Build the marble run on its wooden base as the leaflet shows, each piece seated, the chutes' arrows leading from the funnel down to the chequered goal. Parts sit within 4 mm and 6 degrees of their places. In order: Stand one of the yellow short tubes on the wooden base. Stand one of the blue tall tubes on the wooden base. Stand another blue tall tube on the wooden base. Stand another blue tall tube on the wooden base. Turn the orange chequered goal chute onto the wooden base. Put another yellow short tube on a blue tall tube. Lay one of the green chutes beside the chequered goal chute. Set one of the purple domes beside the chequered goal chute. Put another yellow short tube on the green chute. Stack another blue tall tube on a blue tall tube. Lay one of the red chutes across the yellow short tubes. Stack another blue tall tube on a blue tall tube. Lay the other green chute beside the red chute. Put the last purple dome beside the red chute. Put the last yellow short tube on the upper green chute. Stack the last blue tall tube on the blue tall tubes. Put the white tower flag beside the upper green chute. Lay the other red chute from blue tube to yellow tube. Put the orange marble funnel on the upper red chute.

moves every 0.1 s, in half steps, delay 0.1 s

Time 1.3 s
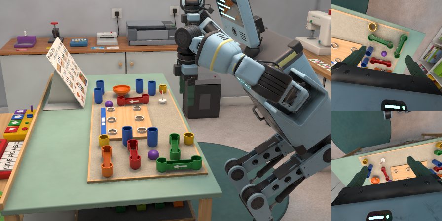C523 R529597684500600499520499402110e539580751 L519621564500600500520500402110e581592526

hold
R500496500 L500496500
R501486501e503488500 L500484500e489510497
R503472500e506472500 L503470500e483510497
R503460500e507460499 L503460500499500501500e484496501
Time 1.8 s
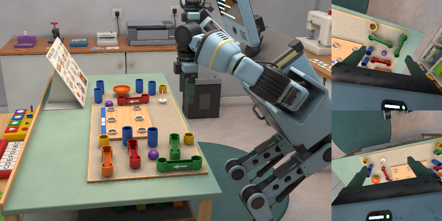C523 R529593684500600499520499402110e539577751 L519617564500600500521500402110e579593526

R501452499e509456497 L500452500e489482506
R500450500e507456496 L500450500500500500500e493470507
R500454500e507456499 L500454500e500462506
R500456500500500503500e508456500 L500454500e503456506
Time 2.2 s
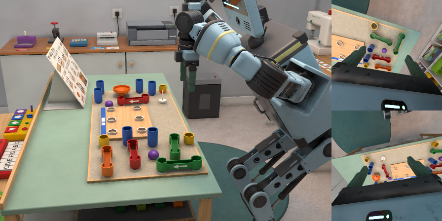C523 R529584684500600499520499402110e541569750 L519607564500600500521500402110e578589527

R500458500e508458500 L500456500e503456506
R500458500500500500500e507460499 L500458500e504458504
R500460500e507460499 L500462500e504460504
R500460500e507460499 L499462501e504460504
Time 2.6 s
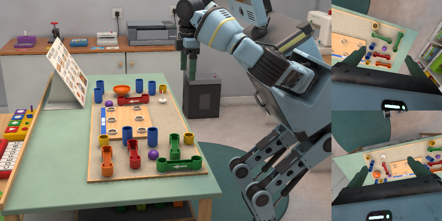C523 R529574684499600499520499402110e542560750 L519598564500600500520500402110e578580529

R500462500e506460500 L499462501e503460503
R500458500e506458500 L500458500e504458504
R497458500e507458499 L499458499e504458504
R497460500e506460497 L499460499e501460504
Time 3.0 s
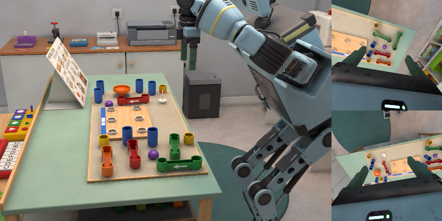C523 R529565684499600499520499402110e544551750 L519589564500600500521500402110e579571530

R499466499e504462501 L499466501e503464503
R499476499e504466504 L499476501e506466500
R497490500e501482504
R499500501500500497500 L499500499
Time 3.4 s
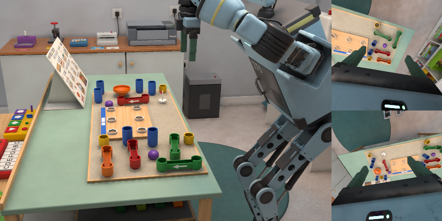C523 R529559684499600499520499402110e545542750 L519583564500600500520500402110e580562530

R500500500
hold
hold
hold
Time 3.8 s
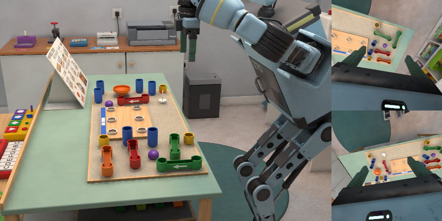C523 R529559684501600499520499402110e545542750 L519583564500600500520500402110e580562530

B504501498
B515502494
L497502497501500499500 B530503489
R489502497500500500500 B544505484
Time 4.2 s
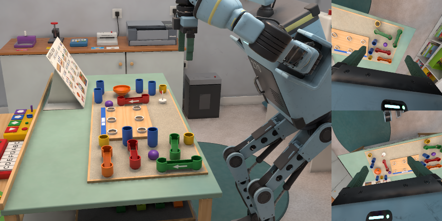C523 R527558684500600499519499402110e543542749 L515582564499600500519500402110e576562530

R487504498 B553506480
B558507478
B557507478
B552506479
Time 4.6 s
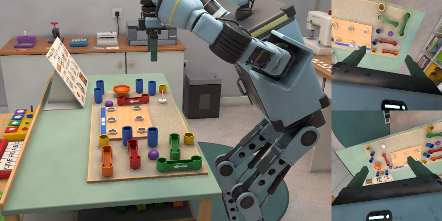C523 R504559683500600499513499401110e527542748 L486583564500600500513500401110e548562527

B544505483
B532503488
B517502494
hold
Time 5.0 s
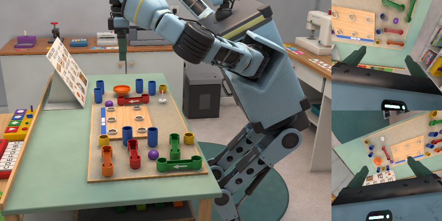C523 R488559684500600499508499400110e513542748 L464584566501600500509500400110e523562525

L510494502
hold
hold
hold
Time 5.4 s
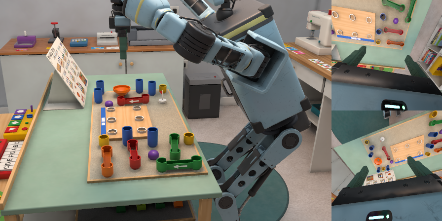C523 R490559684500600499508499400110e513542748 L465583566500600500509500400110e521562525

hold
hold
hold
hold
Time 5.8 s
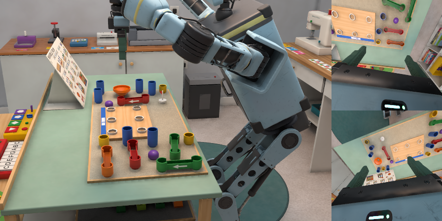C523 R489559684500600499508499400110e513542748 L465583566500600500509500400110e521562525

hold
R500508503501500499460 L499508501500496500460
R500520508503500500460 L494520503499490501460e503500497
R498538513501500501460 L489538506500480500460e506494497
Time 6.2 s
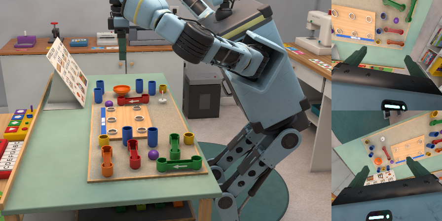C523 R489560684500600500508500400098e512542748 L464584566500600500511500401099e521562525

R497552517500502500473 L486552508500472500470e509490497
R495564524 L483564511500464500500e501500499
R495570530 L479570512500458500500
R497572528 L477572514500456500500
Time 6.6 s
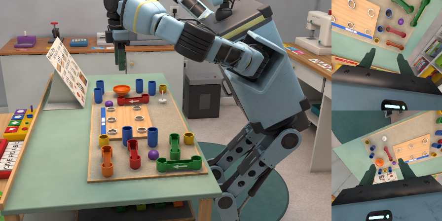C523 R488572689500600500507500400063e513548754 L461596568500600500534500406062e522561525

R497570528e507540535 L477572514501456501500
R497570528500502500500e512536535 L477572511501456501500
R497572528e514536534 L479572512500456500500
R495572527 L479572512500456500500
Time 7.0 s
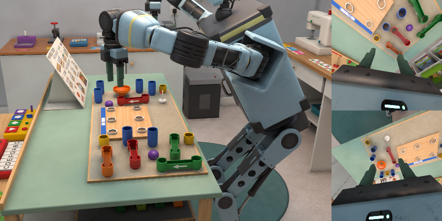C523 R487588695500600500506500400063e514557762 L456612571500600500563500422062e519567526

R494570528500502500500 L477570514501456501500
R495570530 L476572512501456501500
R497572528 L476572512500456500500
R497572528e520532526 L479572512500456500500
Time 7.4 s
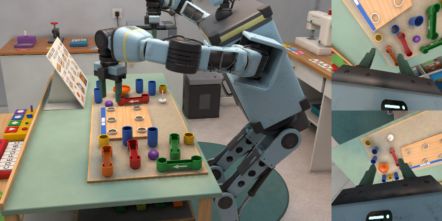C523 R486604701500600500505500400063e517566769 L451628574500600500585500448062e515573528

R497572528500502500500 L477572514500456500500
R497570528 L477570511501456501500
R497570528 L479572512501456501500
R497570528 L480572511500462500500
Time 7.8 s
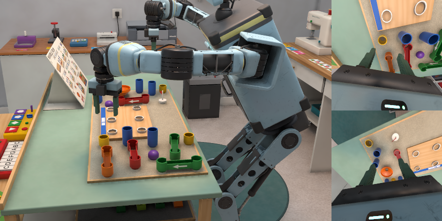C523 R485620707500600500504500400063e521574774 L446644576500600500598500479062e510580532

R497572528500502500500 L482570510500468500500
R495572530 L487566507500478500500
R495570530500502500500 L494560503500486500500
R495570527e517518514 L499542501
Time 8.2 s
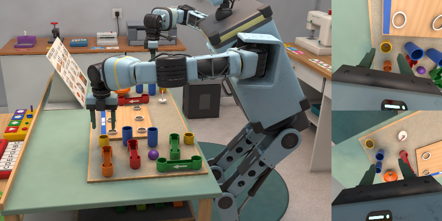C523 R484636714500600500503500400063e525582778 L443659578501600500600499501062e506587536

R495570527 L499524501
R497564525 L500512500
R498558521500502500500
R498542513
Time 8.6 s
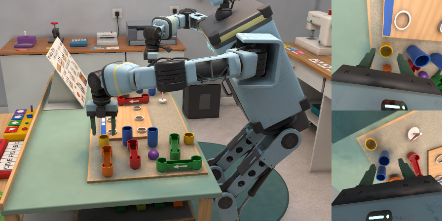C523 R483651719500600500503500400063e529586781 L443664579501600500600499502062e506591537

R499526507
R499512504
hold
hold
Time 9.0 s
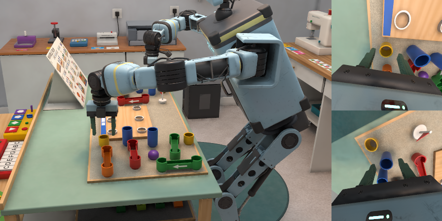C523 R483656721500600500502500400063e530589781 L443664578501600500600499502062e506591537

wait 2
L497502503
L494508503500500503500
L497516503
L499524501
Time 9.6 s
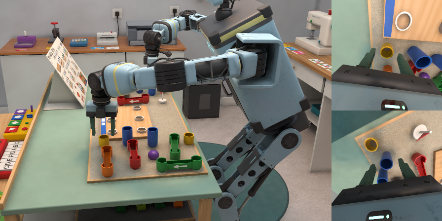C523 R483656721500600500502500400063e530589781 L442666579499600500600501502062e505591537

L499528501
L500528500
L500522500
L500518500
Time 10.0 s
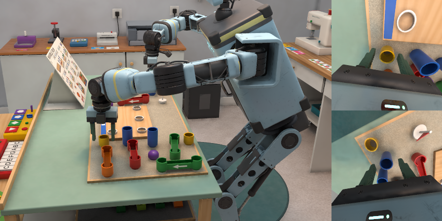C523 R483656721500600500502500400063e530589781 L442671579500600500600500502062e505594538

L500510500
L500504500
hold
L500500500500500500460
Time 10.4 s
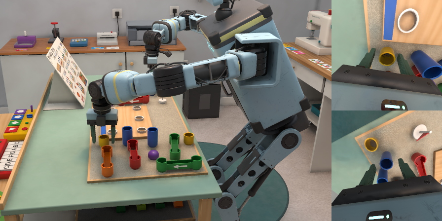C523 R483655721500600500502500400063e530588781 L442673579499600500600501502062e505595539

L500500500500500500460
L500500500500500500460
L500500500500500500461
L500498500
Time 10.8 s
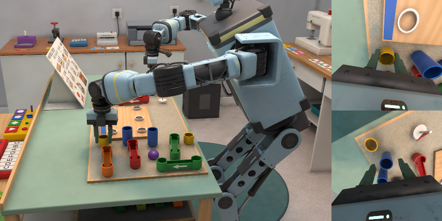C523 R483656721500600500502500400063e530588781 L442673579499600500600501502039e505595539

L500490500
L500480500
L500464503
L501452504
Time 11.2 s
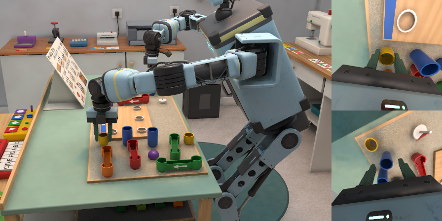C523 R483656721500600500502500400063e530589781 L442670579499600500600501502039e505594538

L507456518
L511470537
L515486558
L518496572e483490531
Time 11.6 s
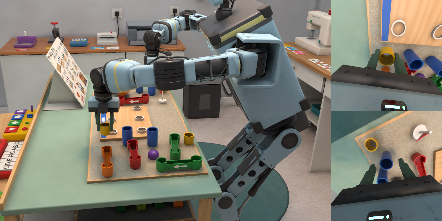C523 R483655721500600500502500400063e530588781 L444662585499600500600501502039e505590538

L518504567
L515508550
L508510528
L504508513
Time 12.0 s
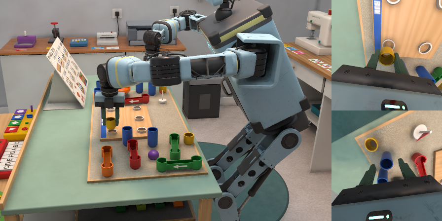C523 R483656721500600500502500400063e530589781 L447663598499600500600501502039e502589544

hold
L500502500
hold
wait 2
R500502500 L500502506499500499500
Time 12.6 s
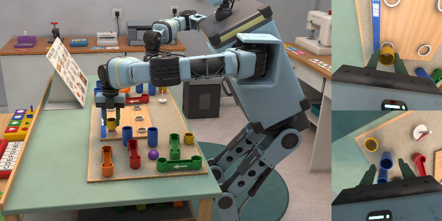C523 R483655721500600500502500400063e530589781 L447664599499600500600501502039e501590545

R497508500 L500506511
R497516500 L500510508
R499522499 L500512503
R499526499 L500514500
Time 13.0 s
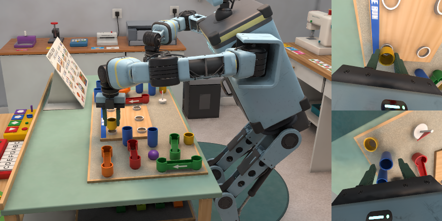C523 R482657721500600500502500400063e529589781 L447665600500600499600500502039e500591547

R500528500 L500516500
R500524500 L500516500
R500516500 L500514500
R500508500 L500510500
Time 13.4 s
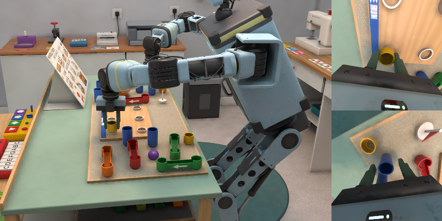C523 R482663721500600500502500400063e528591780 L448669600500600499600500502039e500593547

R500504500 L500506500
hold
hold
hold
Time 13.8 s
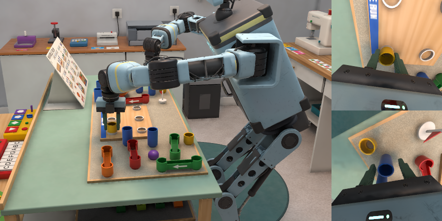C523 R482664721500600500502500400063e528591780 L447669600500600500600500502039e500593547

R500500500500500500460 L500506500500500500522
R500500500500500500460
R500500500500500500460
R500500500500500500460
R500500500500500500490 L500498500
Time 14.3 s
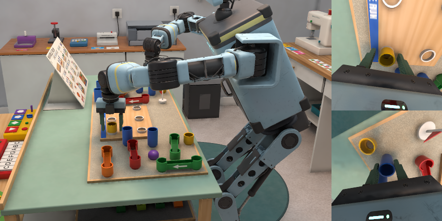C523 R482664721500600500502500400039e528591780 L447670600500600500600500502061e500593548

R500500500500500500490
R500494500500500500490 L500494500
R500484500 L500486500
R497466494499500501500 L500470500
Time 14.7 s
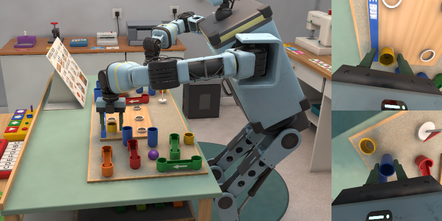C523 R482663721500600500502500400039e528591780 L447669600500600500600500502061e500593547

R493446482 L500452500
R488440459e466476480 L503442497
R481450435e440472461 L507442490
R473470412e420476444 L519454479
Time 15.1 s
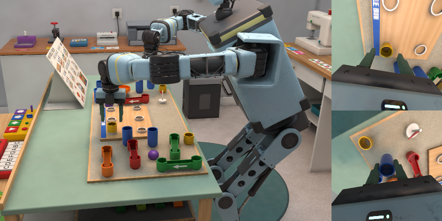C523 R480652714499600499502500400039e526588779 L448658600500600500600500502061e501588546

R469488394e408484425 L533472465
R466496382e408492417 L547486451
R465500381e412496404 L556496440
R466504385e423496402 L557504441
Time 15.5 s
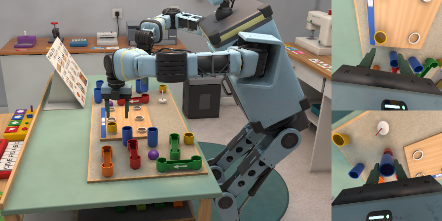C523 R473650688500600500502500400039e502584758 L458653589500600500600500502061e509584533

R466506388 L544502454
R473518404 L530510471
R478526426 L514516486
R486524452 L504514496
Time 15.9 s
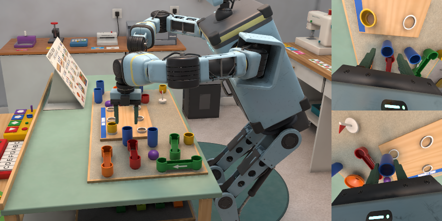C523 R467652668500600500502500400039e492584743 L464654582500600500600500502061e515584525

R493516476
R497508491
R499504499
hold
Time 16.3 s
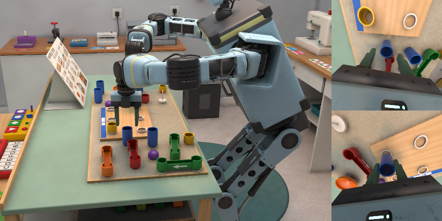C523 R466655663500600500502500400039e489587736 L465656582500600500600500502061e515585525

hold
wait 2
R507502501 L500504500
R513504502 L500508500
R510506502 L500516500
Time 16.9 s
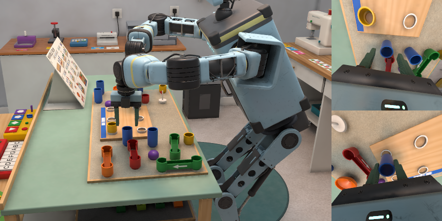C523 R466656663500600500502500400039e489587737 L465656582500600500600500502061e515585525

R504506501 L500524500
R501510501 L500530500501498499500
R500514500 L499530501e496508504
R500516500 L500526500500500500500
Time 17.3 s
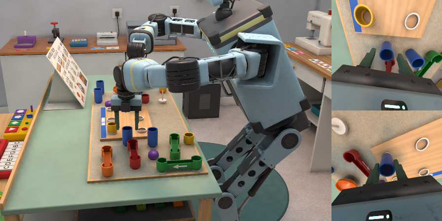C523 R467657664500600500502500400039e489588737 L465661582500600500600500503061e514587525

R500514500 L500518500
R500510500 L500510500
R500506500 L500506500
R500504500 L500502500
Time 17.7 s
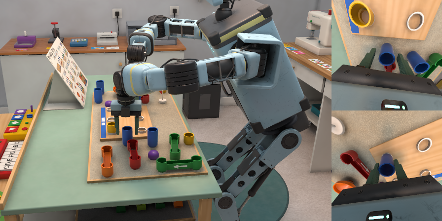C523 R467660664500600500502500400039e489590736 L465665582500600500600500503061e514589526

hold
hold
R500504500500500500522 L500500500500500500460
L500500500500500500460
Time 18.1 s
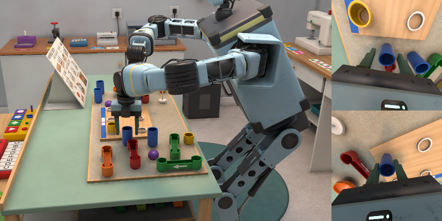C523 R467660664500600500502500400039e489590736 L465665582500600500600500503060e514589526

L500500500500500500460
L500500500500500500461
hold
hold
R500494500 L500494500
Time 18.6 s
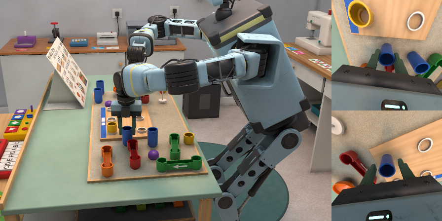C523 R467661664500600500502500400061e489590736 L465665582500600500600500503039e514589526

R500484500 L500486500
R500468500 L500470500
R500450500 L500452500
R494448503e503466503 L501446504
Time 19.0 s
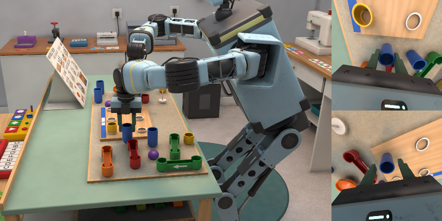C523 R467656664500600500502500400061e489588737 L465661582500600500600500503039e514587526

R486460508 L506452509
R467478518501504499500 L514466523
R445490529500506500500 L524482541
R425498540500508500500 L533498560e481490524
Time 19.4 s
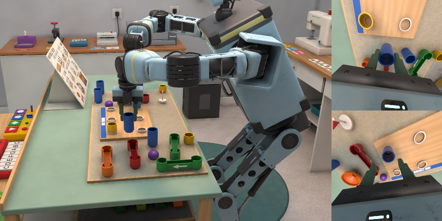C523 R462648666500600500500500400061e490583738 L467651586500600500600500503039e515583525

R407502551500510500500 L540506573e474492534
R398502555500510500500 L539512568
R395502558501510501500 L531520554
R398502555501510501500 L518518536
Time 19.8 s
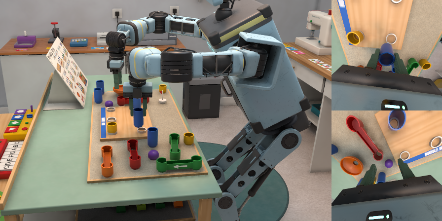C523 R442648677500600500493500400061e490585738 L475653600500600500600500503039e510582532

R402504551501510501500 L510514518500502500500
R415512544501508501500 L503508506
R433526535501506501500
R457532522 L500500500
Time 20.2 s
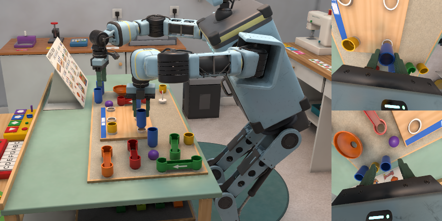C523 R422650688501600500487500401061e487588730 L477656604500600500600500502039e507583535

R479528510501502501500
R491518503
hold
hold
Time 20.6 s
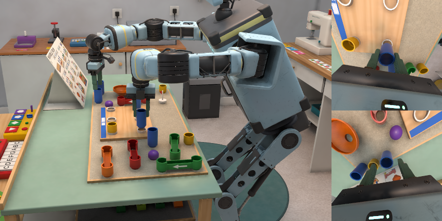C523 R417655690500600500485500401061e486591725 L477656604500600500600500502039e507583535

R500500500
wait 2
R500504500 L501502504
R501508501497500500500 L501506510
R500516503 L500510508
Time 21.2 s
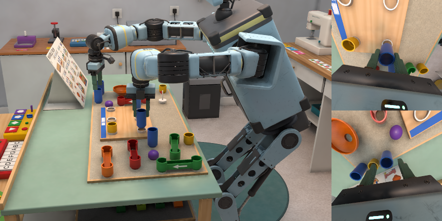C523 R417655690500600501485501401061e486592725 L477656604500600500600500502039e507583535

R500524503 L500512503
R500528500 L501514501
R501528499 L501516501
R501524499 L500514500
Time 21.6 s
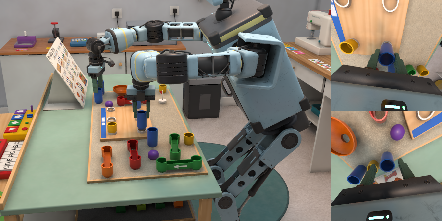C523 R417660691500600499485499401061e486594726 L477658605500600500600500502039e507585536

R500518500 L500512500
R499510501 L500510500
R500504500 L500508500
R500502500
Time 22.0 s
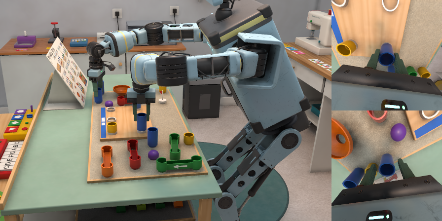C523 R417664691500600499485499401061e486596725 L477661605500600500600500502039e506586536

hold
hold
hold
R500500500500500500460 L500504500500500500522
R500500500500500500460
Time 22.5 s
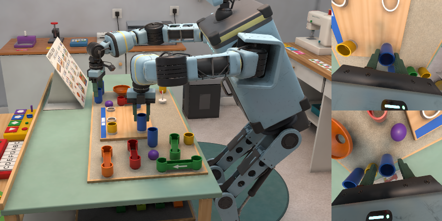C523 R417664691500600499485499401061e486597725 L477661605500600500600500502039e506587536

R500500500500500500460
R500498500500500500460
hold
hold
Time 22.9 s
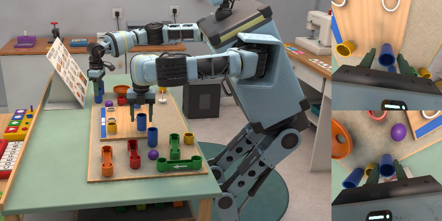C523 R417664691500600499485499401039e486596725 L477662606500600500600500502061e506587536

R500494500 L500494500
R500484500501500499500 L500484500
R500468500 L500466500
R503450497 L500448500
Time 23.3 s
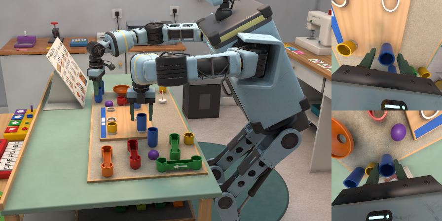C523 R417662691500600500485500401039e486596725 L477660606500600500600500502061e506586536

R511444486 L499442496500498500488e509466492
R526456472 L496452484e511468489
R543472452 L488468467500498500500
R563488433 L478484446500496500500
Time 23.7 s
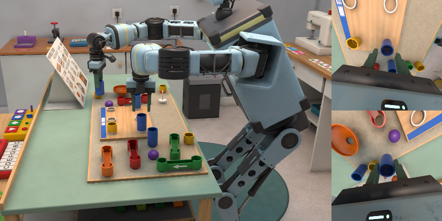C523 R420652688500600500485500401039e486590727 L476649604500600500600500503049e508580534

R574498419500500500500 L467496423500494500500
R579498415e497486494 L460498405500494500500
R582500412e495486483 L456500395500494500500
R583500410 L456502392500494500500
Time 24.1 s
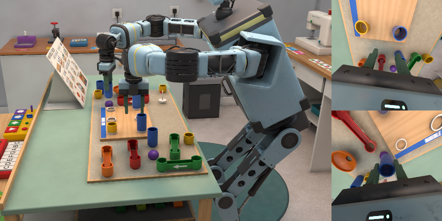C523 R436650671500600500485500401039e487587729 L470647588500600500600500507049e515580526

R583498410 L456508392500492500500e534504466
R583500410 L456522392500492500500
R580502413 L455538393499492501500
R577506416 L459554398499494501500
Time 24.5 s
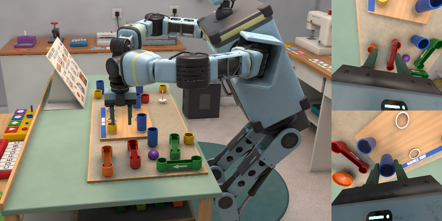C523 R454650652500600500485500401039e485585721 L460649564500600501599500512049e522582518

R566508427 L463560413499494501500
R552516444 L471560433
R533518465 L481548457500498500500
R517514483 L490532482
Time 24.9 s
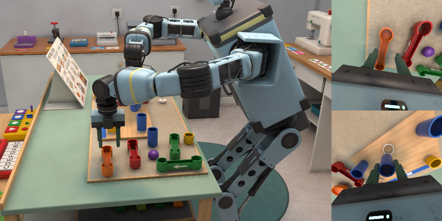C523 R469653636500600501485501401039e484586711 L452662545500600500599500516049e523589517

R506508494 L496516496
L500506500
hold
hold
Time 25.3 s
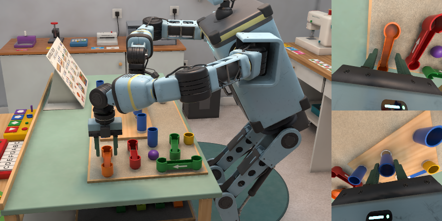C523 R471655634501600500485500401039e484587709 L451666542501600500599499516049e522591518

hold
hold
R506504500499502501500 L499502499499498501500
R511506500 L500508497
R510510499 L501514499
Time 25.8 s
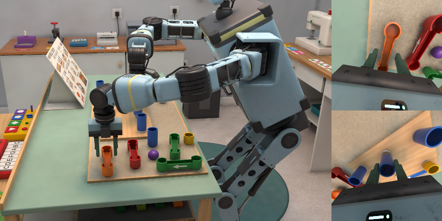C523 R472655634500600500484500401039e484587709 L451666542500600500598500517049e522591518

R504512499 L501520499
R501514499 L499524499
R500516500 L499526499
R500516500 L500520500
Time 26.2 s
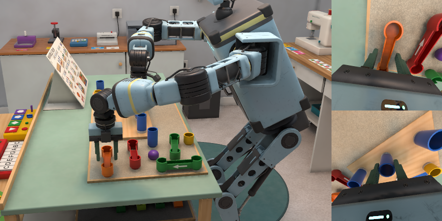C523 R473658633500600500484500401039e484589709 L451671542500600500598500517049e522593518

R500512500 L500514503
R500508500 L500508503
R500508500 L500506500
hold
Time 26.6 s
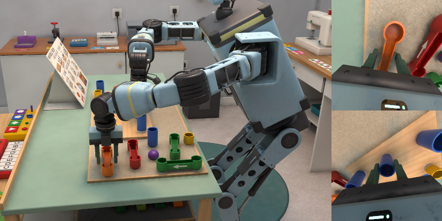C523 R472660634500600500484500401039e484590709 L451674542500600500598500517049e521595519

hold
hold
R500504500500500500522 L500500500500500500460
L500498500500500500460
L500498500500500500461
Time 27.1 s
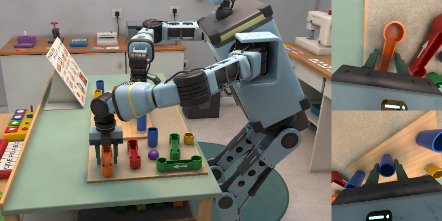C523 R473661634500600500484500401047e484590709 L451674542500600500598500517039e521595519

L500500500
hold
hold
R500494500 L500494500
R500484500 L500484500e499484499
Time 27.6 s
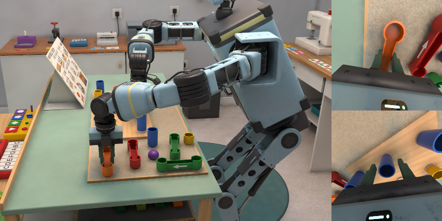C523 R472661634500600500484500401061e484591709 L451674542500600500598500517025e521595519

R500466500e500472503 L500464506501496501500
R501448501e500466500 L501444516500488500500
R501444507e501470507 L502428531500472500500
R504460518e503476520 L505422551501456499500
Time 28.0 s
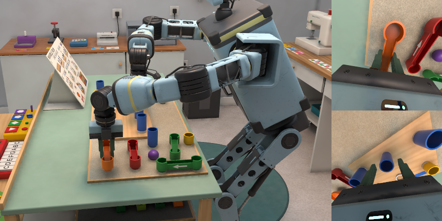C523 R473654633500600500484500401061e484586709 L451666543499600500598501521025e522590518

R508474540 L505422571501440499500
R515490564 L505432588500426497500
R520496587 L505448596499418499500
R526500606 L506468598500416500500
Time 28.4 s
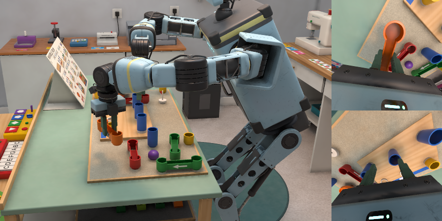C523 R475648644500600500484500401061e486582723 L452649561500600500574500567025e518582523

R530500616 L507486596500416500500
R531500618e545498612 L506496598500416500500e463488545
R530500619e555496611 L506498598500416500500e464484552
R530500619e567498608 L505500596501416499500e463484556
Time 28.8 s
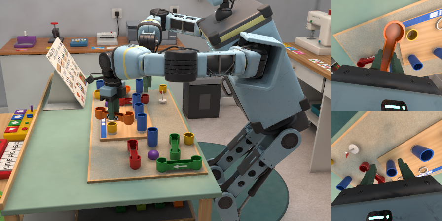C523 R481647666500600499484499401061e492582743 L453646579500600499528501596025e512580530

R530500619 L505500596501416499500e465492556
R530502619 L507500596500416500500e465492562
R528502618 L507500596500416500500
R528504618 L505498596500416500500
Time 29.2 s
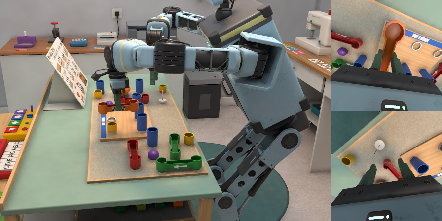C523 R487648693500600499484499401061e509583766 L455646601500600500465501594025e504577542

R531518615 L505502596500416500500
R530536611 L505500596500416500500
R524548596 L505500596500416500500
R519554574 L505500596501416501500
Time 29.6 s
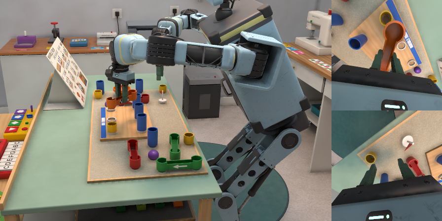C523 R493652718500600499484499401061e534588783 L456646622501600500416501555025e498576559

R512548550 L506502589501422501500
R507534524 L505502576500432500500
R501518507 L502504559500448500500
L502510540500466500500
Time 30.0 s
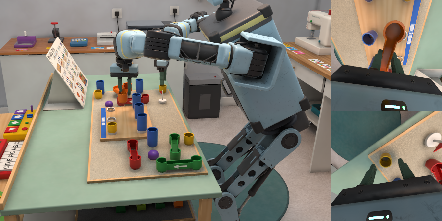C523 R496662730500600499484499401061e546591787 L457646642500600500400500500025e495576576

R500502500 L500514520500482500500
R500500500 L500514506
L500508500501498501500
hold
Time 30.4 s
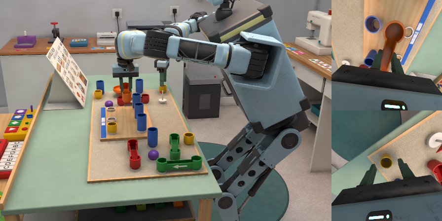C523 R496663730500600500484500401061e546592787 L457649647501600500401500483025e494577581

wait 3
L500500500
hold
hold
R501504501 L492500500
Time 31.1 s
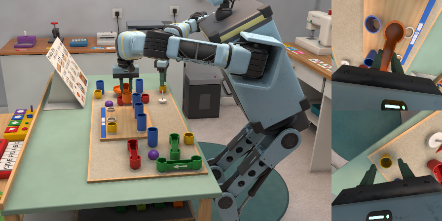C523 R496663730500600500484500401061e546592787 L457649647500600500401500483025e494577581

R500508503 L480500497499500499500
R500518503 L463500494
R500526503501498499500 L451500492
R500530500 L445500492
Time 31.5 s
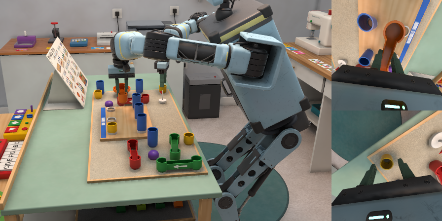C523 R496666730500600500485500401061e545592787 L450649646501600500401501483025e494580584

R500528500 L448498492
R500524500 L460500494
R500518500 L475500497
R500512500 L486500497
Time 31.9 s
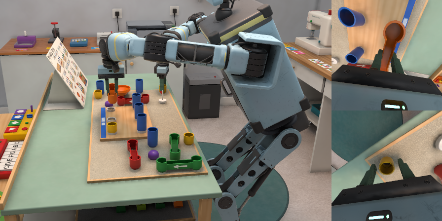C523 R496671730500600500485500401061e544593787 L442649645501600500401501483025e494582589

L493510499
L496566499
R500500500 L497616500
L499594501
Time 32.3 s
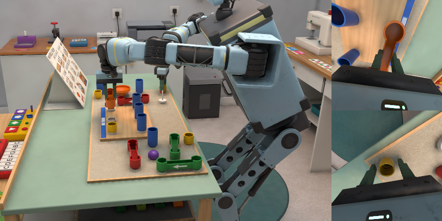C523 R496672730500600500485500401061e543593786 L440659644501600499401501483025e494586591

L500542500
L500514500
L503514500
L500510500
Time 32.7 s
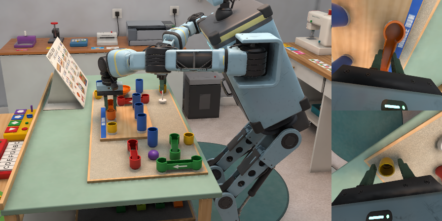C523 R496672730500600500485500401061e543593786 L440669645501600500401500483025e494595593

L500508500
hold
hold
hold
R500500500500500500460 L500500500500500500522
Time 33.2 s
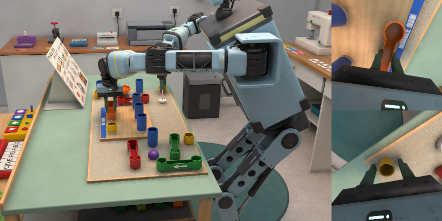C523 R496672730500600500485500401061e543593786 L440670645501600500401501483025e494595593

R500500500500500500460
R500500500500500500460
R500500500500500500460
R500500500500500500490
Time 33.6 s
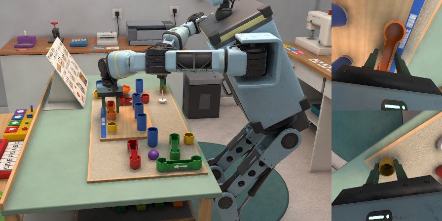C523 R496672730500600500485500401039e543593786 L440670645501600500401501483047e494595593

R500500500500500500490
R500498500500500500490
R500488500 L500490500
R500476497 L500478500
R499454487 L501458499
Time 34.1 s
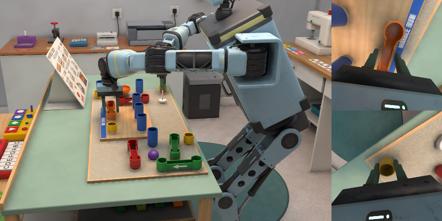C523 R496670730500600500485500401038e544593787 L440668645500600500401500483047e494595593

R495436472 L506444494
R489424446e456476487 L514432483500502500500e499444459
R487422421500500500500e427466474 L529434469
R481428398e401462459 L547446448500502500500
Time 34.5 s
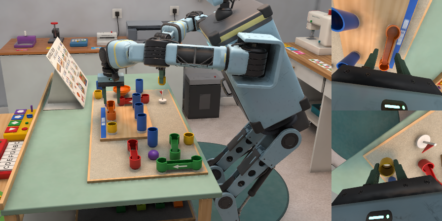C523 R495656722500600500485500401038e540590785 L443656642500600500401500484047e494587588

R482442384e385462436 L563462433500504500500
R479462378e382468419 L572480422501506499500
R479482378e389474410 L576492417500506497500
R480498380e401482401 L582504415500504497500
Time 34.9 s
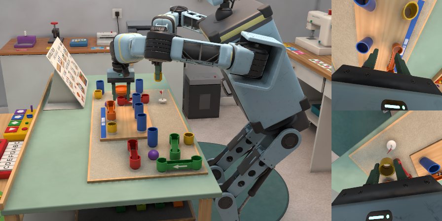C523 R490645693500600501485501401038e510581767 L458649625500600500401500487047e497574561

R479498378 L582502415499504499500
R480498377499500501500 L579500415499506499500
R482502378 L579504415500506497500
R480502380e446496382 L579502415501504499500
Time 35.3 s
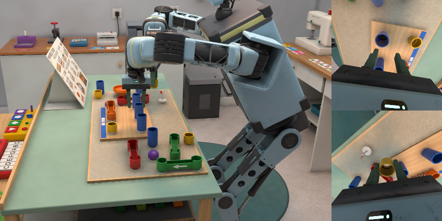C523 R486645666500600501485501401038e492580742 L475649607500600500400500491047e507571539

R480500380 L582502415500504500500e566494410
R479498378 L582502415499506499500
R480500377 L580502416499506499500
R480504380 L579514415500506497500
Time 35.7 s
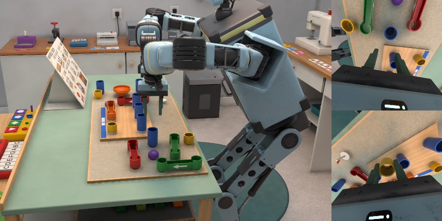C523 R482645642500600501485501401038e486579722 L491649590499600500400499494047e518570525

R477500380 L574522419
R480500382 L564540431499504499500e577532444
R481500392 L553554445499504499500e563542458
R483504414 L534554464500502500500e544548471
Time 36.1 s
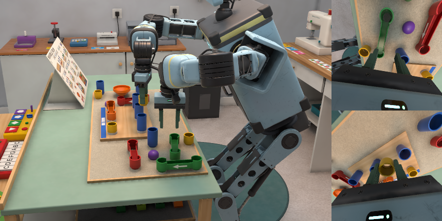C523 R478645616501600501485501401038e485582696 L506656574500600500400500498047e537577509

R485508436 L520550478
R491512465 L510538490
R493510487 L501524499e499520501
hold
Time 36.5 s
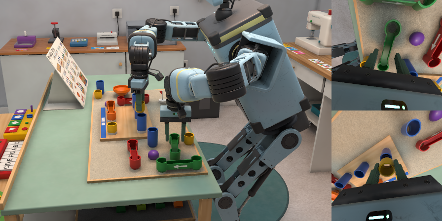C523 R476647604500600500485500401038e488584680 L510665569500600500400500498047e544584504

R500502500
L500500500
hold
hold
R506502503 L500502497
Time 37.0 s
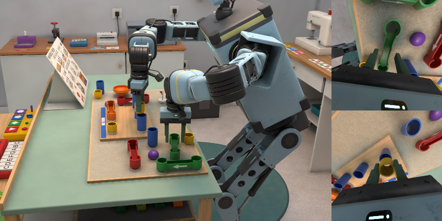C523 R476647604500600500485500401038e488584680 L510666569500600500400500498047e544586504

R511506503 L500506494
R510510502 L501514493
R504512501 L500520494
R501514501 L500524497
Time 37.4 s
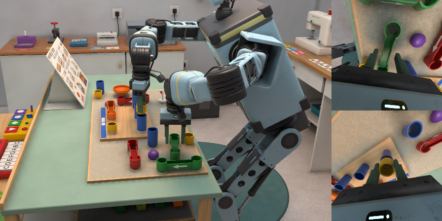C523 R478648604500600500485500401038e488585680 L510668568500600500400500498047e545587504

R500514500 L500524500
R500514500 L500518500e497518503
R500514500 L500514500e500516500
R501510499 L500508500e501508499
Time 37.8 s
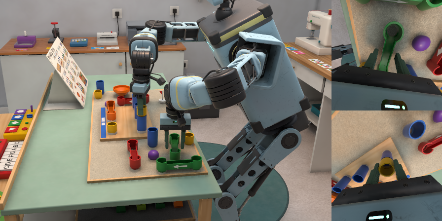C523 R478651604500600500485500401038e488587680 L510672568500600500400500498047e544590504

R500508500 Le500502500
L499502499
hold
hold
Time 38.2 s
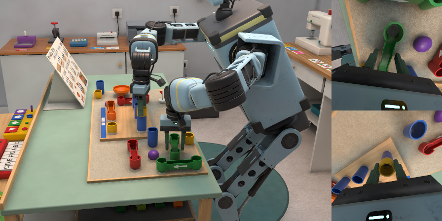C523 R478652604500600500485500401038e488587680 L510673568500600500400500498047e544591504

hold
R500508500499500501523 L499500501500500500460
L499500501500500500460
L500500500500500500460
hold
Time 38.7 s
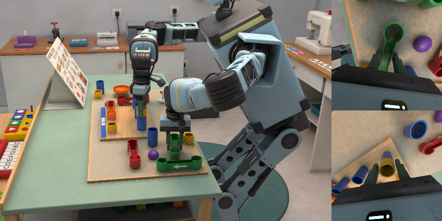C523 R478653604500600500485500401054e488588681 L510674568500600500400500498027e544591504

hold
hold
R500494500 L500494500
R500484500 L500484500
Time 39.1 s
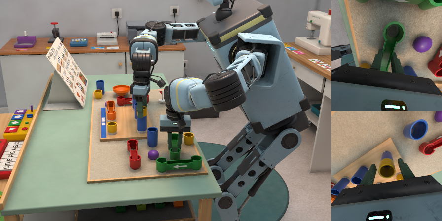C523 R478653604500600500485500401061e488588681 L510674568500600500400500498025e544591504

R500466500 L500468500
R500448500 L500448500
R497446506501504499491 L499434501500504500500
R490458515500510500500 L494426506500512500500
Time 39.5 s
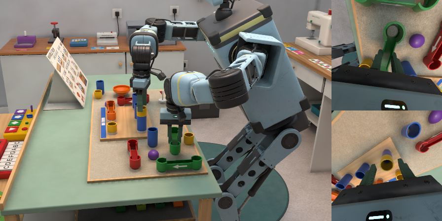C523 R478644604500600500485500401061e488584681 L510665568500600500400500498025e546589503

R478476532500520500500 L486422514500524500500
R464490555500534500500 L474422522499538499500
R452498577500548500500e487490566 L466428531499554499500e459456524
R441500594500558500500e489488580 L457436539500570500500e449454533
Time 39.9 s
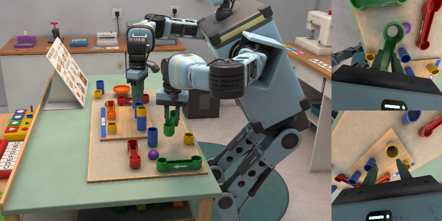C523 R472640614500600500465500406052e486580688 L506648572500600500402500521025e544583504

R438500603500562500500 L450450543500578500500
R437500604500564500500 L449470545500580500500
R435504603501564499500 L449488545500580500500
R435506603501564499500 L449496545501580501500e446490542
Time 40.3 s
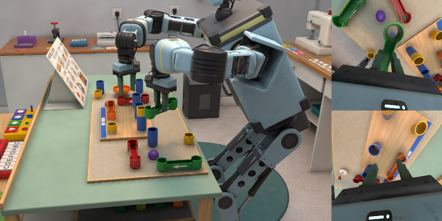C523 R456640638500600500422500437052e484579710 L494638583501600500436501577025e529575514

R437520604500564500500 L450500546501580501500e447492546
R437534604501564501500 L450500546500582503500e450496546
R438552600501562501500 L450500546499582501500
R440562595500560500500 L449498545500580500500
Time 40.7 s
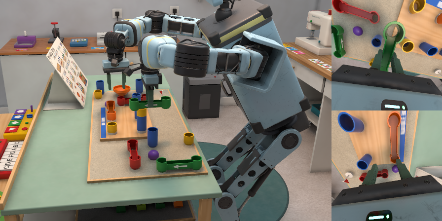C523 R444645658500600500403500476052e485581721 L484638592500600500485500599025e520574522

R450570586500552500500 L450502543500580500500
R460564567501540501500 L449500545501582501500
R474550542501526501500 L450500546501582501500e463504550
R488534520500514500500 L449500545501580501500e465502551
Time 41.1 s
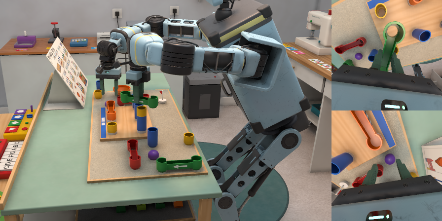C523 R433660676500600500401500513052e487590729 L472638603500600500552500585025e508576535

R494518506 L449506545501580501500e467506552
R499506501 L451516545500580500500
L454532542500574500500
L460548536501564501500
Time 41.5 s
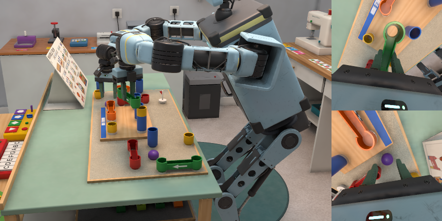C523 R433663677500600500401500515052e487592729 L462641612501600500588499548025e503577544

L470558527500548503500
L481558515500532503500
L489548508501516501500
L497532503500506500500
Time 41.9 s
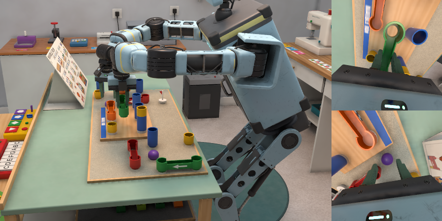C523 R433663677500600500401500515052e487591729 L456654617500600500599500517025e498586553

L500516500
L500506500
hold
hold
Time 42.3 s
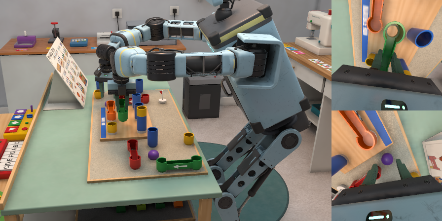C523 R433663677500600500401500515052e487591729 L456656617500600500599500516025e498588553

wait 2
R500504500 L490500498
R499510501 L479502498
R499518501e500502497 L466502497
R500526500 L458504494
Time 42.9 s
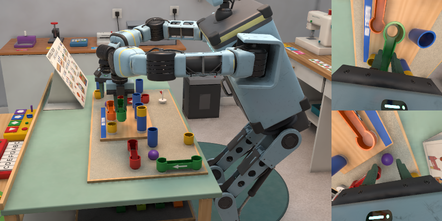C523 R432664677500600500401500515052e487592729 L454657617500600500599500517025e498588554

R499528499 L460504494
R500530500 L469506497
R500524500 L482506498
R500520500 L492506500
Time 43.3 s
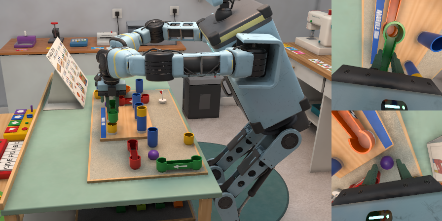C523 R432670677500600500401500515052e486594728 L446658616500600500599500517025e496590558

R500512500 L497510500
L500514500500498500500
R500500500 L500514500
L500514500
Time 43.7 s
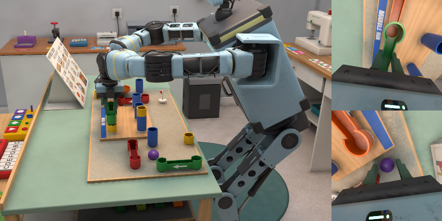C523 R432672677500600500401500515052e486596727 L445660616500600500599500517025e496591559

L500512500
hold
L500504500
hold
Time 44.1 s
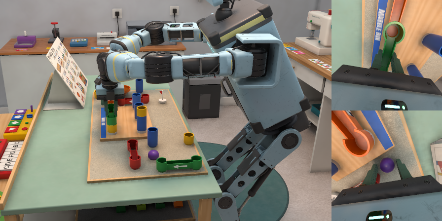C523 R432672677500600500401500515052e486596727 L445662616500600499598500517025e496592560

hold
R500500500501500501460 L500504500501500501522
R500500500501500501460
R500500500500500500460
R500500500500500500461
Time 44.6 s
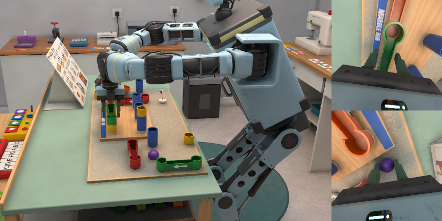C523 R432672677500600501401499515039e486596727 L445663616500600500598500517047e496592559

hold
hold
R500494500 L500494500
R500484500 L500484500
R500466500 L501466499
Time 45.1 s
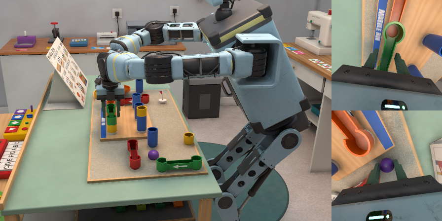C523 R432672677499600501401499515039e486595728 L445662616500600500598500517047e496592559

R500446500 L504446499
R500430494 L516432493e507456482
R504424484 L536424485
R509426463 L557432472
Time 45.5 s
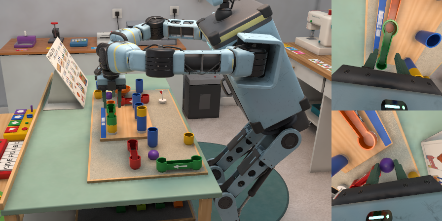C523 R432659676499600500401499515039e487590729 L447649614499600500598501517047e497586557

R515434438 L582450461
R521450415 L598470454
R525470397 L607488449500498497500
R528488389 L609498449e550490420
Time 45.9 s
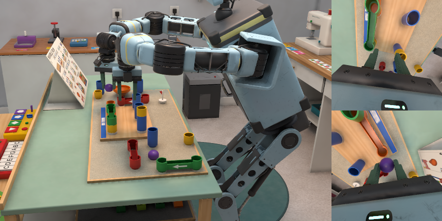C523 R436646661500600501401500515039e485583722 L466639606499600500598501518047e504578541

R527496390e495494418 L611502450
R524500404 L611512450500498497500
R518504427 L607528452
R512508455 L590542460
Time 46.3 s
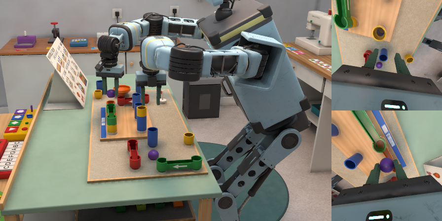C523 R442645639500600501401500515039e484582704 L489641595499600500598501519047e516578525

R504510479 L570550471
R501508493 L545546481
L523534489
L509518497500498500500e503502497
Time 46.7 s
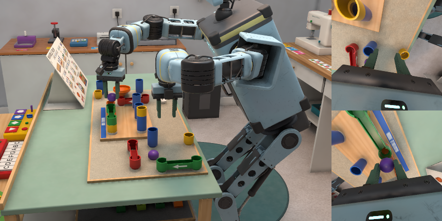C523 R443647634500600501401500515039e484583699 L502650589500600500598500519047e525583516

L503508500
hold
hold
hold
R499502490
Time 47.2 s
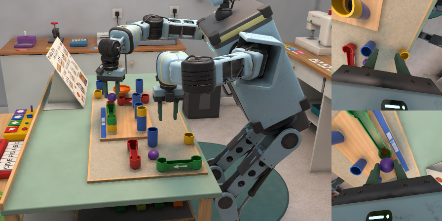C523 R443647634500600501401500515039e484583699 L503652589500600500598500520047e525584515

R497504480
R497506475
R497506475499502501500
R497506483
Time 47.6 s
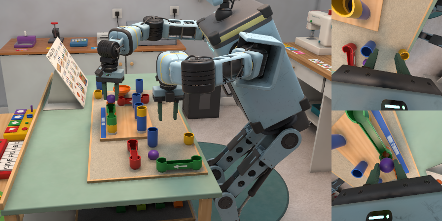C523 R443648631500600501401500515039e485584695 L503652589500600500598500520047e525584516

R497508494
R499512499
R500514500
R500514500
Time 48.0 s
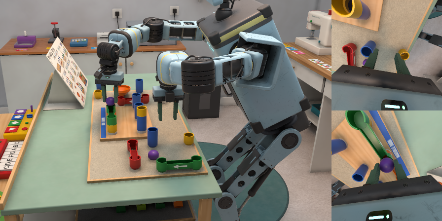C523 R442650629499600500401499516039e485586693 L503652589500600500598500520047e525584516

R500514500
R500510500
R500506500
hold
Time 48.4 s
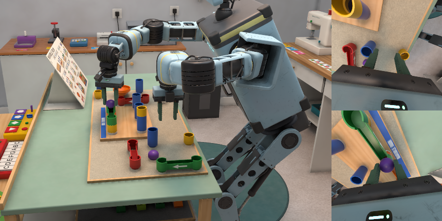C523 R442653629499600500401499516039e485587693 L503652589500600500598500520047e525584516

hold
R500504500500498500523
hold
hold
hold
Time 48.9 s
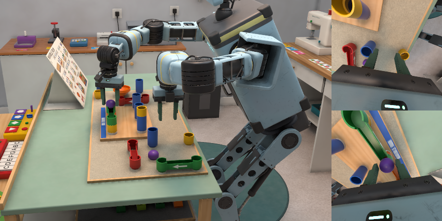C523 R442653629499600500401499515055e485588693 L503652589500600500598500520047e525584516

hold
R500500500
R500494500
R500484500
R499466501
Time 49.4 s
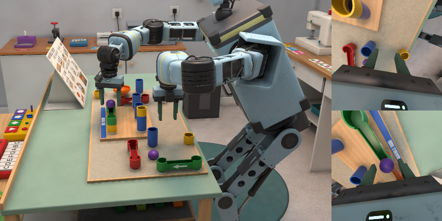C523 R442653629499600500401499515062e485587693 L503652589500600500598500520047e525584516

R499446504
R497440517
R490450538
R482468565
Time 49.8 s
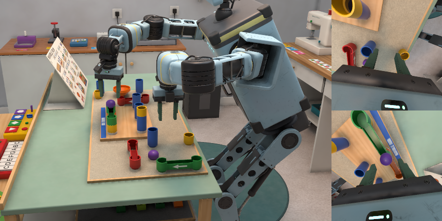C523 R442641631499600500401499515062e485581697 L503652589500600500598500520047e525584515

R476484590
R473498607
R470506616
R472520617e508506582
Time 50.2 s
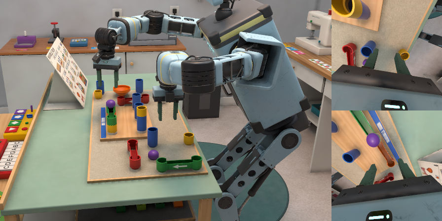C523 R436638652499600500401499515062e485580715 L503652589500600500598500520047e525584515

R470536618e510512576
R473548610
R476556599500502497500
R481550575
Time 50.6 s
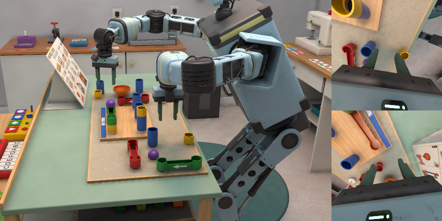C523 R431645674499600500401499515062e487582727 L503652589500600500598500520047e525584515

R488536548500500500500
R495518524
R498506510
hold
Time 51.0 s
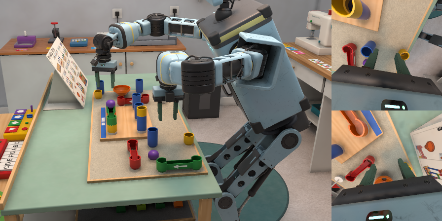C523 R428653686500600499401500515062e488587733 L503652589500600500598500520047e525584515

hold
hold
B499498501
B497493505
B495485511
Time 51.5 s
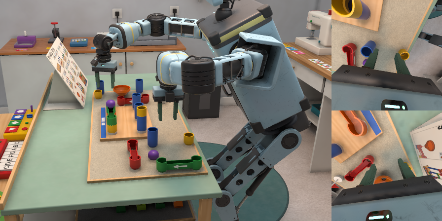C523 R428653686500600500401500515062e488587734 L503652589500600500598500520047e526584516

B493477516
B491472519
B490469521
B490468521
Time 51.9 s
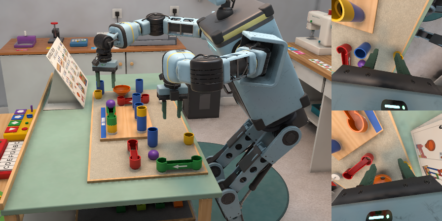C523 R428653688500600500401500511062e486587738 L508652594500600500597500524047e533584522

B491470520
B492475517
B494481514
B496488509
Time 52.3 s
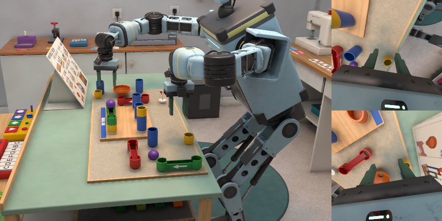C523 R429653692500600499400500504062e483587746 L514652604500600500595500530047e545584534

hold
hold
hold
hold
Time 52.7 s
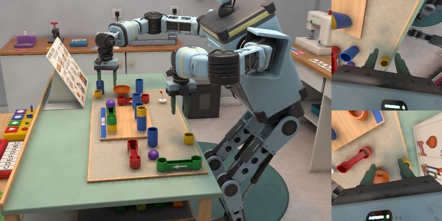C523 R429653692500600500400500503062e483587746 L515652605500600500595500531047e546584535

hold
hold
hold
R499500501 L500500497500500500517
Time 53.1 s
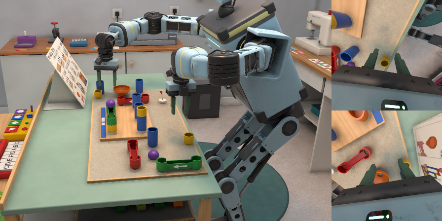C523 R429653692500600500400500503062e483587746 L515652605500600500595500531047e546584535

R494498511500502500500 L506500489500502500500
R488498525 L514502475500506500500
R477496545500506500500 L526512449500510500500
R467494566500508500500 L533526431500512500500
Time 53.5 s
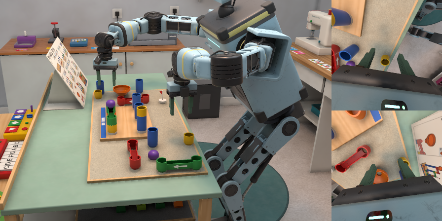C523 R427653696500600500400500505062e484587748 L517652601500600500596500528064e554585531

R459494582500510500500 L533540431500512500500
R455496589500512500500 L529548444500510500500
R461502577500510500500 L517542463500506500500
R473508555501506501500 L509528483
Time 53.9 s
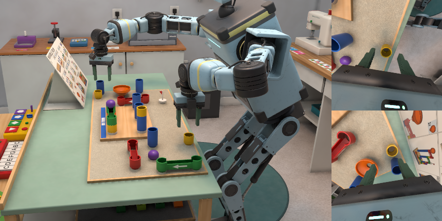C523 R418652714500600499401500513062e485588752 L524661587500600500598500521064e569591525

R484512530 L503512494
R493514513501502499500
R499510504
R500504500 L499500501
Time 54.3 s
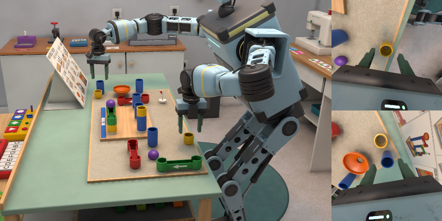C523 R415655720500600500401501515062e484590752 L525664586500600500598500520064e570591525

hold
hold
hold
L499504501499502499500
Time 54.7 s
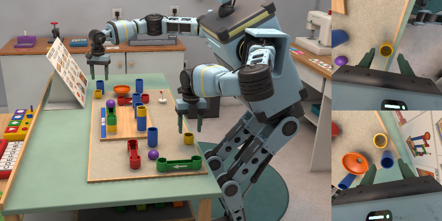C523 R415655720500600500401500515062e484590752 L525664586500600500598500520064e570591525

L496510504
L496518504e487496501
L497524503e490500501
L497526500
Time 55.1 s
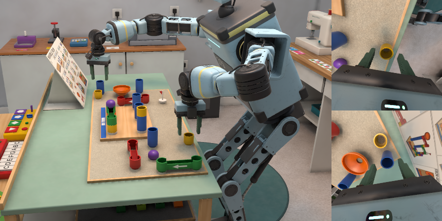C523 R415655720500600500401500515062e484590752 L524667586500600500598500519064e567591525

L500528500
L500524500
L500518500
L500510500
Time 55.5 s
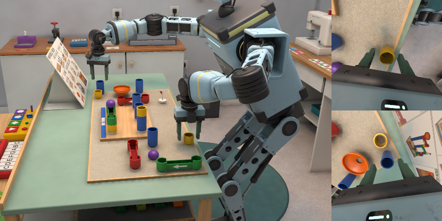C523 R415655720500600500401500515062e484590752 L524672586500600500598500519064e566593526

L500504500501500501460
L500502500500500500460
L500500500500500500460
L500500500500500500460
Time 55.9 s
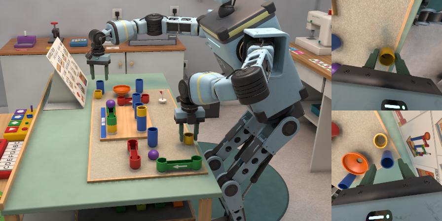C523 R415655720500600500401500515062e484590752 L524673586500600500598500519039e566594526

L500500500500500500490
L500500500500500500490
L500498500500500500490
L500490500
L499480499
L492460500
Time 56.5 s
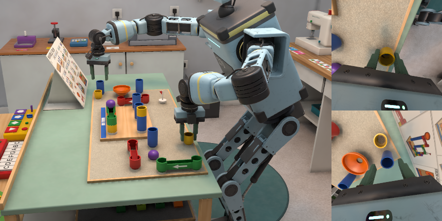C523 R415655720500600500401500515062e484590752 L524672586500600500598500519039e566593526

L480442503
L460432505
L436428506e457466516
L411426509e439456523
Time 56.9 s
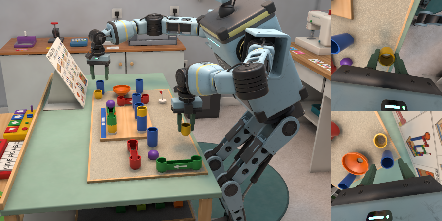C523 R415655720500600500401500515062e484590752 L519661587500600500598500519039e565590526

Re501496501 L397426512
R501504501500500500500 L391430511e427468537
L387434513e426476544
L390460513e424488549
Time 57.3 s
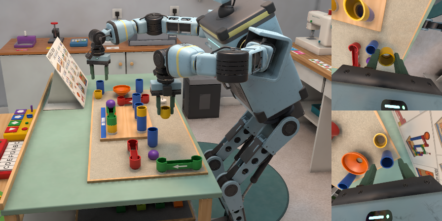C523 R415654720500600500401500515062e484589752 L497644589500600500598500519039e550580533

L384472513e427486554
L385490511e427494560
L388500511e431502564
L394514512
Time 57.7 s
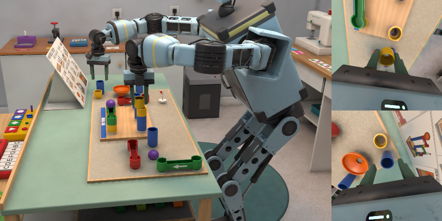C523 R415655719500600500401500515062e484589752 L473638592501600501598499519039e534578545

L402524509
L422538506
R500500500 L445544504
L470538501
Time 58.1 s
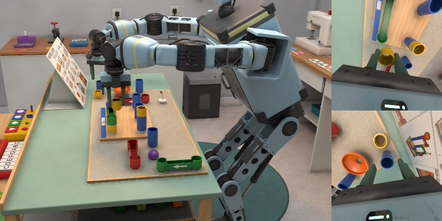C523 R415655720500600500401500515062e484590752 L452642595501600501598499519039e521582559

L487524498
L496512499
hold
L501502499
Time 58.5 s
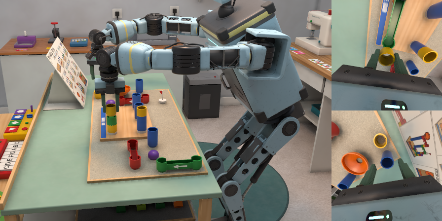C523 R415655720500600500401500515062e484590752 L448648595500600500598500519039e518585563

hold
hold
hold
R500504500 L498502510
R499508501 L497504520
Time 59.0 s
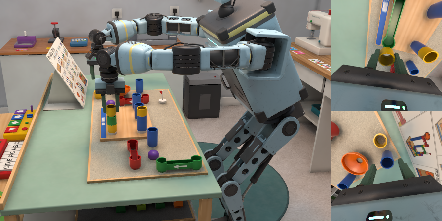C523 R415655720500600500401500515062e484590752 L448648595500600500598500519039e518585563

R499516501 L497506525
R500524500 L498506524
R500528500 L498508516
R500528500 L499510507
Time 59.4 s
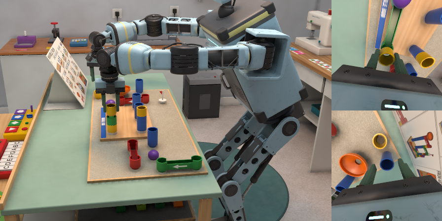C523 R415658720500600500401500515062e484591751 L448649600500600500598500519039e517586565

R500524500 L499514501
R500518500 L500516500
L500516500
R500504500 L500514500
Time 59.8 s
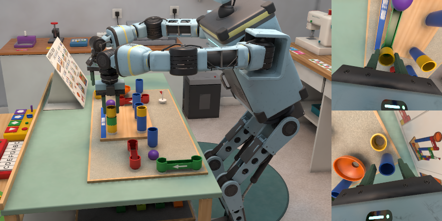C523 R415663720500600500401500515062e484594751 L447652600500600500598500519039e516587566

L500510500
L500506500
hold
hold
R499500499500500500460 L500506500500500500522
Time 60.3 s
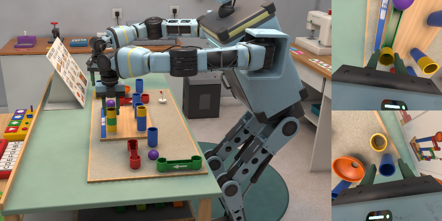C523 R415664720500600500401500515062e484594751 L447653600500600500598500519039e516588566

R499500499500500500460
R500500500500500500460
R500500500500500500461
hold
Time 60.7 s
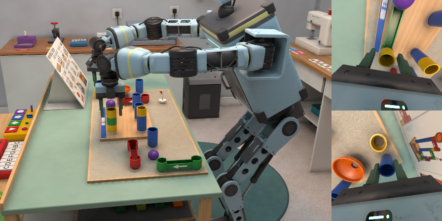C523 R415664719500600500401500515038e484594751 L447654600501600500598499519061e516588566

R500500500
R500494500 L500494500
R500486500 L500486500
R500470500 L500468500
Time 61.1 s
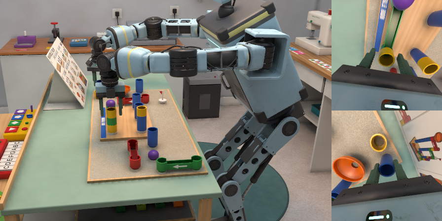C523 R415662720500600500401500515038e484594751 L447653600500600500598500519061e516588566

R500450500 L501450499
R503434497 L503442494500500500488
R509428492 L507448490
R519428479 L514466475
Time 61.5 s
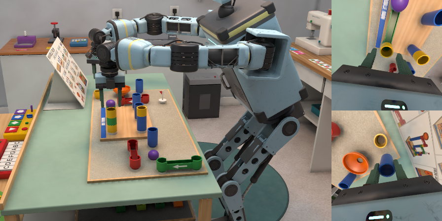C523 R415651719500600500401500515038e484589752 L448643600500600500598500519049e517584565

R533432462 L526486455e527486459
R549444447 L538506433500502500500e539494442
R564462431 L548522414e552504430
R574482422500500500500 L555540404
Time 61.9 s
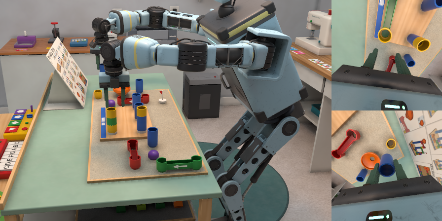C523 R426638708500600500401500515038e486580756 L456642586500600500598500519049e526581553

R577492419 L556556400500502500500
R579498417 L555566404
R577500416e493486479 L551566409
R577500416 L543564421
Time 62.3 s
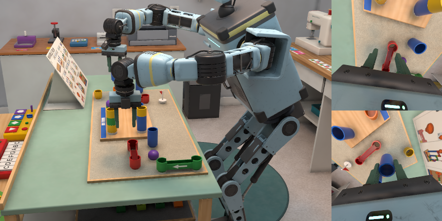C523 R441636692499600500401499515038e486578755 L466653567500600500598500518049e537586541

R577500416 L535560441500502500500
R574500419 L520546463
R570500426 L509530483
R560502438 L503516494
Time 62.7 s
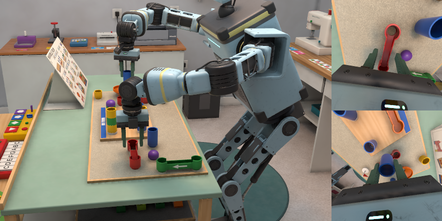C523 R458637674500600500401500515038e485576748 L473665555500600500599500516049e545591535

R546506452
R529510469e497498477
R513510485e499498487
R504506496e500498497
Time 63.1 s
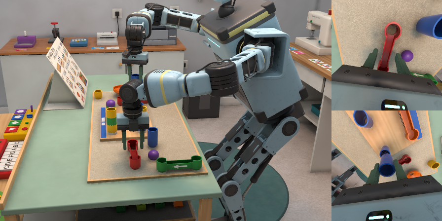C523 R467638665500600500401500515038e483575740 L473666555500600500599500517049e546592535

R501504499
hold
R500500500
hold
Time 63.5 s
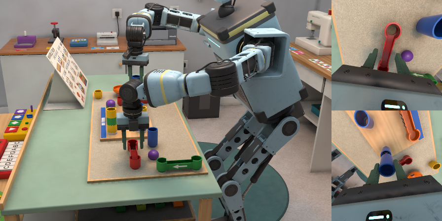C523 R467639665500600500401500515038e483575740 L473666555500600500599500517049e546592535

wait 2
R500502494 L501502499
R502506490 L501506499
R503510492 L501514499500498500500
R501512496 L501520499
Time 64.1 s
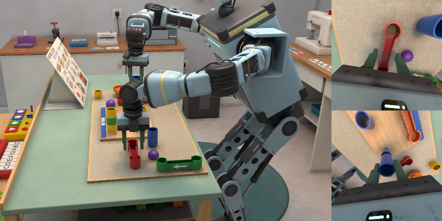C523 R467640663500600500401500515038e483575739 L473667555500600500599500517049e546592535

R500514500 L501524499
R500516500 L500524500
R500516500 L500520500e493502504
R500514500 L500514500
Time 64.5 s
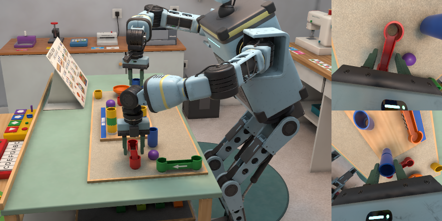C523 R467643663500600500401500515038e483577738 L474673555500600500598500517049e545594535

R500510500 L499508501
R500506500 L500506500
hold
hold
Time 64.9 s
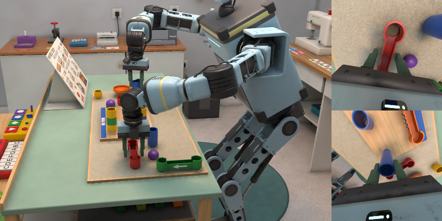C523 R467644663500600500401500515038e483578738 L473674555500600500598500517049e545594536

hold
R500506500499500501523 L500500500500500500460
L500500500500500500460
L500500500500500500461
hold
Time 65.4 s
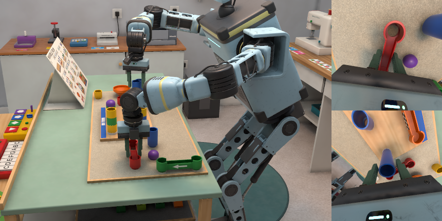C523 R467645663500600500401500515058e483578738 L473674555500600500598500517026e545595536

hold
hold
R500494500 L500494500
R500484500 L500484500
R500466500 L500464503501496499500
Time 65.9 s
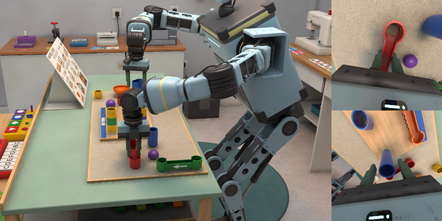C523 R467644663500600500401500515061e483578738 L473674555500600500598500517025e545594535

R500448500 L497444508501488499500
R500446503 L496428518500472500500
R500458506 L493420530500454500500
R498474518 L488420542500438500500
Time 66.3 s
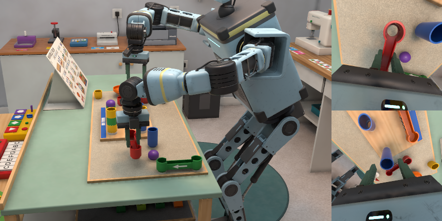C523 R467635663499600500401499515061e484574739 L473662557500600500596500528025e545590535

R498488538 L485420551500426500500e477460517
R496498565 L485430556501420499500e473464521
R498500592 L485444556501416499500e470470524
R496502610e530504599 L485464556500416500500
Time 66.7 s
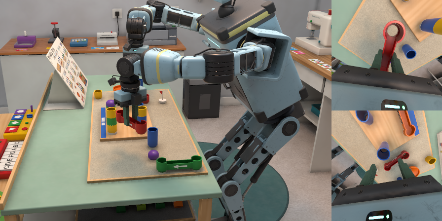C523 R467631672499600500401499515061e485572747 L470645567500600500568500573025e542582538

R496506619e538506602 L485482556500416500500
R496518622e544516600 L485494551500422500500
R496536622501500499500e550526597 L487500544501432499500
R496552619e554530590 L490502535501446499500
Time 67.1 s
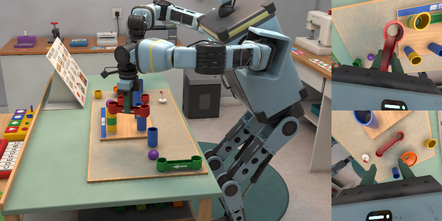C523 R466633697499600499401499515061e493574770 L466640579499600500513500599025e535578543

R497562615 L493500524500464500500
R499566599 L497498511500482500500
R499564576 L499500504500494500500
R499552548
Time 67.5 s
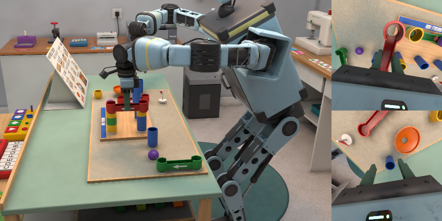C523 R465646722500600499401500515061e505582787 L465640585500600500484500599025e532578546

R498534524
R500516508
R500506503
R500502500
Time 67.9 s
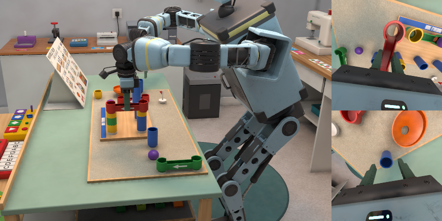C523 R465654729500600500401500515061e509586791 L465640585500600500484500599025e532578547

hold
hold
hold
R500504500 L500500508
R503508500 L498502521500498500500
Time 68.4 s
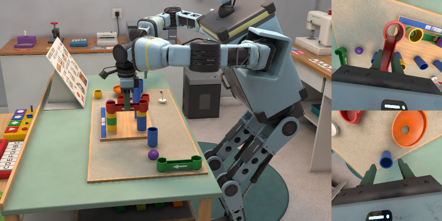C523 R465655729499600500401500515061e509586791 L465640585500600500484500599025e532578547

R503518500 L492502538
R501526501 L491502551
R499530501 L489504555
R500530500 L492506552
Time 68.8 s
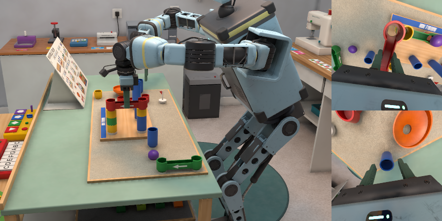C523 R465659729500600500401500515061e508587791 L463641594500600500483500598025e528578550

R500524500 L494506540
R500518500 L497504525
R500510500 L497504514
R500504500 L499506507
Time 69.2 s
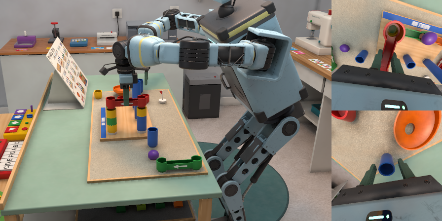C523 R465664729500600500401500515061e508589790 L462642602500600500483500599025e524578555

L499510501
L500514500
L501514499
L500514500
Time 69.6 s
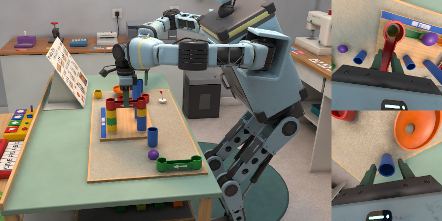C523 R465664729500600500401500515061e508589790 L462645602500600500483500599025e524580556

L500510500500498500500
L500506500
L500506500
hold
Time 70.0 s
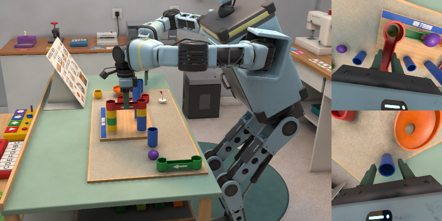C523 R465664729499600500401500515061e508589790 L462646602500600500482500598025e523580556

hold
R499500499501500499460 L500506500500500500522
R499500499501500499460
R500500500500500500460
R500500500499500501460
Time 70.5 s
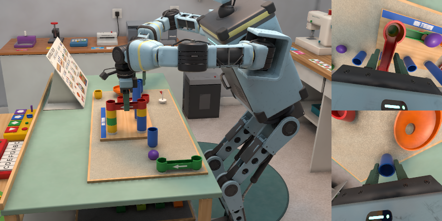C523 R465664729500600501401500515039e507589790 L462647602501600500482500598046e523581556

hold
hold
R500494500 L500494500
R500484500501500499500e500488500 L500484500
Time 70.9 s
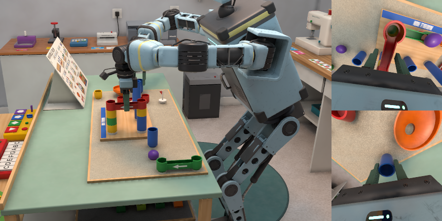C523 R465664729500600500401500515039e508589790 L462647602500600500482500598047e523581556

R501466499e501480501 L500468500500502500500
R500444494 L501450499
R502428482 L507446493500510500500
R502420459 L513452485500524500500
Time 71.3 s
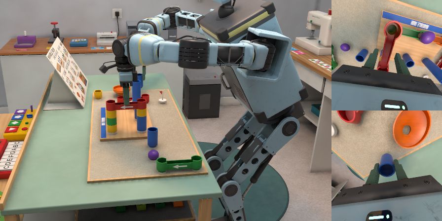C523 R465655728500600500401500515039e508586790 L462638602500600500484500599047e524578556

R504420432 L524472471500540500500
R505418405e454456441 L533488457500558500500e534496461
R507418387e447450423 L540498450500570500500e542500454
R508418380e447450412 L544500445500576500500e547506454
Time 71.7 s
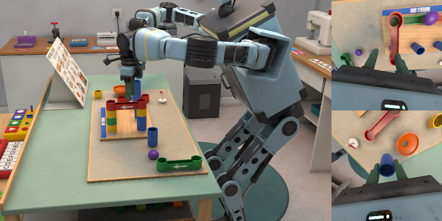C523 R466637711500600501401500515039e501579782 L468633595500600500519500598047e529575550

R510428378e453454403 L546502444500580500500e550508451
R508440377e459458398 L546500444500582500500e554508455
R508460377e463472394 L546500444500582500500e554510461
R508478377e470480392 L546500444500580500500e558510462
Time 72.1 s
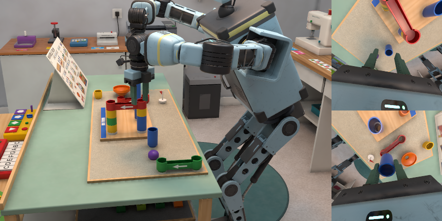C523 R468622684500600501401500515039e491568761 L478633582500600500572500570047e541577539

R508494377e477488391 L546500444500580500500
R508498377e484494387 L546500444499582499500
R508506380e491502388 L546506444499582499500
R507516384499500501500e497512391 L546518444500580500500
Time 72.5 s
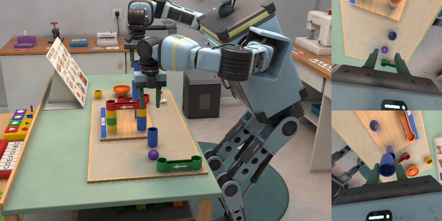C523 R471621654501600501401501515039e485566729 L489633568500600500600500508047e557580530

R507532398e502516405 L546532444500580500500
R505550422 L546548444500582500500
R502560451 L544560445500582500500
R499562476 L544568445500582500500
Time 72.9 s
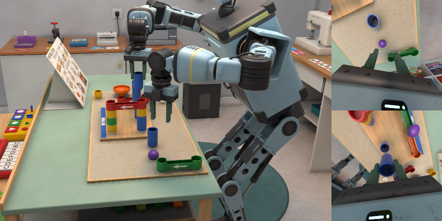C523 R472630636500600501401500515039e486571712 L500643556500600501586501449047e571585525

R499552493 L544568445499580499500
R501536499 L544568445499580501500
R501520501 L543566450499576501500
L537562455500566500500
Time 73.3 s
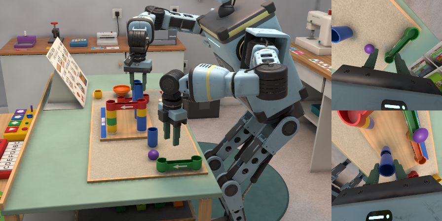C523 R472639635500600500401500515039e485575711 L510658544500600500542500409047e583591523

L526548466500550500500
L517532478500532500500
R500500500 L510516487499516501500
L504506496499506501500
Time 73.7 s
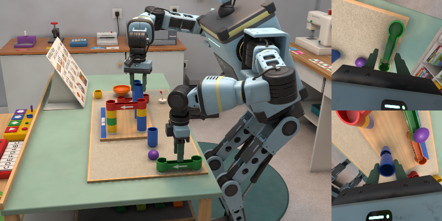C523 R472639635500600500401500515039e485575711 L514666539500600500517500401047e587592522

hold
hold
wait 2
R501502493 L501502499
R502506487 L503506497501500499500
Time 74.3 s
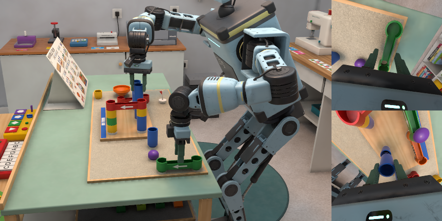C523 R472639635500600500401500515039e485575711 L514666539500600500516500401047e588592522

R502510490 L504514496
R500512497 L503520497
R500514500 L501522499
R500514500 L500522500
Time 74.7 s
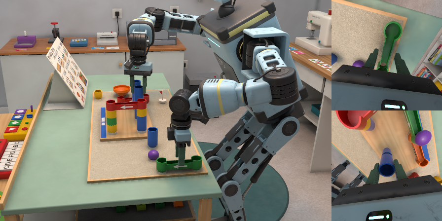C523 R472641633500600501401500515039e485577709 L515669538500600501516500401047e588593522

R500514500 L500520500
R500512500 L500514500
R500510500 L500508500
R500508500
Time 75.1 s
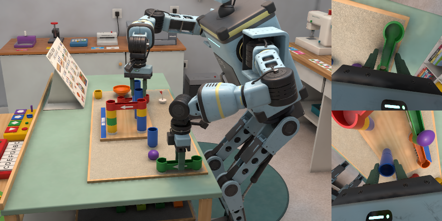C523 R472644633500600500401500515039e485578709 L515673538500600501516500401047e587593522

hold
hold
R500504500500500500522 L499500499500500500460
L499500499500500500460
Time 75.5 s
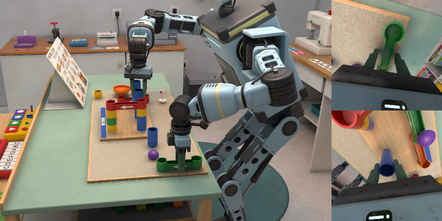C523 R472644633500600500401500515039e485579709 L515673538500600500516500401047e587594522

L500500500500500500460
hold
R500500500 L500500500
L500500500500500500468
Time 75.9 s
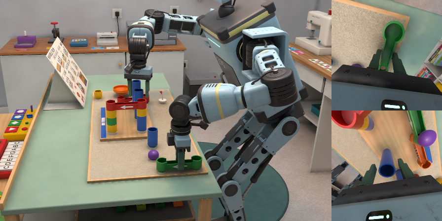C523 R472645633500600500401500515061e485579709 L515673538500600500516500401026e587594522

hold
hold
R500494500 L500496500
R500484500 L500486500
R500468500 L499470504499496501500
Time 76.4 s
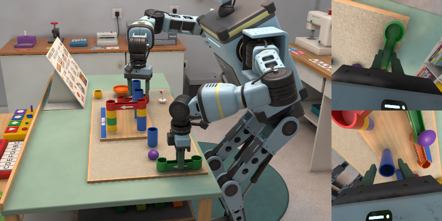C523 R472644633500600500401500515061e485579709 L515673538500600500516500401025e587594522

R500452500 L496452513499492501500
R496448504 L490436530499486499500
R491456511 L484428549500474497500e479482498
R478472527 L475424572501462499500e460478502
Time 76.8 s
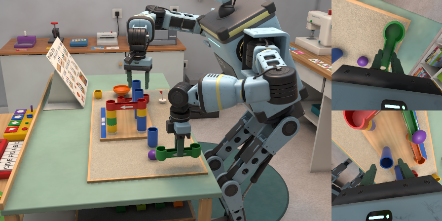C523 R472634634500600500401500515061e485574710 L513661542500600500525500403025e587592522

R464488543 L468424590500452500500e443478505
R448498562 L465426601500444500500e426474510
R435502580 L463426606501442499500e416468517
R430500588 L462428607501442499500e408466523
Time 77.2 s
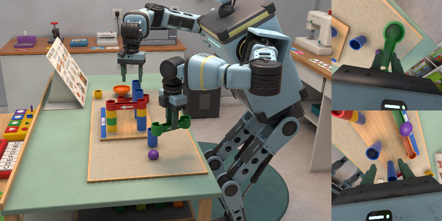C523 R463631645500600500401500515061e484573717 L506645562500600499559500419025e575587524

R427500591 L462434607501442499500e408460534
R427506591 L462450604500440500500
R427508591e501508555 L463466603500440500500
R427522591e501512547 L463482606500442500500
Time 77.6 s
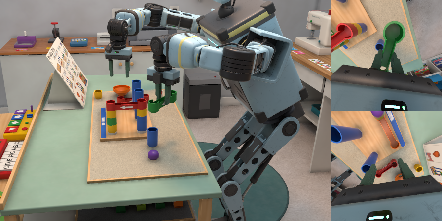C523 R447632665500600500401500515061e483575732 L498632586500600499588499452025e555579531

R427538591e500522540 L461494606501442501500
R427554591 L463500603501442501500
R427564591 L465500596501446501500
R430570588500500500500 L472502580500456500500
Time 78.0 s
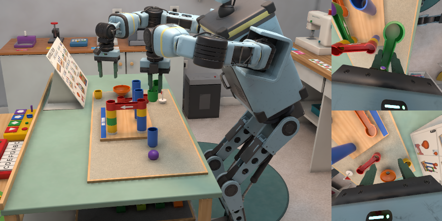C523 R430641685500600500401500515061e483579741 L489630609500600500600500494025e536573544

R433570583 L478506561500466500500
R443564570 L487510538501478501500
R457560553 L493510518501488501500
R471546531 L497506506
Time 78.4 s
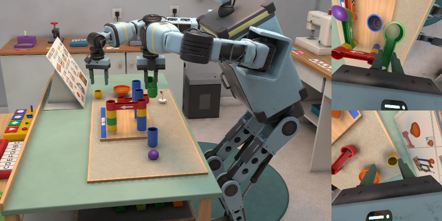C523 R416658703501600500401501515061e482592741 L485632621500600500599500517025e526573555

R486530514
R494516503
L501500499
R500502500
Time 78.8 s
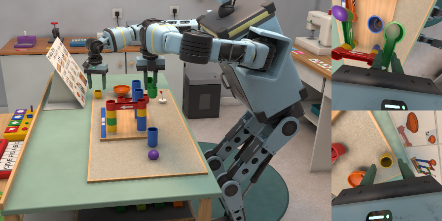C523 R414662705500600500401500515061e482594739 L485632621500600500599500517025e525573555

hold
hold
hold
L490500498
L479502498
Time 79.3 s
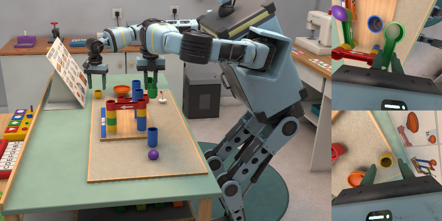C523 R414662705500600500401500515061e482595739 L485633621500600500599500517025e525573555

L467502498
L460504497
L462504495
L470504495
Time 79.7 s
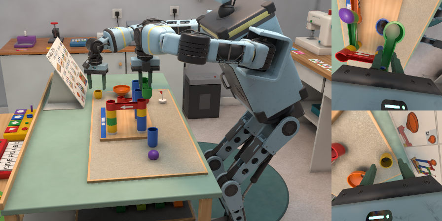C523 R414662705500600500401500515061e482595739 L479633621500600500599500517025e524574557

L482504498
L492506500
L497510500
L500514500
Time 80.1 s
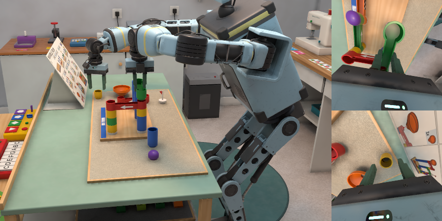C523 R414662705500600500401500515061e482595739 L474634620500600500599500517025e522575559

L500514500
L500514500
L500510500
L500506500
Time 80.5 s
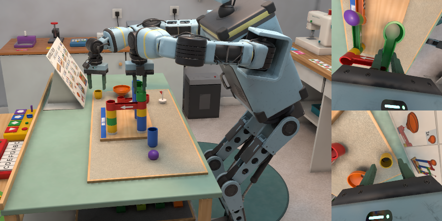C523 R414662705500600500401500515061e482595739 L474637620500600500599500517025e522577559

L500506500
hold
hold
L500506500500500500522
hold
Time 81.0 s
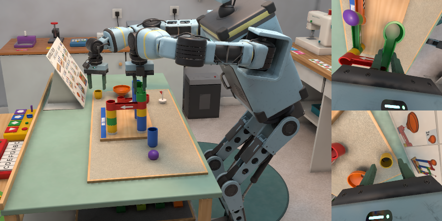C523 R414662705500600500401500515061e482595739 L474638620500600500599500517025e522577559

hold
R500498500
L500494500
L500484500e501488499
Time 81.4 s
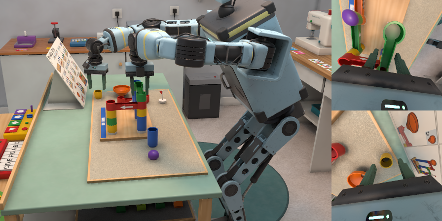C523 R414662705500600500401500515061e482595739 L474638620500600500599500517047e522577559

L500466497e506476500
L501448496
L506446483500500500517
L510456462
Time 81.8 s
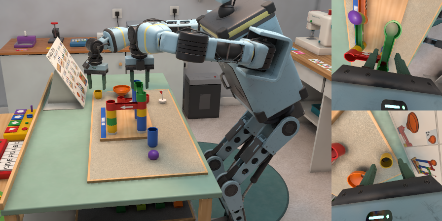C523 R414662705500600500401500515061e482594739 L475628618500600500599500517047e524572558

L518474435
L524490410500498500500
L528502394
L530510387e573512432
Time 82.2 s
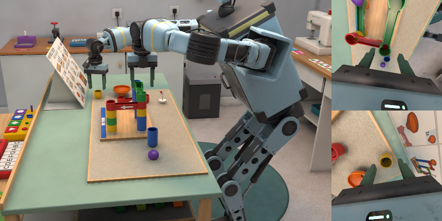C523 R414662705500600500401500515061e482594739 L479625603500600500598500518064e531572549

L531524383501498499500e579518434
L530542382e578528440
L530558384
L528568389
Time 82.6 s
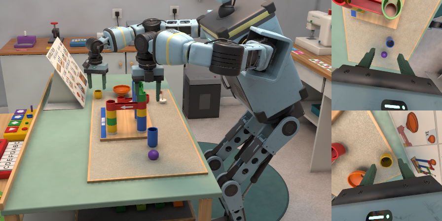C523 R414662705500600500401500515061e482594739 L485632577500600501598500519064e548576535

L525572406
L521572427499498501500
L512572452
L505572476
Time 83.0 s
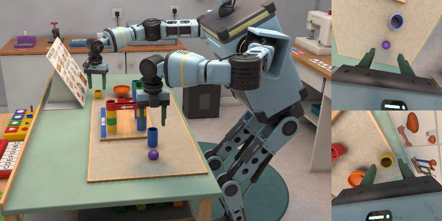C523 R414662705500600500401500515061e482594739 L491648558500600500598500520064e561584528

L500568492
L499562499e491514503
L500550500e491508503
L500534500500500500500
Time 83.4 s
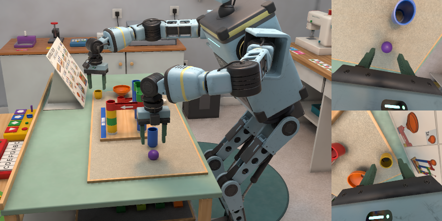C523 R414662705500600500401500515061e482594739 L491662556500600500598500519064e561589527

L501518501
hold
hold
hold
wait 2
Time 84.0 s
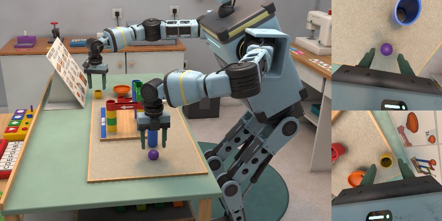C523 R414662705500600500401500515061e482595739 L491666556500600500598500519064e560590528

L499504501
L499508501
L500514500
L500520500
L500526500
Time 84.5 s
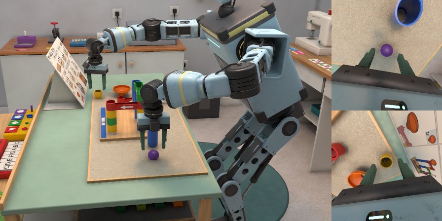C523 R414662705500600500401500515061e482595739 L491667556500600500598500519064e560591528

L499526499
L499522499
L500516500
L503508500
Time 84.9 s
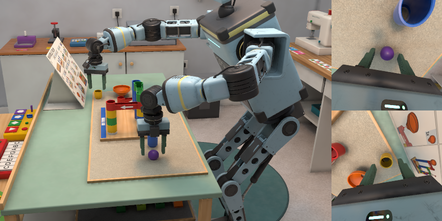C523 R414662705500600500401500515061e482595739 L491672556500600500598500519064e559593528

L500504500500500500460
L500502500500500500460
L500500500500500500460
L500500500500500500460
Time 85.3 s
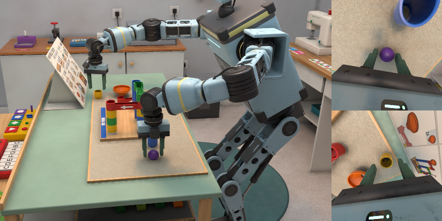C523 R414662705500600500401500515061e482595739 L491674556500600500598500519039e559593528

L500498500500500500490
L500490500500500500490
L500478500500500500490
L499458501
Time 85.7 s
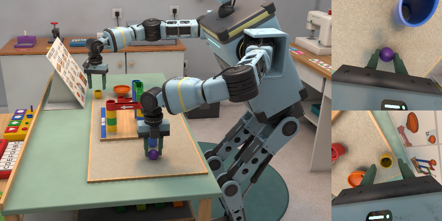C523 R414662705500600500401500515061e482595739 L491673556500600500598500519038e559593528

L494440506
L484428515
L469424531e469466514
L450422549
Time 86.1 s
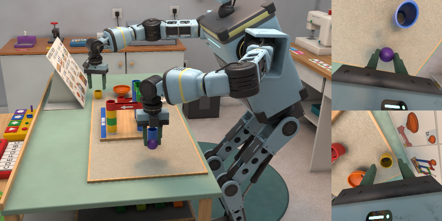C523 R414662705500600500401500515061e482595739 L489661558500600500598500520038e559590528

L434422564
L424424574
L417424578
L414430581
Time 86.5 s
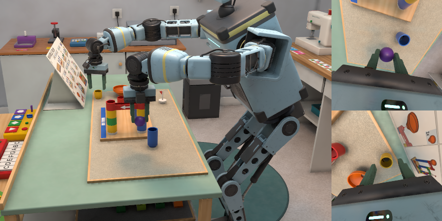C523 R414662705500600500401500515061e482594739 L476644571500600500598500520038e544582536

L416442580
L419462577499500501500
L427480571e434488581
L441496557e451494570
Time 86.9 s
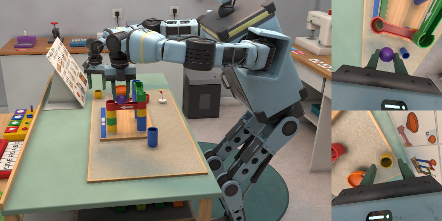C523 R414662705500600500401500515061e482594739 L457631589501600500598499520038e526577553

L457506539
L476512521
L490510507
L499506501
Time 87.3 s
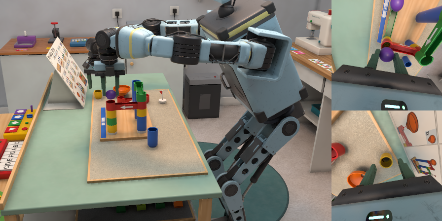C523 R414662705500600500401500515061e482595739 L448632598501600500598499520038e518577565

L500502500
hold
hold
hold
R501504499 L500502506
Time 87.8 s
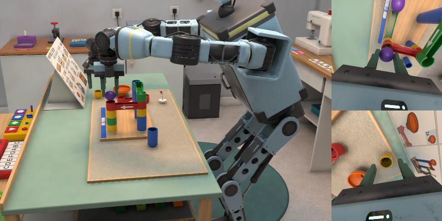C523 R414662705500600500401500515061e482595739 L447632598500600500598500520038e518577566

R503510500 L500506511
R503518500 L500510508
R501524501 L500514503
R500528500 L500516500
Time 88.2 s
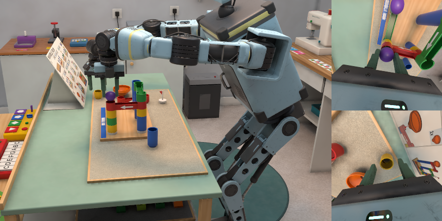C523 R414665705500600500401500515061e482596739 L447634600500600500598500520038e517578566

R500530500 L500516500
R500526500 L500514500
R500518500 L500512500
R500510500 L500510500
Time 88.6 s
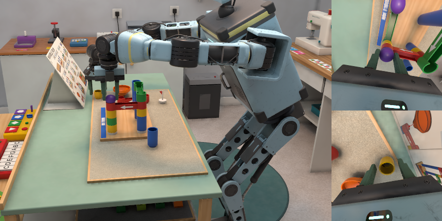C523 R414671705500600500401500515061e482599738 L447637600500600500598500520038e517580566

R500506500 L500508500
hold
hold
hold
R500500500500500500460 L500504500500500500523
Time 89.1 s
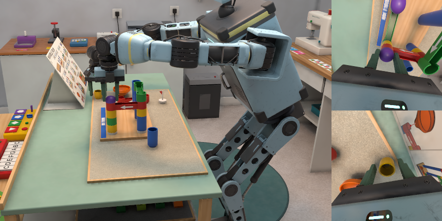C523 R414672705500600500401500515061e482600738 L447638600500600500598500520038e517580566

R500500500500500500460
R500500500500500500460
R500498500500500500460
R500498500500500500490
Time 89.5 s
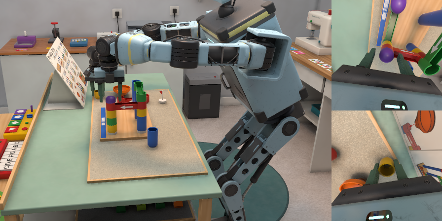C523 R414672705500600500401500515039e482600738 L447639600500600500598500520061e517580566

R500500500500500500490
R500494500500500500490 L500494500
R500484500 L500484500
R504464496 L500468500
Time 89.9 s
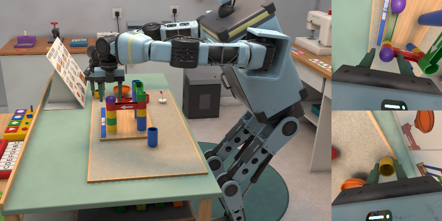C523 R414671705500600500401500515039e482600738 L447638600500600500598500520061e517580566

R511444486 L500450500
R526426469 L506450497500502500500
R546420447500500500500 L517464492500506500500
R562418429e504438513 L538482482500514500500
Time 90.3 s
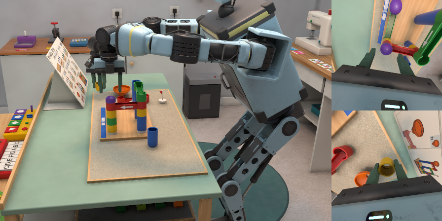C523 R419658700500600500401500515039e482593742 L448628600500600500598500518061e518576566

R573416415e504442501 L561494471500522500500
R580416408e503446489 L584500460500528500500e559496420
R585418406 L601504452500536500500e576500412
R582414403 L607510449500540500500e586504413
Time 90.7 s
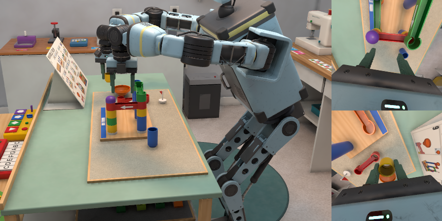C523 R435640682499600500401499515039e483581743 L463627593499600500600501500061e526575553

R585422403 L608526450500538497500e583518425
R583430405 L592542457500532497500e573526440
R582448406 L571558467500526497500e560526455
R577470408 L546570478501518499500
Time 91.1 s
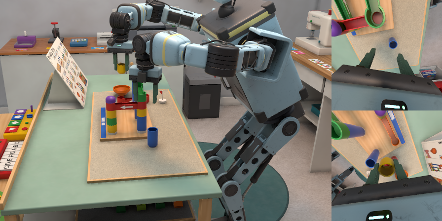C523 R453623661500600500401500515039e484570734 L484634583499600500597501474061e544578537

R576488412 L523574489501508499500
R567498423 L509570497
R553502440499500501500 L503562500
R534508461 L500550500
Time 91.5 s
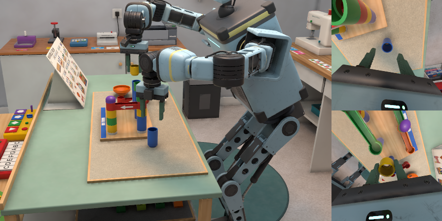C523 R469621643500600501401500515039e485566720 L489649580500600500595500468061e550584533

R517510480 L500534500
R504508493 L499518501
L500508500
L500502500
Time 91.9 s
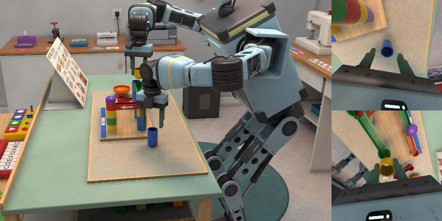C523 R473623639500600500401500515039e486567715 L489655580500600500595500469061e549588533

hold
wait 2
R500502492 L500504500500502500500
R500504480 L503508500
R500506475 L503518500
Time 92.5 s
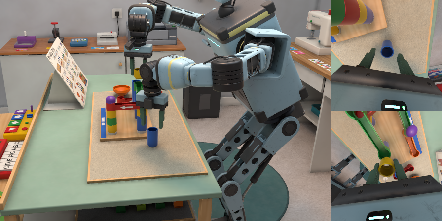C523 R472623638500600500401500515039e486567715 L489656580500600500595500468061e549588533

R500508475 L503524500
R499510484 L500530500
R500510494 L500530500
R499512499 L500526500e494502503
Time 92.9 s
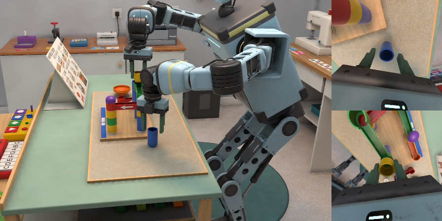C523 R472625634500600500401500515039e487568710 L489662580500600500595500468061e549590533

R500514500 L499518501499500501500e494500503
R500514500 L500508500
R500512500 L500504500
R501510499
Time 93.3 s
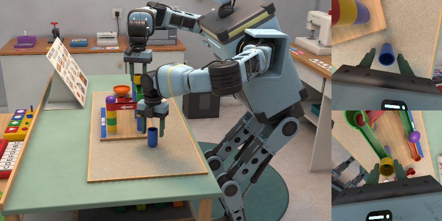C523 R472628633500600500401500515039e486570710 L489665580500600500595500468061e548591533

R500506500
R500506500
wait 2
R500506500500500500522 L500500500500500500460
L500500500500500500460
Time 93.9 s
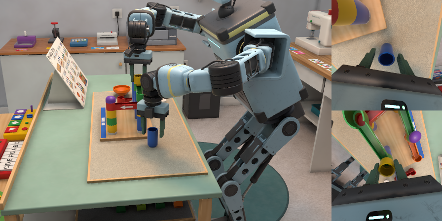C523 R472628633500600500401500515039e486571709 L489665580500600500595500468061e548591533

L500500500500500500460
L500500500500500500490
R500496500 L500496500500500500490
R500486500 L500486500501500499490
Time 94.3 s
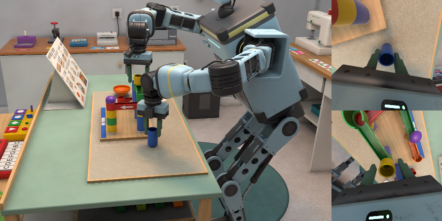C523 R472629633500600500401500515061e486571709 L489665581500600500595500468039e548591533

R500474500e506478500 L500472500
R500456500 L500450500
R499444501500502500500 L500432500
R494454511500506500500 L501426501
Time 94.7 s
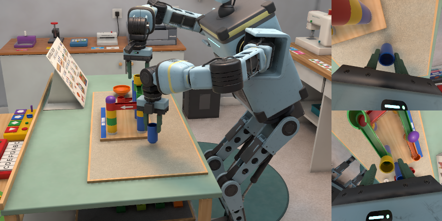C523 R472623633500600500401500515061e487567709 L489659580500600500595500468039e549588533

R486468525500512500500 L500420500
R474486548500522500500 L500418500
R461498569500532500500 L500420500
R449504589500542500500 L500420503
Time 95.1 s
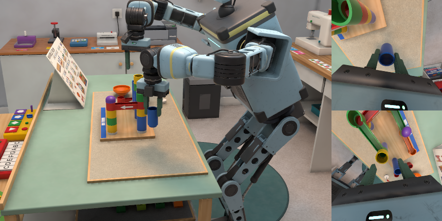C523 R469616639500600500403500525061e487564715 L489641580500600501595500468039e550582533

R444512600500548500500 L497420511e491464511
R444526605500550500500 L491420531e480456520
R442542607501552499500 L484418555
R441556605500552500500 L475418580
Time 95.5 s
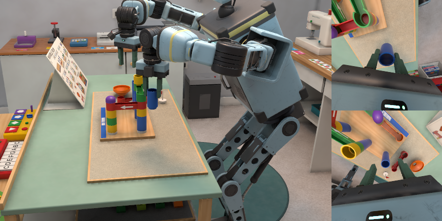C523 R458619660500600500417500556061e485565732 L489624584500600501595500468039e549575535

R442568604500550500500e502530571 L472424600
R442572604500550500500e505528562 L469430611499500501500
R445572601500548500500 L468444616
R452572589501542501500 L466466617e438466588
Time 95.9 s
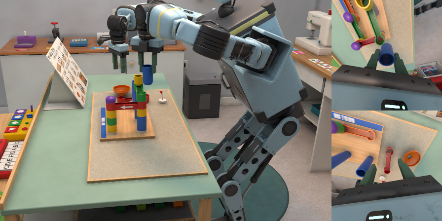C523 R444633683500600500445501584061e486571748 L483607604500600500595500468039e535564548

R461568569501534501500 L466484617e441474594
R474564545500522500500 L466498617e445484598
R487554527500512500500 L466510617e451492601
R494536511 L468524616
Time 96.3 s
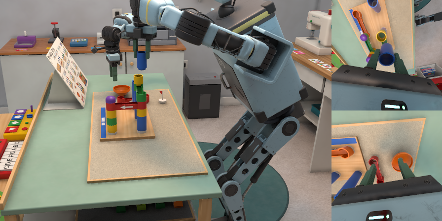C523 R436648698500600500469500595061e486579755 L475602630500600500595500468039e521559569

R497520503 L469540611
R500510500 L471556599
L475566580
R501500499 L482566554
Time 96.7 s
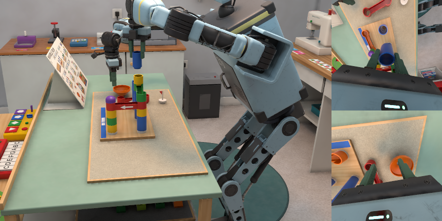C523 R435653700500600500471500596061e486581756 L469610655500600500595500468039e512562591

L490558530
L496540510
L499524501
hold
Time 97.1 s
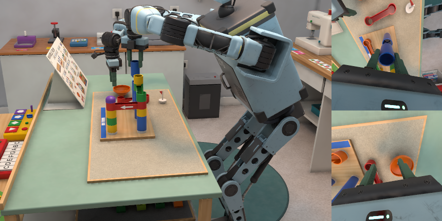C523 R435653700500600500471500596061e486581756 L466622663500600500595500468039e509568598

hold
hold
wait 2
L503504506
L506508511
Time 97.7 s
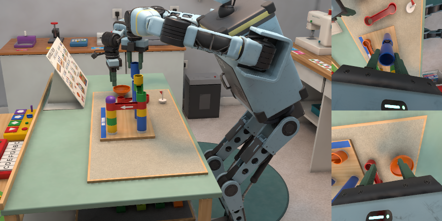C523 R435653700500600500470500596061e486581756 L466623663500600500595500468039e509569598

L504512510
L501512504
L501514501
L500516500
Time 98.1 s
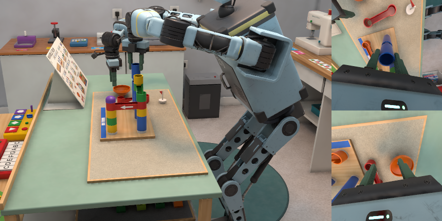C523 R435653700500600500470500596061e486581756 L467626665500600500595500468039e509570599

L500516500
L500512500
L500510500
L500506500
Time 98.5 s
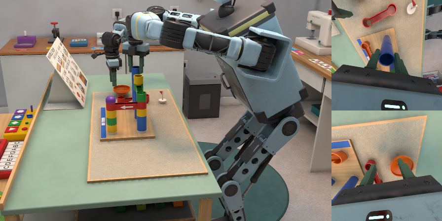C523 R435653700500600500470500596061e486581756 L467629665500600500595500468039e509572599

L500504500
hold
hold
L500504500500500500522
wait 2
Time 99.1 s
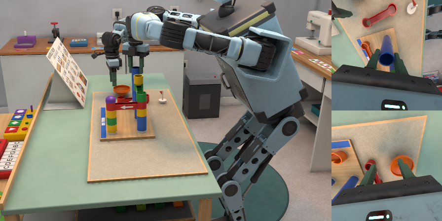C523 R435653700500600500470500596061e486581756 L467629665500600500595500468040e508572599

hold
hold
hold
hold
Le497510500
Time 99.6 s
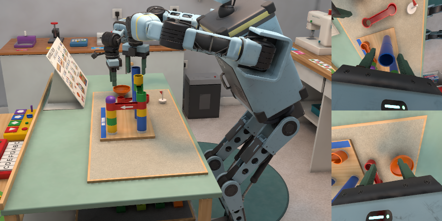C523 R435653700500600500470500596061e486581756 L467630665500600500595500468061e508572599

Le493524499
L500498500e494526497
L500488500e497508500
L500476500e500494503
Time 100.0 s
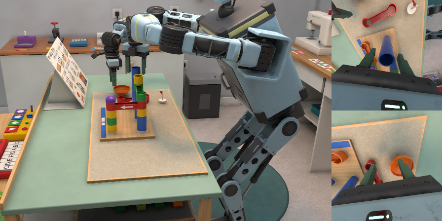C523 R435654700500600500470500596061e486582756 L467629665500600500595500468061e508576598

L499456501
L501448501
L507454507500494500500
L515468513500488500500
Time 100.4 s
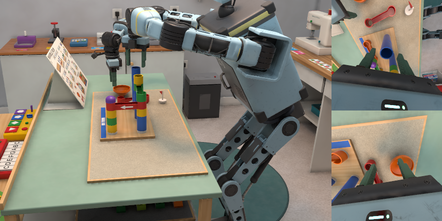C523 R435653700500600500470500596061e486581756 L468619665500600500595500470061e509571600

L528492526500478500500
L539514540500466500500
L550536551500456500500
L559552557500450500500
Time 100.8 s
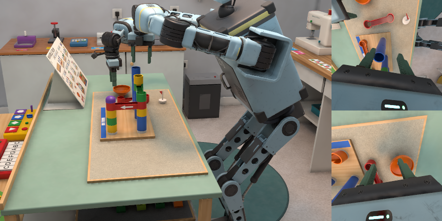C523 R435653700500600500471500596061e486581756 L474620672500600500599500489061e509570602

L562564560500448500500
L560570559501448499500e492532538
L559572557501448499500e495536538
L553572552500452500500e497536542
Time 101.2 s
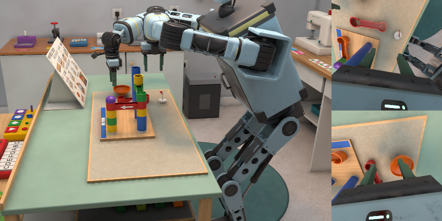C523 R435653700500600500470500596061e486582756 L487634685500600500596500527061e508575609

L543570542500462500500e500530534
L532570530500474500500e500532528
L515564516500486500500
L506558506501494499500
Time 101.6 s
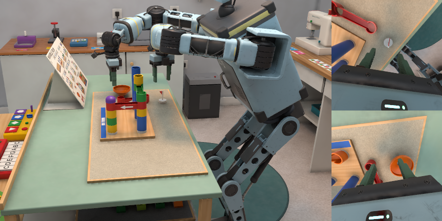C523 R435653700500600500470500596061e486581756 L496649693500600499586500551061e507582617

L500538503
L500524500
L500510500
hold
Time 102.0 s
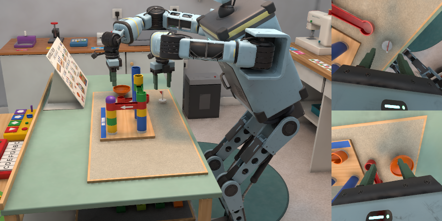C523 R435653700500600500470500596061e486581756 L496657694500600500585500552061e507587618

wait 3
L500504500
L501508501499500501500
L501518501
L500528500
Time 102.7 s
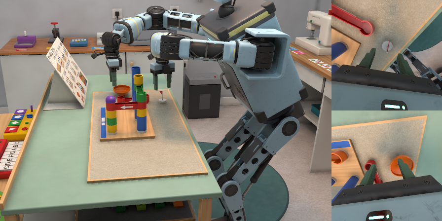C523 R435653700500600500471500596061e486581756 L496658694500600500585500552061e507588618

L500538500
L500540500
L500542500
L500540500e501532499
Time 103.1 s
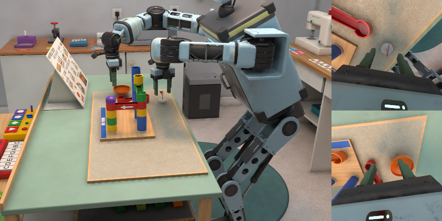C523 R435653700500600500471500596061e486581756 L497665694500600500585500552061e507592619

L500534500e503536497
L500526500e503532497
L500514500
L500506500500500500460
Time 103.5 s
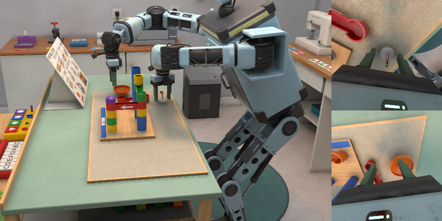C523 R435653700500600500471500596061e486581756 L497673694500600500585500552061e508599619

L500502500500500500460
L500502500500500500460
L500500500500500500460
L500498500500500500490
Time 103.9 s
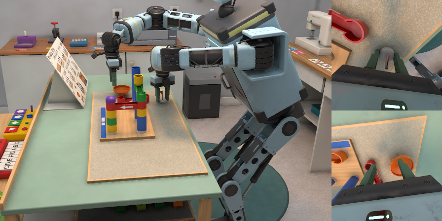C523 R435653700500600500470500596061e486581756 L497674694500600500585500552038e508600619

L500500500500500500490
L500498500500500500490
L500488500
L499474499500498500500
L499454490500492500500
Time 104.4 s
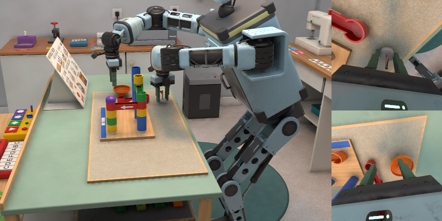C523 R435653700500600500471500596061e486581756 L497673694500600500585500552038e508599619

L496436479500482500500
L491424459500464500500
L488418442500448500500
L484416426500434500500
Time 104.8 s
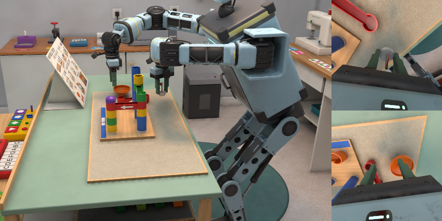C523 R435653700500600500470500596061e486581756 L495660689499600500577500564038e506592613

L481418415500424500500
L480418411499420499500
L480418411499420499500
L480418411500418500500
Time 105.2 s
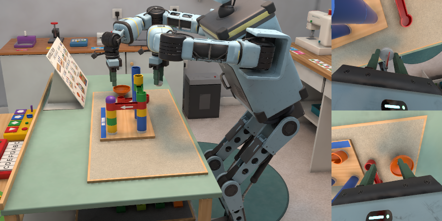C523 R435653700500600500470500596061e486581756 L491639669499600500524500597038e508579591

L480418411500418500500
L480418411500420497500
L481420412500420497500e536450437
L480430413500420500500
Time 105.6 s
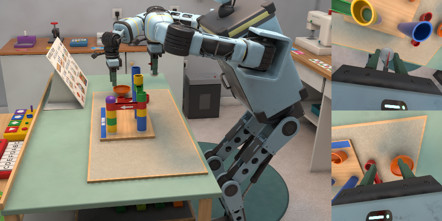C523 R435653700500600500470500596061e486581756 L487623651500600500471500596038e513571578

L478444412499420501500
L478468412500420500500
L480492411499420499500
L480516411499420499500
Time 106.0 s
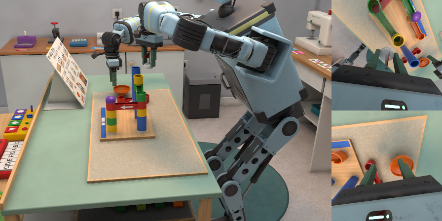C523 R435653700500600500471500596061e486582756 L482611630500600500417500555038e523564562

L480534413500422500500
L482550422500430500500
L484554435500440500500
L488542456500458500500e514514478
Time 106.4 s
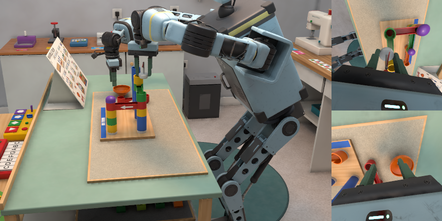C523 R435653700500600500471500596061e486582756 L478618613501600500400501508038e528567554

L493526473500474500500
L497510489
L499504496
L500500500499500501500
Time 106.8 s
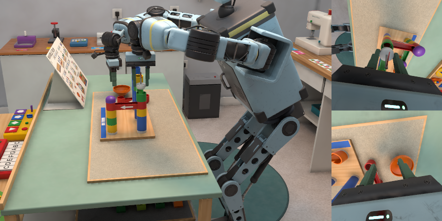C523 R435653700500600500471500596061e486582756 L476624606501600500401501485038e530570551

L500500500
L500500500500500500500
hold
hold
hold
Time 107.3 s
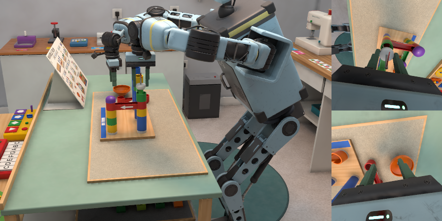C523 R435653700500600500471500596061e486582756 L476624606500600500401500485038e530570551

L503502494
L503506489
L504510490
L501512496
L499512499
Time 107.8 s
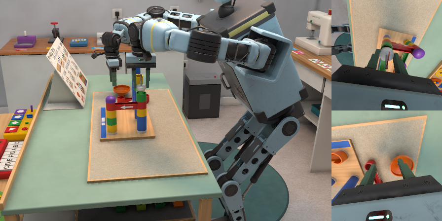C523 R435653700500600500470500596061e486582756 L477626604500600500401500485038e531570549

L500514500
L500516500
L500514500
L500510500
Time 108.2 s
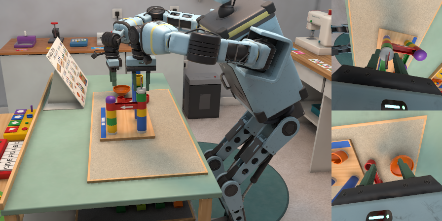C523 R435653700500600500470500596061e486582756 L477629604500600500401500485038e531572549

L500506500
hold
hold
L500502500500500500523
hold
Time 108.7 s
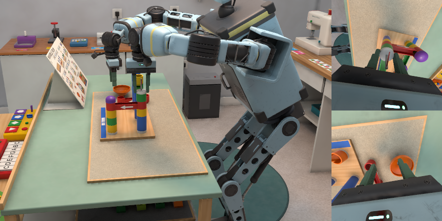C523 R435653700500600500470500596061e486582756 L477630604500600500401500485038e531573549

hold
hold
hold
hold
R506500497500502500488 L500494500
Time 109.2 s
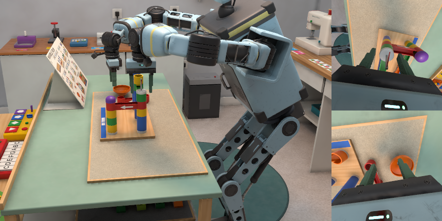C523 R435653700500600500470500596061e486582756 L477630604500600500401500485061e531573549

R514500495 L500484500
R531500486 L500468500
R553502477 L500448500
R570510468 L501434499
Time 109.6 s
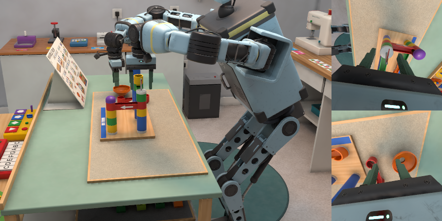C523 R442654697500600500471500596049e487581757 L477623604500600500401500485061e532570549

R580522464 L504428499
R577536464 L513438496500502500500
R560544472 L528454489500504500500e524474488
R538540482 L551474478500508500500
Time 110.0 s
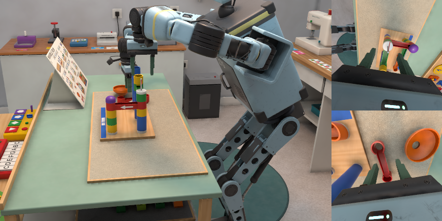C523 R456660690500600500471500596049e487581758 L479611604500600500401500486061e533565550

R521528490 L574496467500510500500
R507516496 L582516464500510500500
R501506499 L580534467501510499500
L563546475500508497500
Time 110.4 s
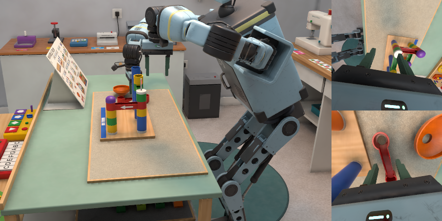C523 R460665688500600500471500596049e486584757 L495611597499600500400499493061e544565540

L540554483
L520546492500502500500
L507532496500502500500
L501518499
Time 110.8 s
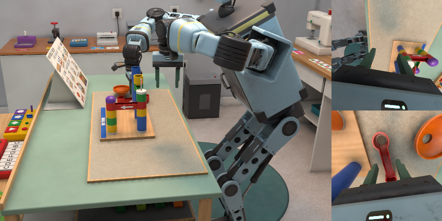C523 R460665688500600500471500596049e486584757 L502621593500600500400500497061e552571534

hold
hold
hold
R500504500
R501508501
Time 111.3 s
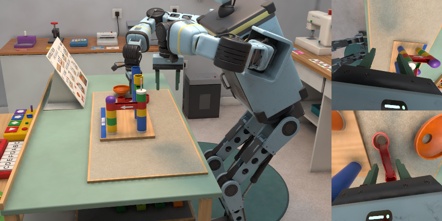C523 R460665688500600500471500596049e486584757 L502623593500600500400500497061e552572534

R503514500
R503520500500498500500
R500524500
R500524500
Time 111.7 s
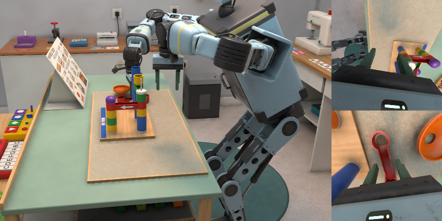C523 R461669689500600500471500596049e486586756 L502623593500600500400500497061e552572534

R500520500e499504496
R500514500
R499506499
R500504500500500500460
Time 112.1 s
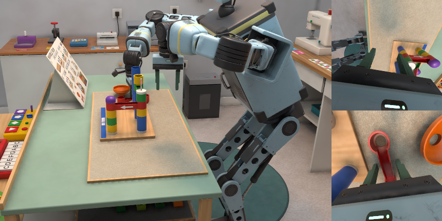C523 R461672689500600500471500596049e486587755 L502623593500600500400500497061e552572534

R500502500500500500460
R500500500500500500460
R500500500500500500471
hold
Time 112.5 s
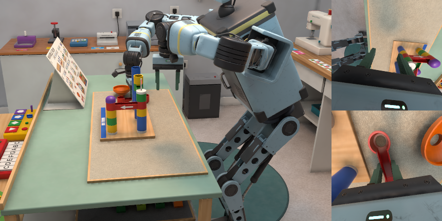C523 R460673689500600500471500596025e485588755 L502623593500600500400500497061e552572534

hold
R500498500
R500490500
R500476500
R500456500
R500438500
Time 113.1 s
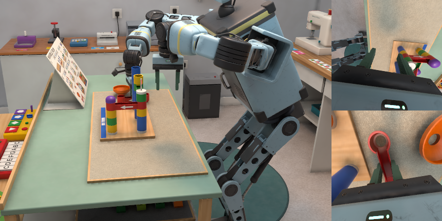C523 R461670689500600500471500596025e486586756 L502623593500600500400500497061e552572534

R500426500
R500422500
R500422500e508456506 Le501500499
R500422500
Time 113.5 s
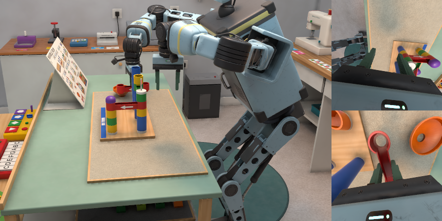C523 R461655689500600500471500596025e487579758 L502623593500600500400500497061e552572534

R499420499
R500420500
R500420500
R499422499
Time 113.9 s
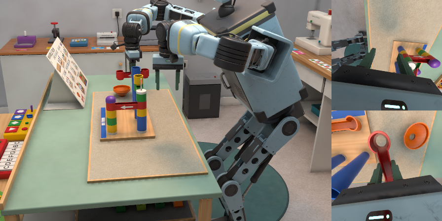C523 R461638689500600500470500596025e489571759 L502623593500600500400500497061e552572534

R500422494501496501500
R506424489500488500500e509462489
R513434473500472500500
R522450459501456499500
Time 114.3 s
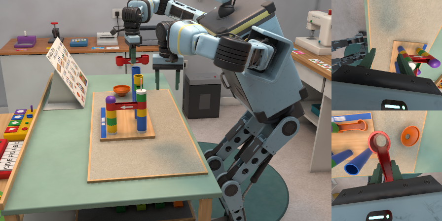C523 R461620687500600500466500594025e491563759 L502623593500600500400500497061e552572534

R529472444501438499500 L500500500
R533488431500426500500
R536496425500422500500
R538498424499420499500e487502440
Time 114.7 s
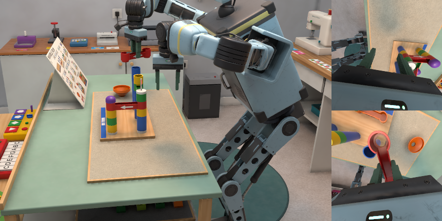C523 R467613676500600501429499571025e489561750 L502623593500600500400500497061e552572534

R539502425499420499500e489502440
R538500427500422500500e491504436
R533502434500430500500e494506445
R527504448499442499500
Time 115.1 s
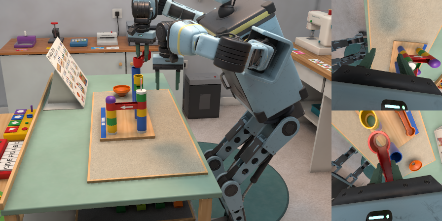C523 R476613659500600501402500518025e487561736 L502623593500600500400500497061e552572534

R519508465499458499500
R512512478499474501500
R506510489
R503504497500498500500
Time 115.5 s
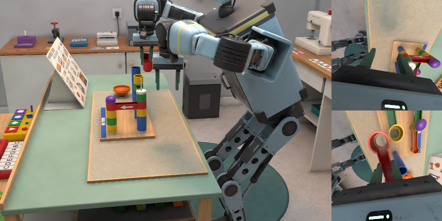C523 R480615651500600500401500484025e486563728 L502623593500600500400500497061e552572534

R500500500
hold
hold
hold
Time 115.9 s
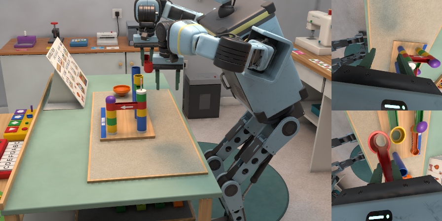C523 R481615650500600500401500483025e486563727 L502623593500600500400500497061e552572534

R492500500
R480502497
R468504495499498499500
R460506494
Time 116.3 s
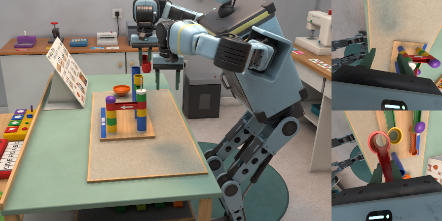C523 R478615650500600500401500483025e486564727 L502623593500600500400500497061e552572534

R463506494
R473508495501500501500
R483508497
R492508500
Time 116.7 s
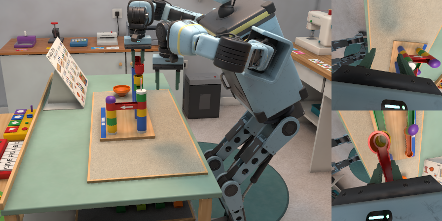C523 R470617649500600500402500482025e485566724 L502623593500600500400500497061e552572534

R497510500
R500512500
R500514500
R500514500
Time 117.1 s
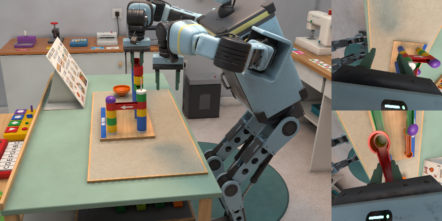C523 R470619649500600500402500482025e485567724 L502623593500600500400500497061e552572534

R500510500
R500506500
hold
R500506500
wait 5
R500506500500500500522
hold
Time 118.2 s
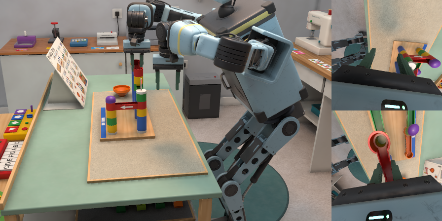C523 R470621649500600500402500482025e484568725 L502623593500600500400500497061e552572534

hold
hold
R500498500
R500488500
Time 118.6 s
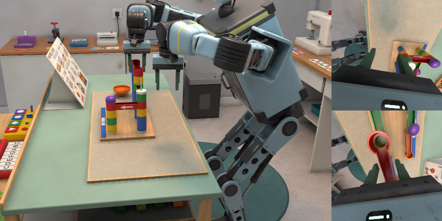C523 R470622649500600500402500482047e484569725 L502623593500600500400500497061e552572534

R500476500
R500456500
R500442500500500500540
R497448511500500500540
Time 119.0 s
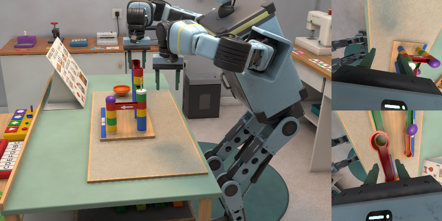C523 R470616649500600500402500482047e485566725 L502623593500600500400500497061e552572534

R491462525500500500540
R478480549501500499540e504488541
R469494572501498499526e502498562
R462502593e502508579
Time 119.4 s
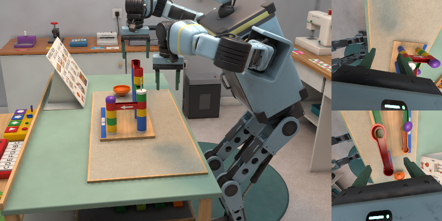C523 R468607654500600500402500482098e486562729 L502623593500600500400500497061e552572534

R456508607e506516592
R456522613e510520593
R456538613e513530591
R453554613e516536585
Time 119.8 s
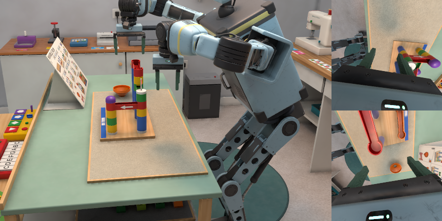C523 R459610677500600500402500481110e487565748 L502623593500600500400500497061e552572534

R453566613e519540579 L500500500
R458570608500498500500e522542574
R461572600e521540561
R469572580
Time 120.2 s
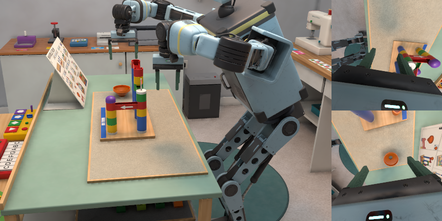C523 R448623701500600500402500481110e491574765 L502623594500600500400500497061e552572534

R478572558
R487572532
R494572514
R499572504
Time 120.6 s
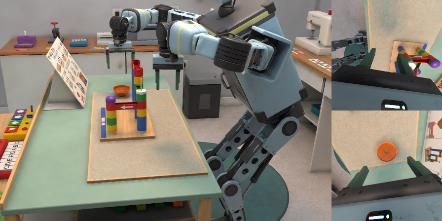C523 R443639714500600500402500480110e494582773 L502623594500600500400500497061e552572534

R500570500500500500500
R500564500
R500558500e497520497
R501542499e497510494 Le501496501
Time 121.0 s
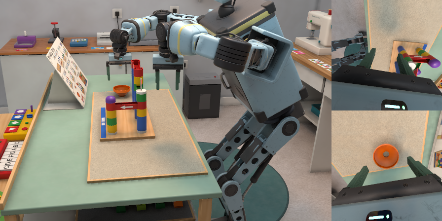C523 R443654715500600500402500480110e493588773 L502623593500600500400500497061e552572534

R501524499
R500510500
R500506500
hold
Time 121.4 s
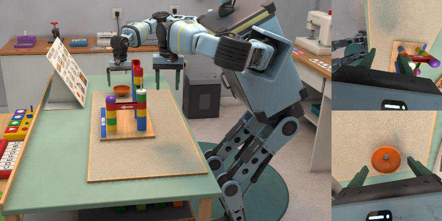C523 R443661715500600500402500481110e493590772 L502623594500600500400500497061e552572534

hold
hold
R501504499
R501508499
R501516499
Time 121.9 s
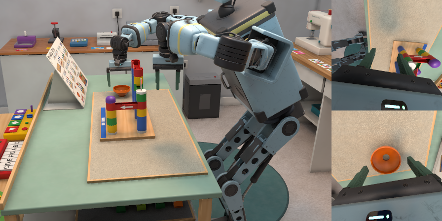C523 R443661715500600500402500481110e493590772 L502623594500600500400500497061e552572534

R501522499
R503528500
R500528500
R500524500
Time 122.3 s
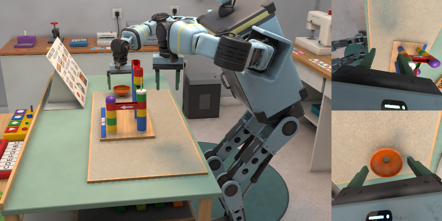C523 R443666715500600500402500480110e493593771 L502623593500600500400500497061e552572534

R500518500
R500510500
R500504500
hold
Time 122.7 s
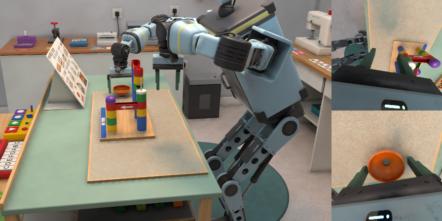C523 R443670714500600500402500480110e492594771 L502623593500600500400500497061e552572534

R500500500500500500460
R500500500500500500460
R500500500500500500460
R500500500500500500460
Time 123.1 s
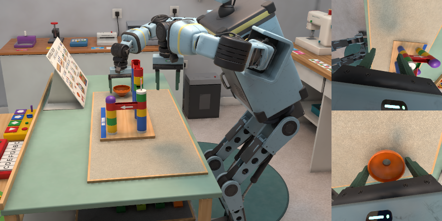C523 R443670714500600500402500480091e492594771 L502623593500600500400500497061e552572534

R500500500500500500490
R500500500500500500490
R500494500500500500490
R500484500
R500466500
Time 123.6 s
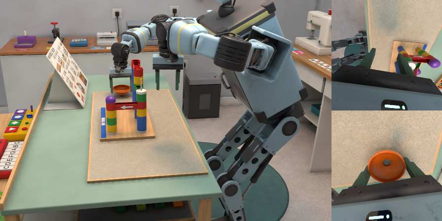C523 R443669714500600500402500480089e492594771 L502623593500600500400500497061e552572534

R500446500
R501432493
R509424483
R513422473e496460490
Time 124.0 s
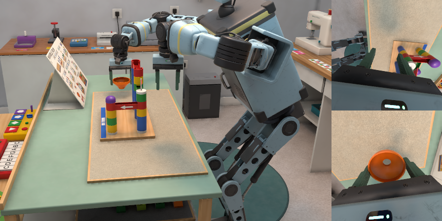C523 R444654713500600500402500480089e493588772 L502623594500600500400500497061e552572534

R519422462
R523422455
R526424449
R525420448
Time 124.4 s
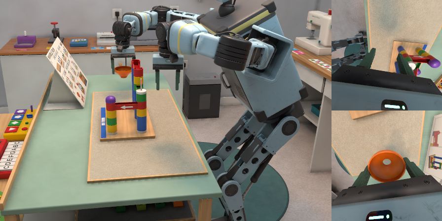C523 R448639705500600500402500480089e492582770 L502623593500600500400500497061e552571534

R526420447
R527422448
R527422448e493454462
R525422448
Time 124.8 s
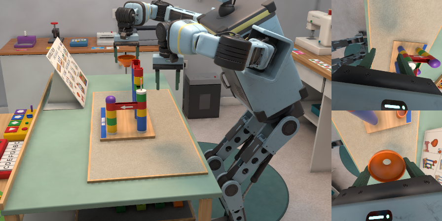C523 R454622693500600500402500480089e490574763 L502623593500600500400500497061e552571534

R525420448
R526426447
R527442448
R523462452
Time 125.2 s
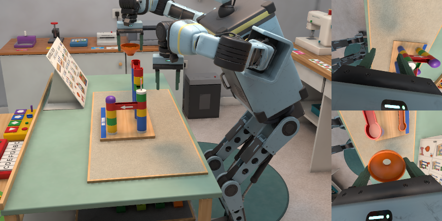C523 R460606682500600500402500480089e489565754 L502623594500600500400500497061e552572534

R520484458
R516502468
R512510480
R506512492
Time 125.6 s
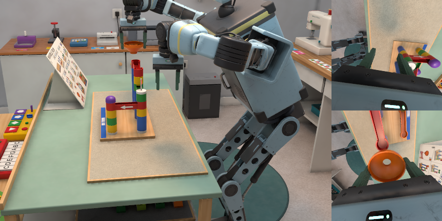C523 R464603674500600500402500480089e488562746 L502623593500600500400500497061e552572534

hold
hold
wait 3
R502500490
R504502479
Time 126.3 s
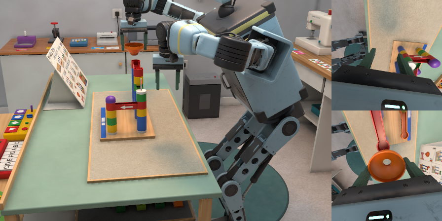C523 R465604673500600500402500480089e488562745 L502623594500600500400500497061e552572534

R507504468
R509504463e499490470
R509506466e500490475
R507506473e497500477
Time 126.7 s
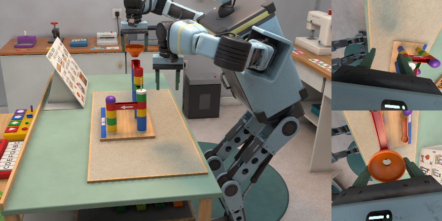C523 R466605667500600500402500480089e487561740 L502623593500600500400500497061e552572534

R503508483
R500508492
R500510497
R501514501
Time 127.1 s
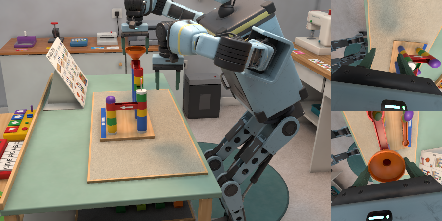C523 R467606663500600500402500480089e487562737 L502623593500600500400500497061e552572534

R500514503
R499514501
R500510500
R501506499
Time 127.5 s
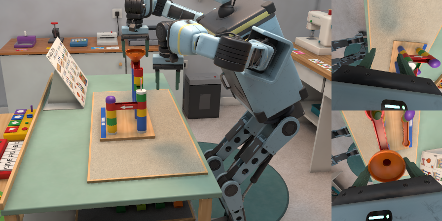C523 R467609663500600500402500480089e486563737 L502623594500600500400500497061e552572534

hold
R500502500
hold
hold
R500502500500500500521
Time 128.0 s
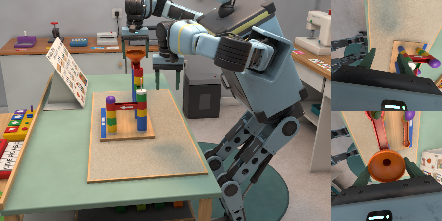C523 R467610663500600500402500480089e486564737 L502623593500600500400500497061e552572534

hold
hold
hold
R500494500
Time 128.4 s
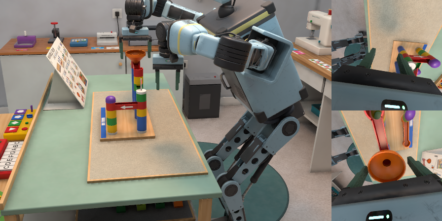C523 R467610663500600500402500480110e486564737 L502623593500600500400500497061e552572534

R500484500
R500468500
R500452500
R497448506
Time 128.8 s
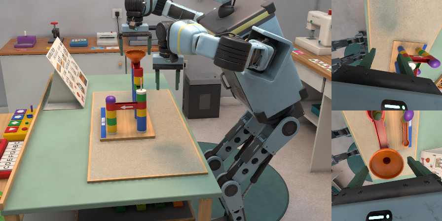C523 R467605663500600500402500480110e487562737 L502623593500600500400500497061e552572534

R493460513
R483478531
R473490555
R462500576e509504561
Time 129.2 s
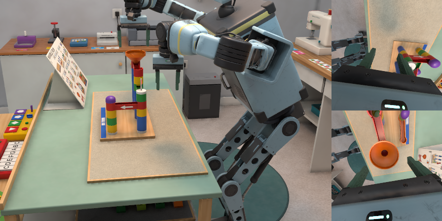C523 R464598670500600500402500480110e488559741 L502623593500600500400500497061e552572534

R455508594
R454514596
R459522584
R468520565
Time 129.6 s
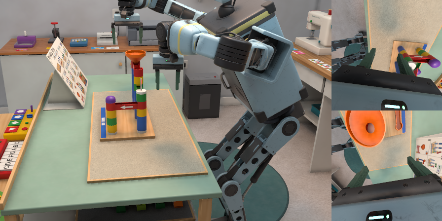C523 R455600687500600500402500480110e490562753 L502623594500600500400500497061e552572534

R480514542
R488508522
hold
hold
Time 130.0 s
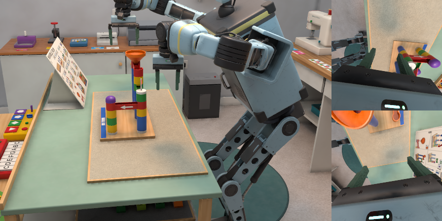C523 R451603695500600500402500480110e491565759 L502623594500600500400500497061e552572534

R500500500
hold
hold
hold
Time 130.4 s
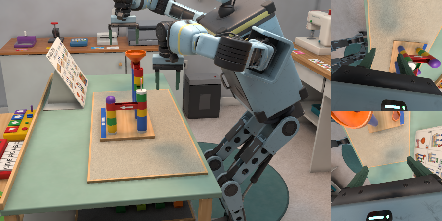C523 R451603695500600500402500480110e491565759 L502623593500600500400500497061e552572534

hold
hold
hold
hold
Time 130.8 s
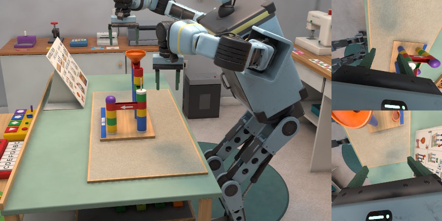C523 R451603695500600500402500480110e491565759 L502623593500600500400500497061e552572534

done
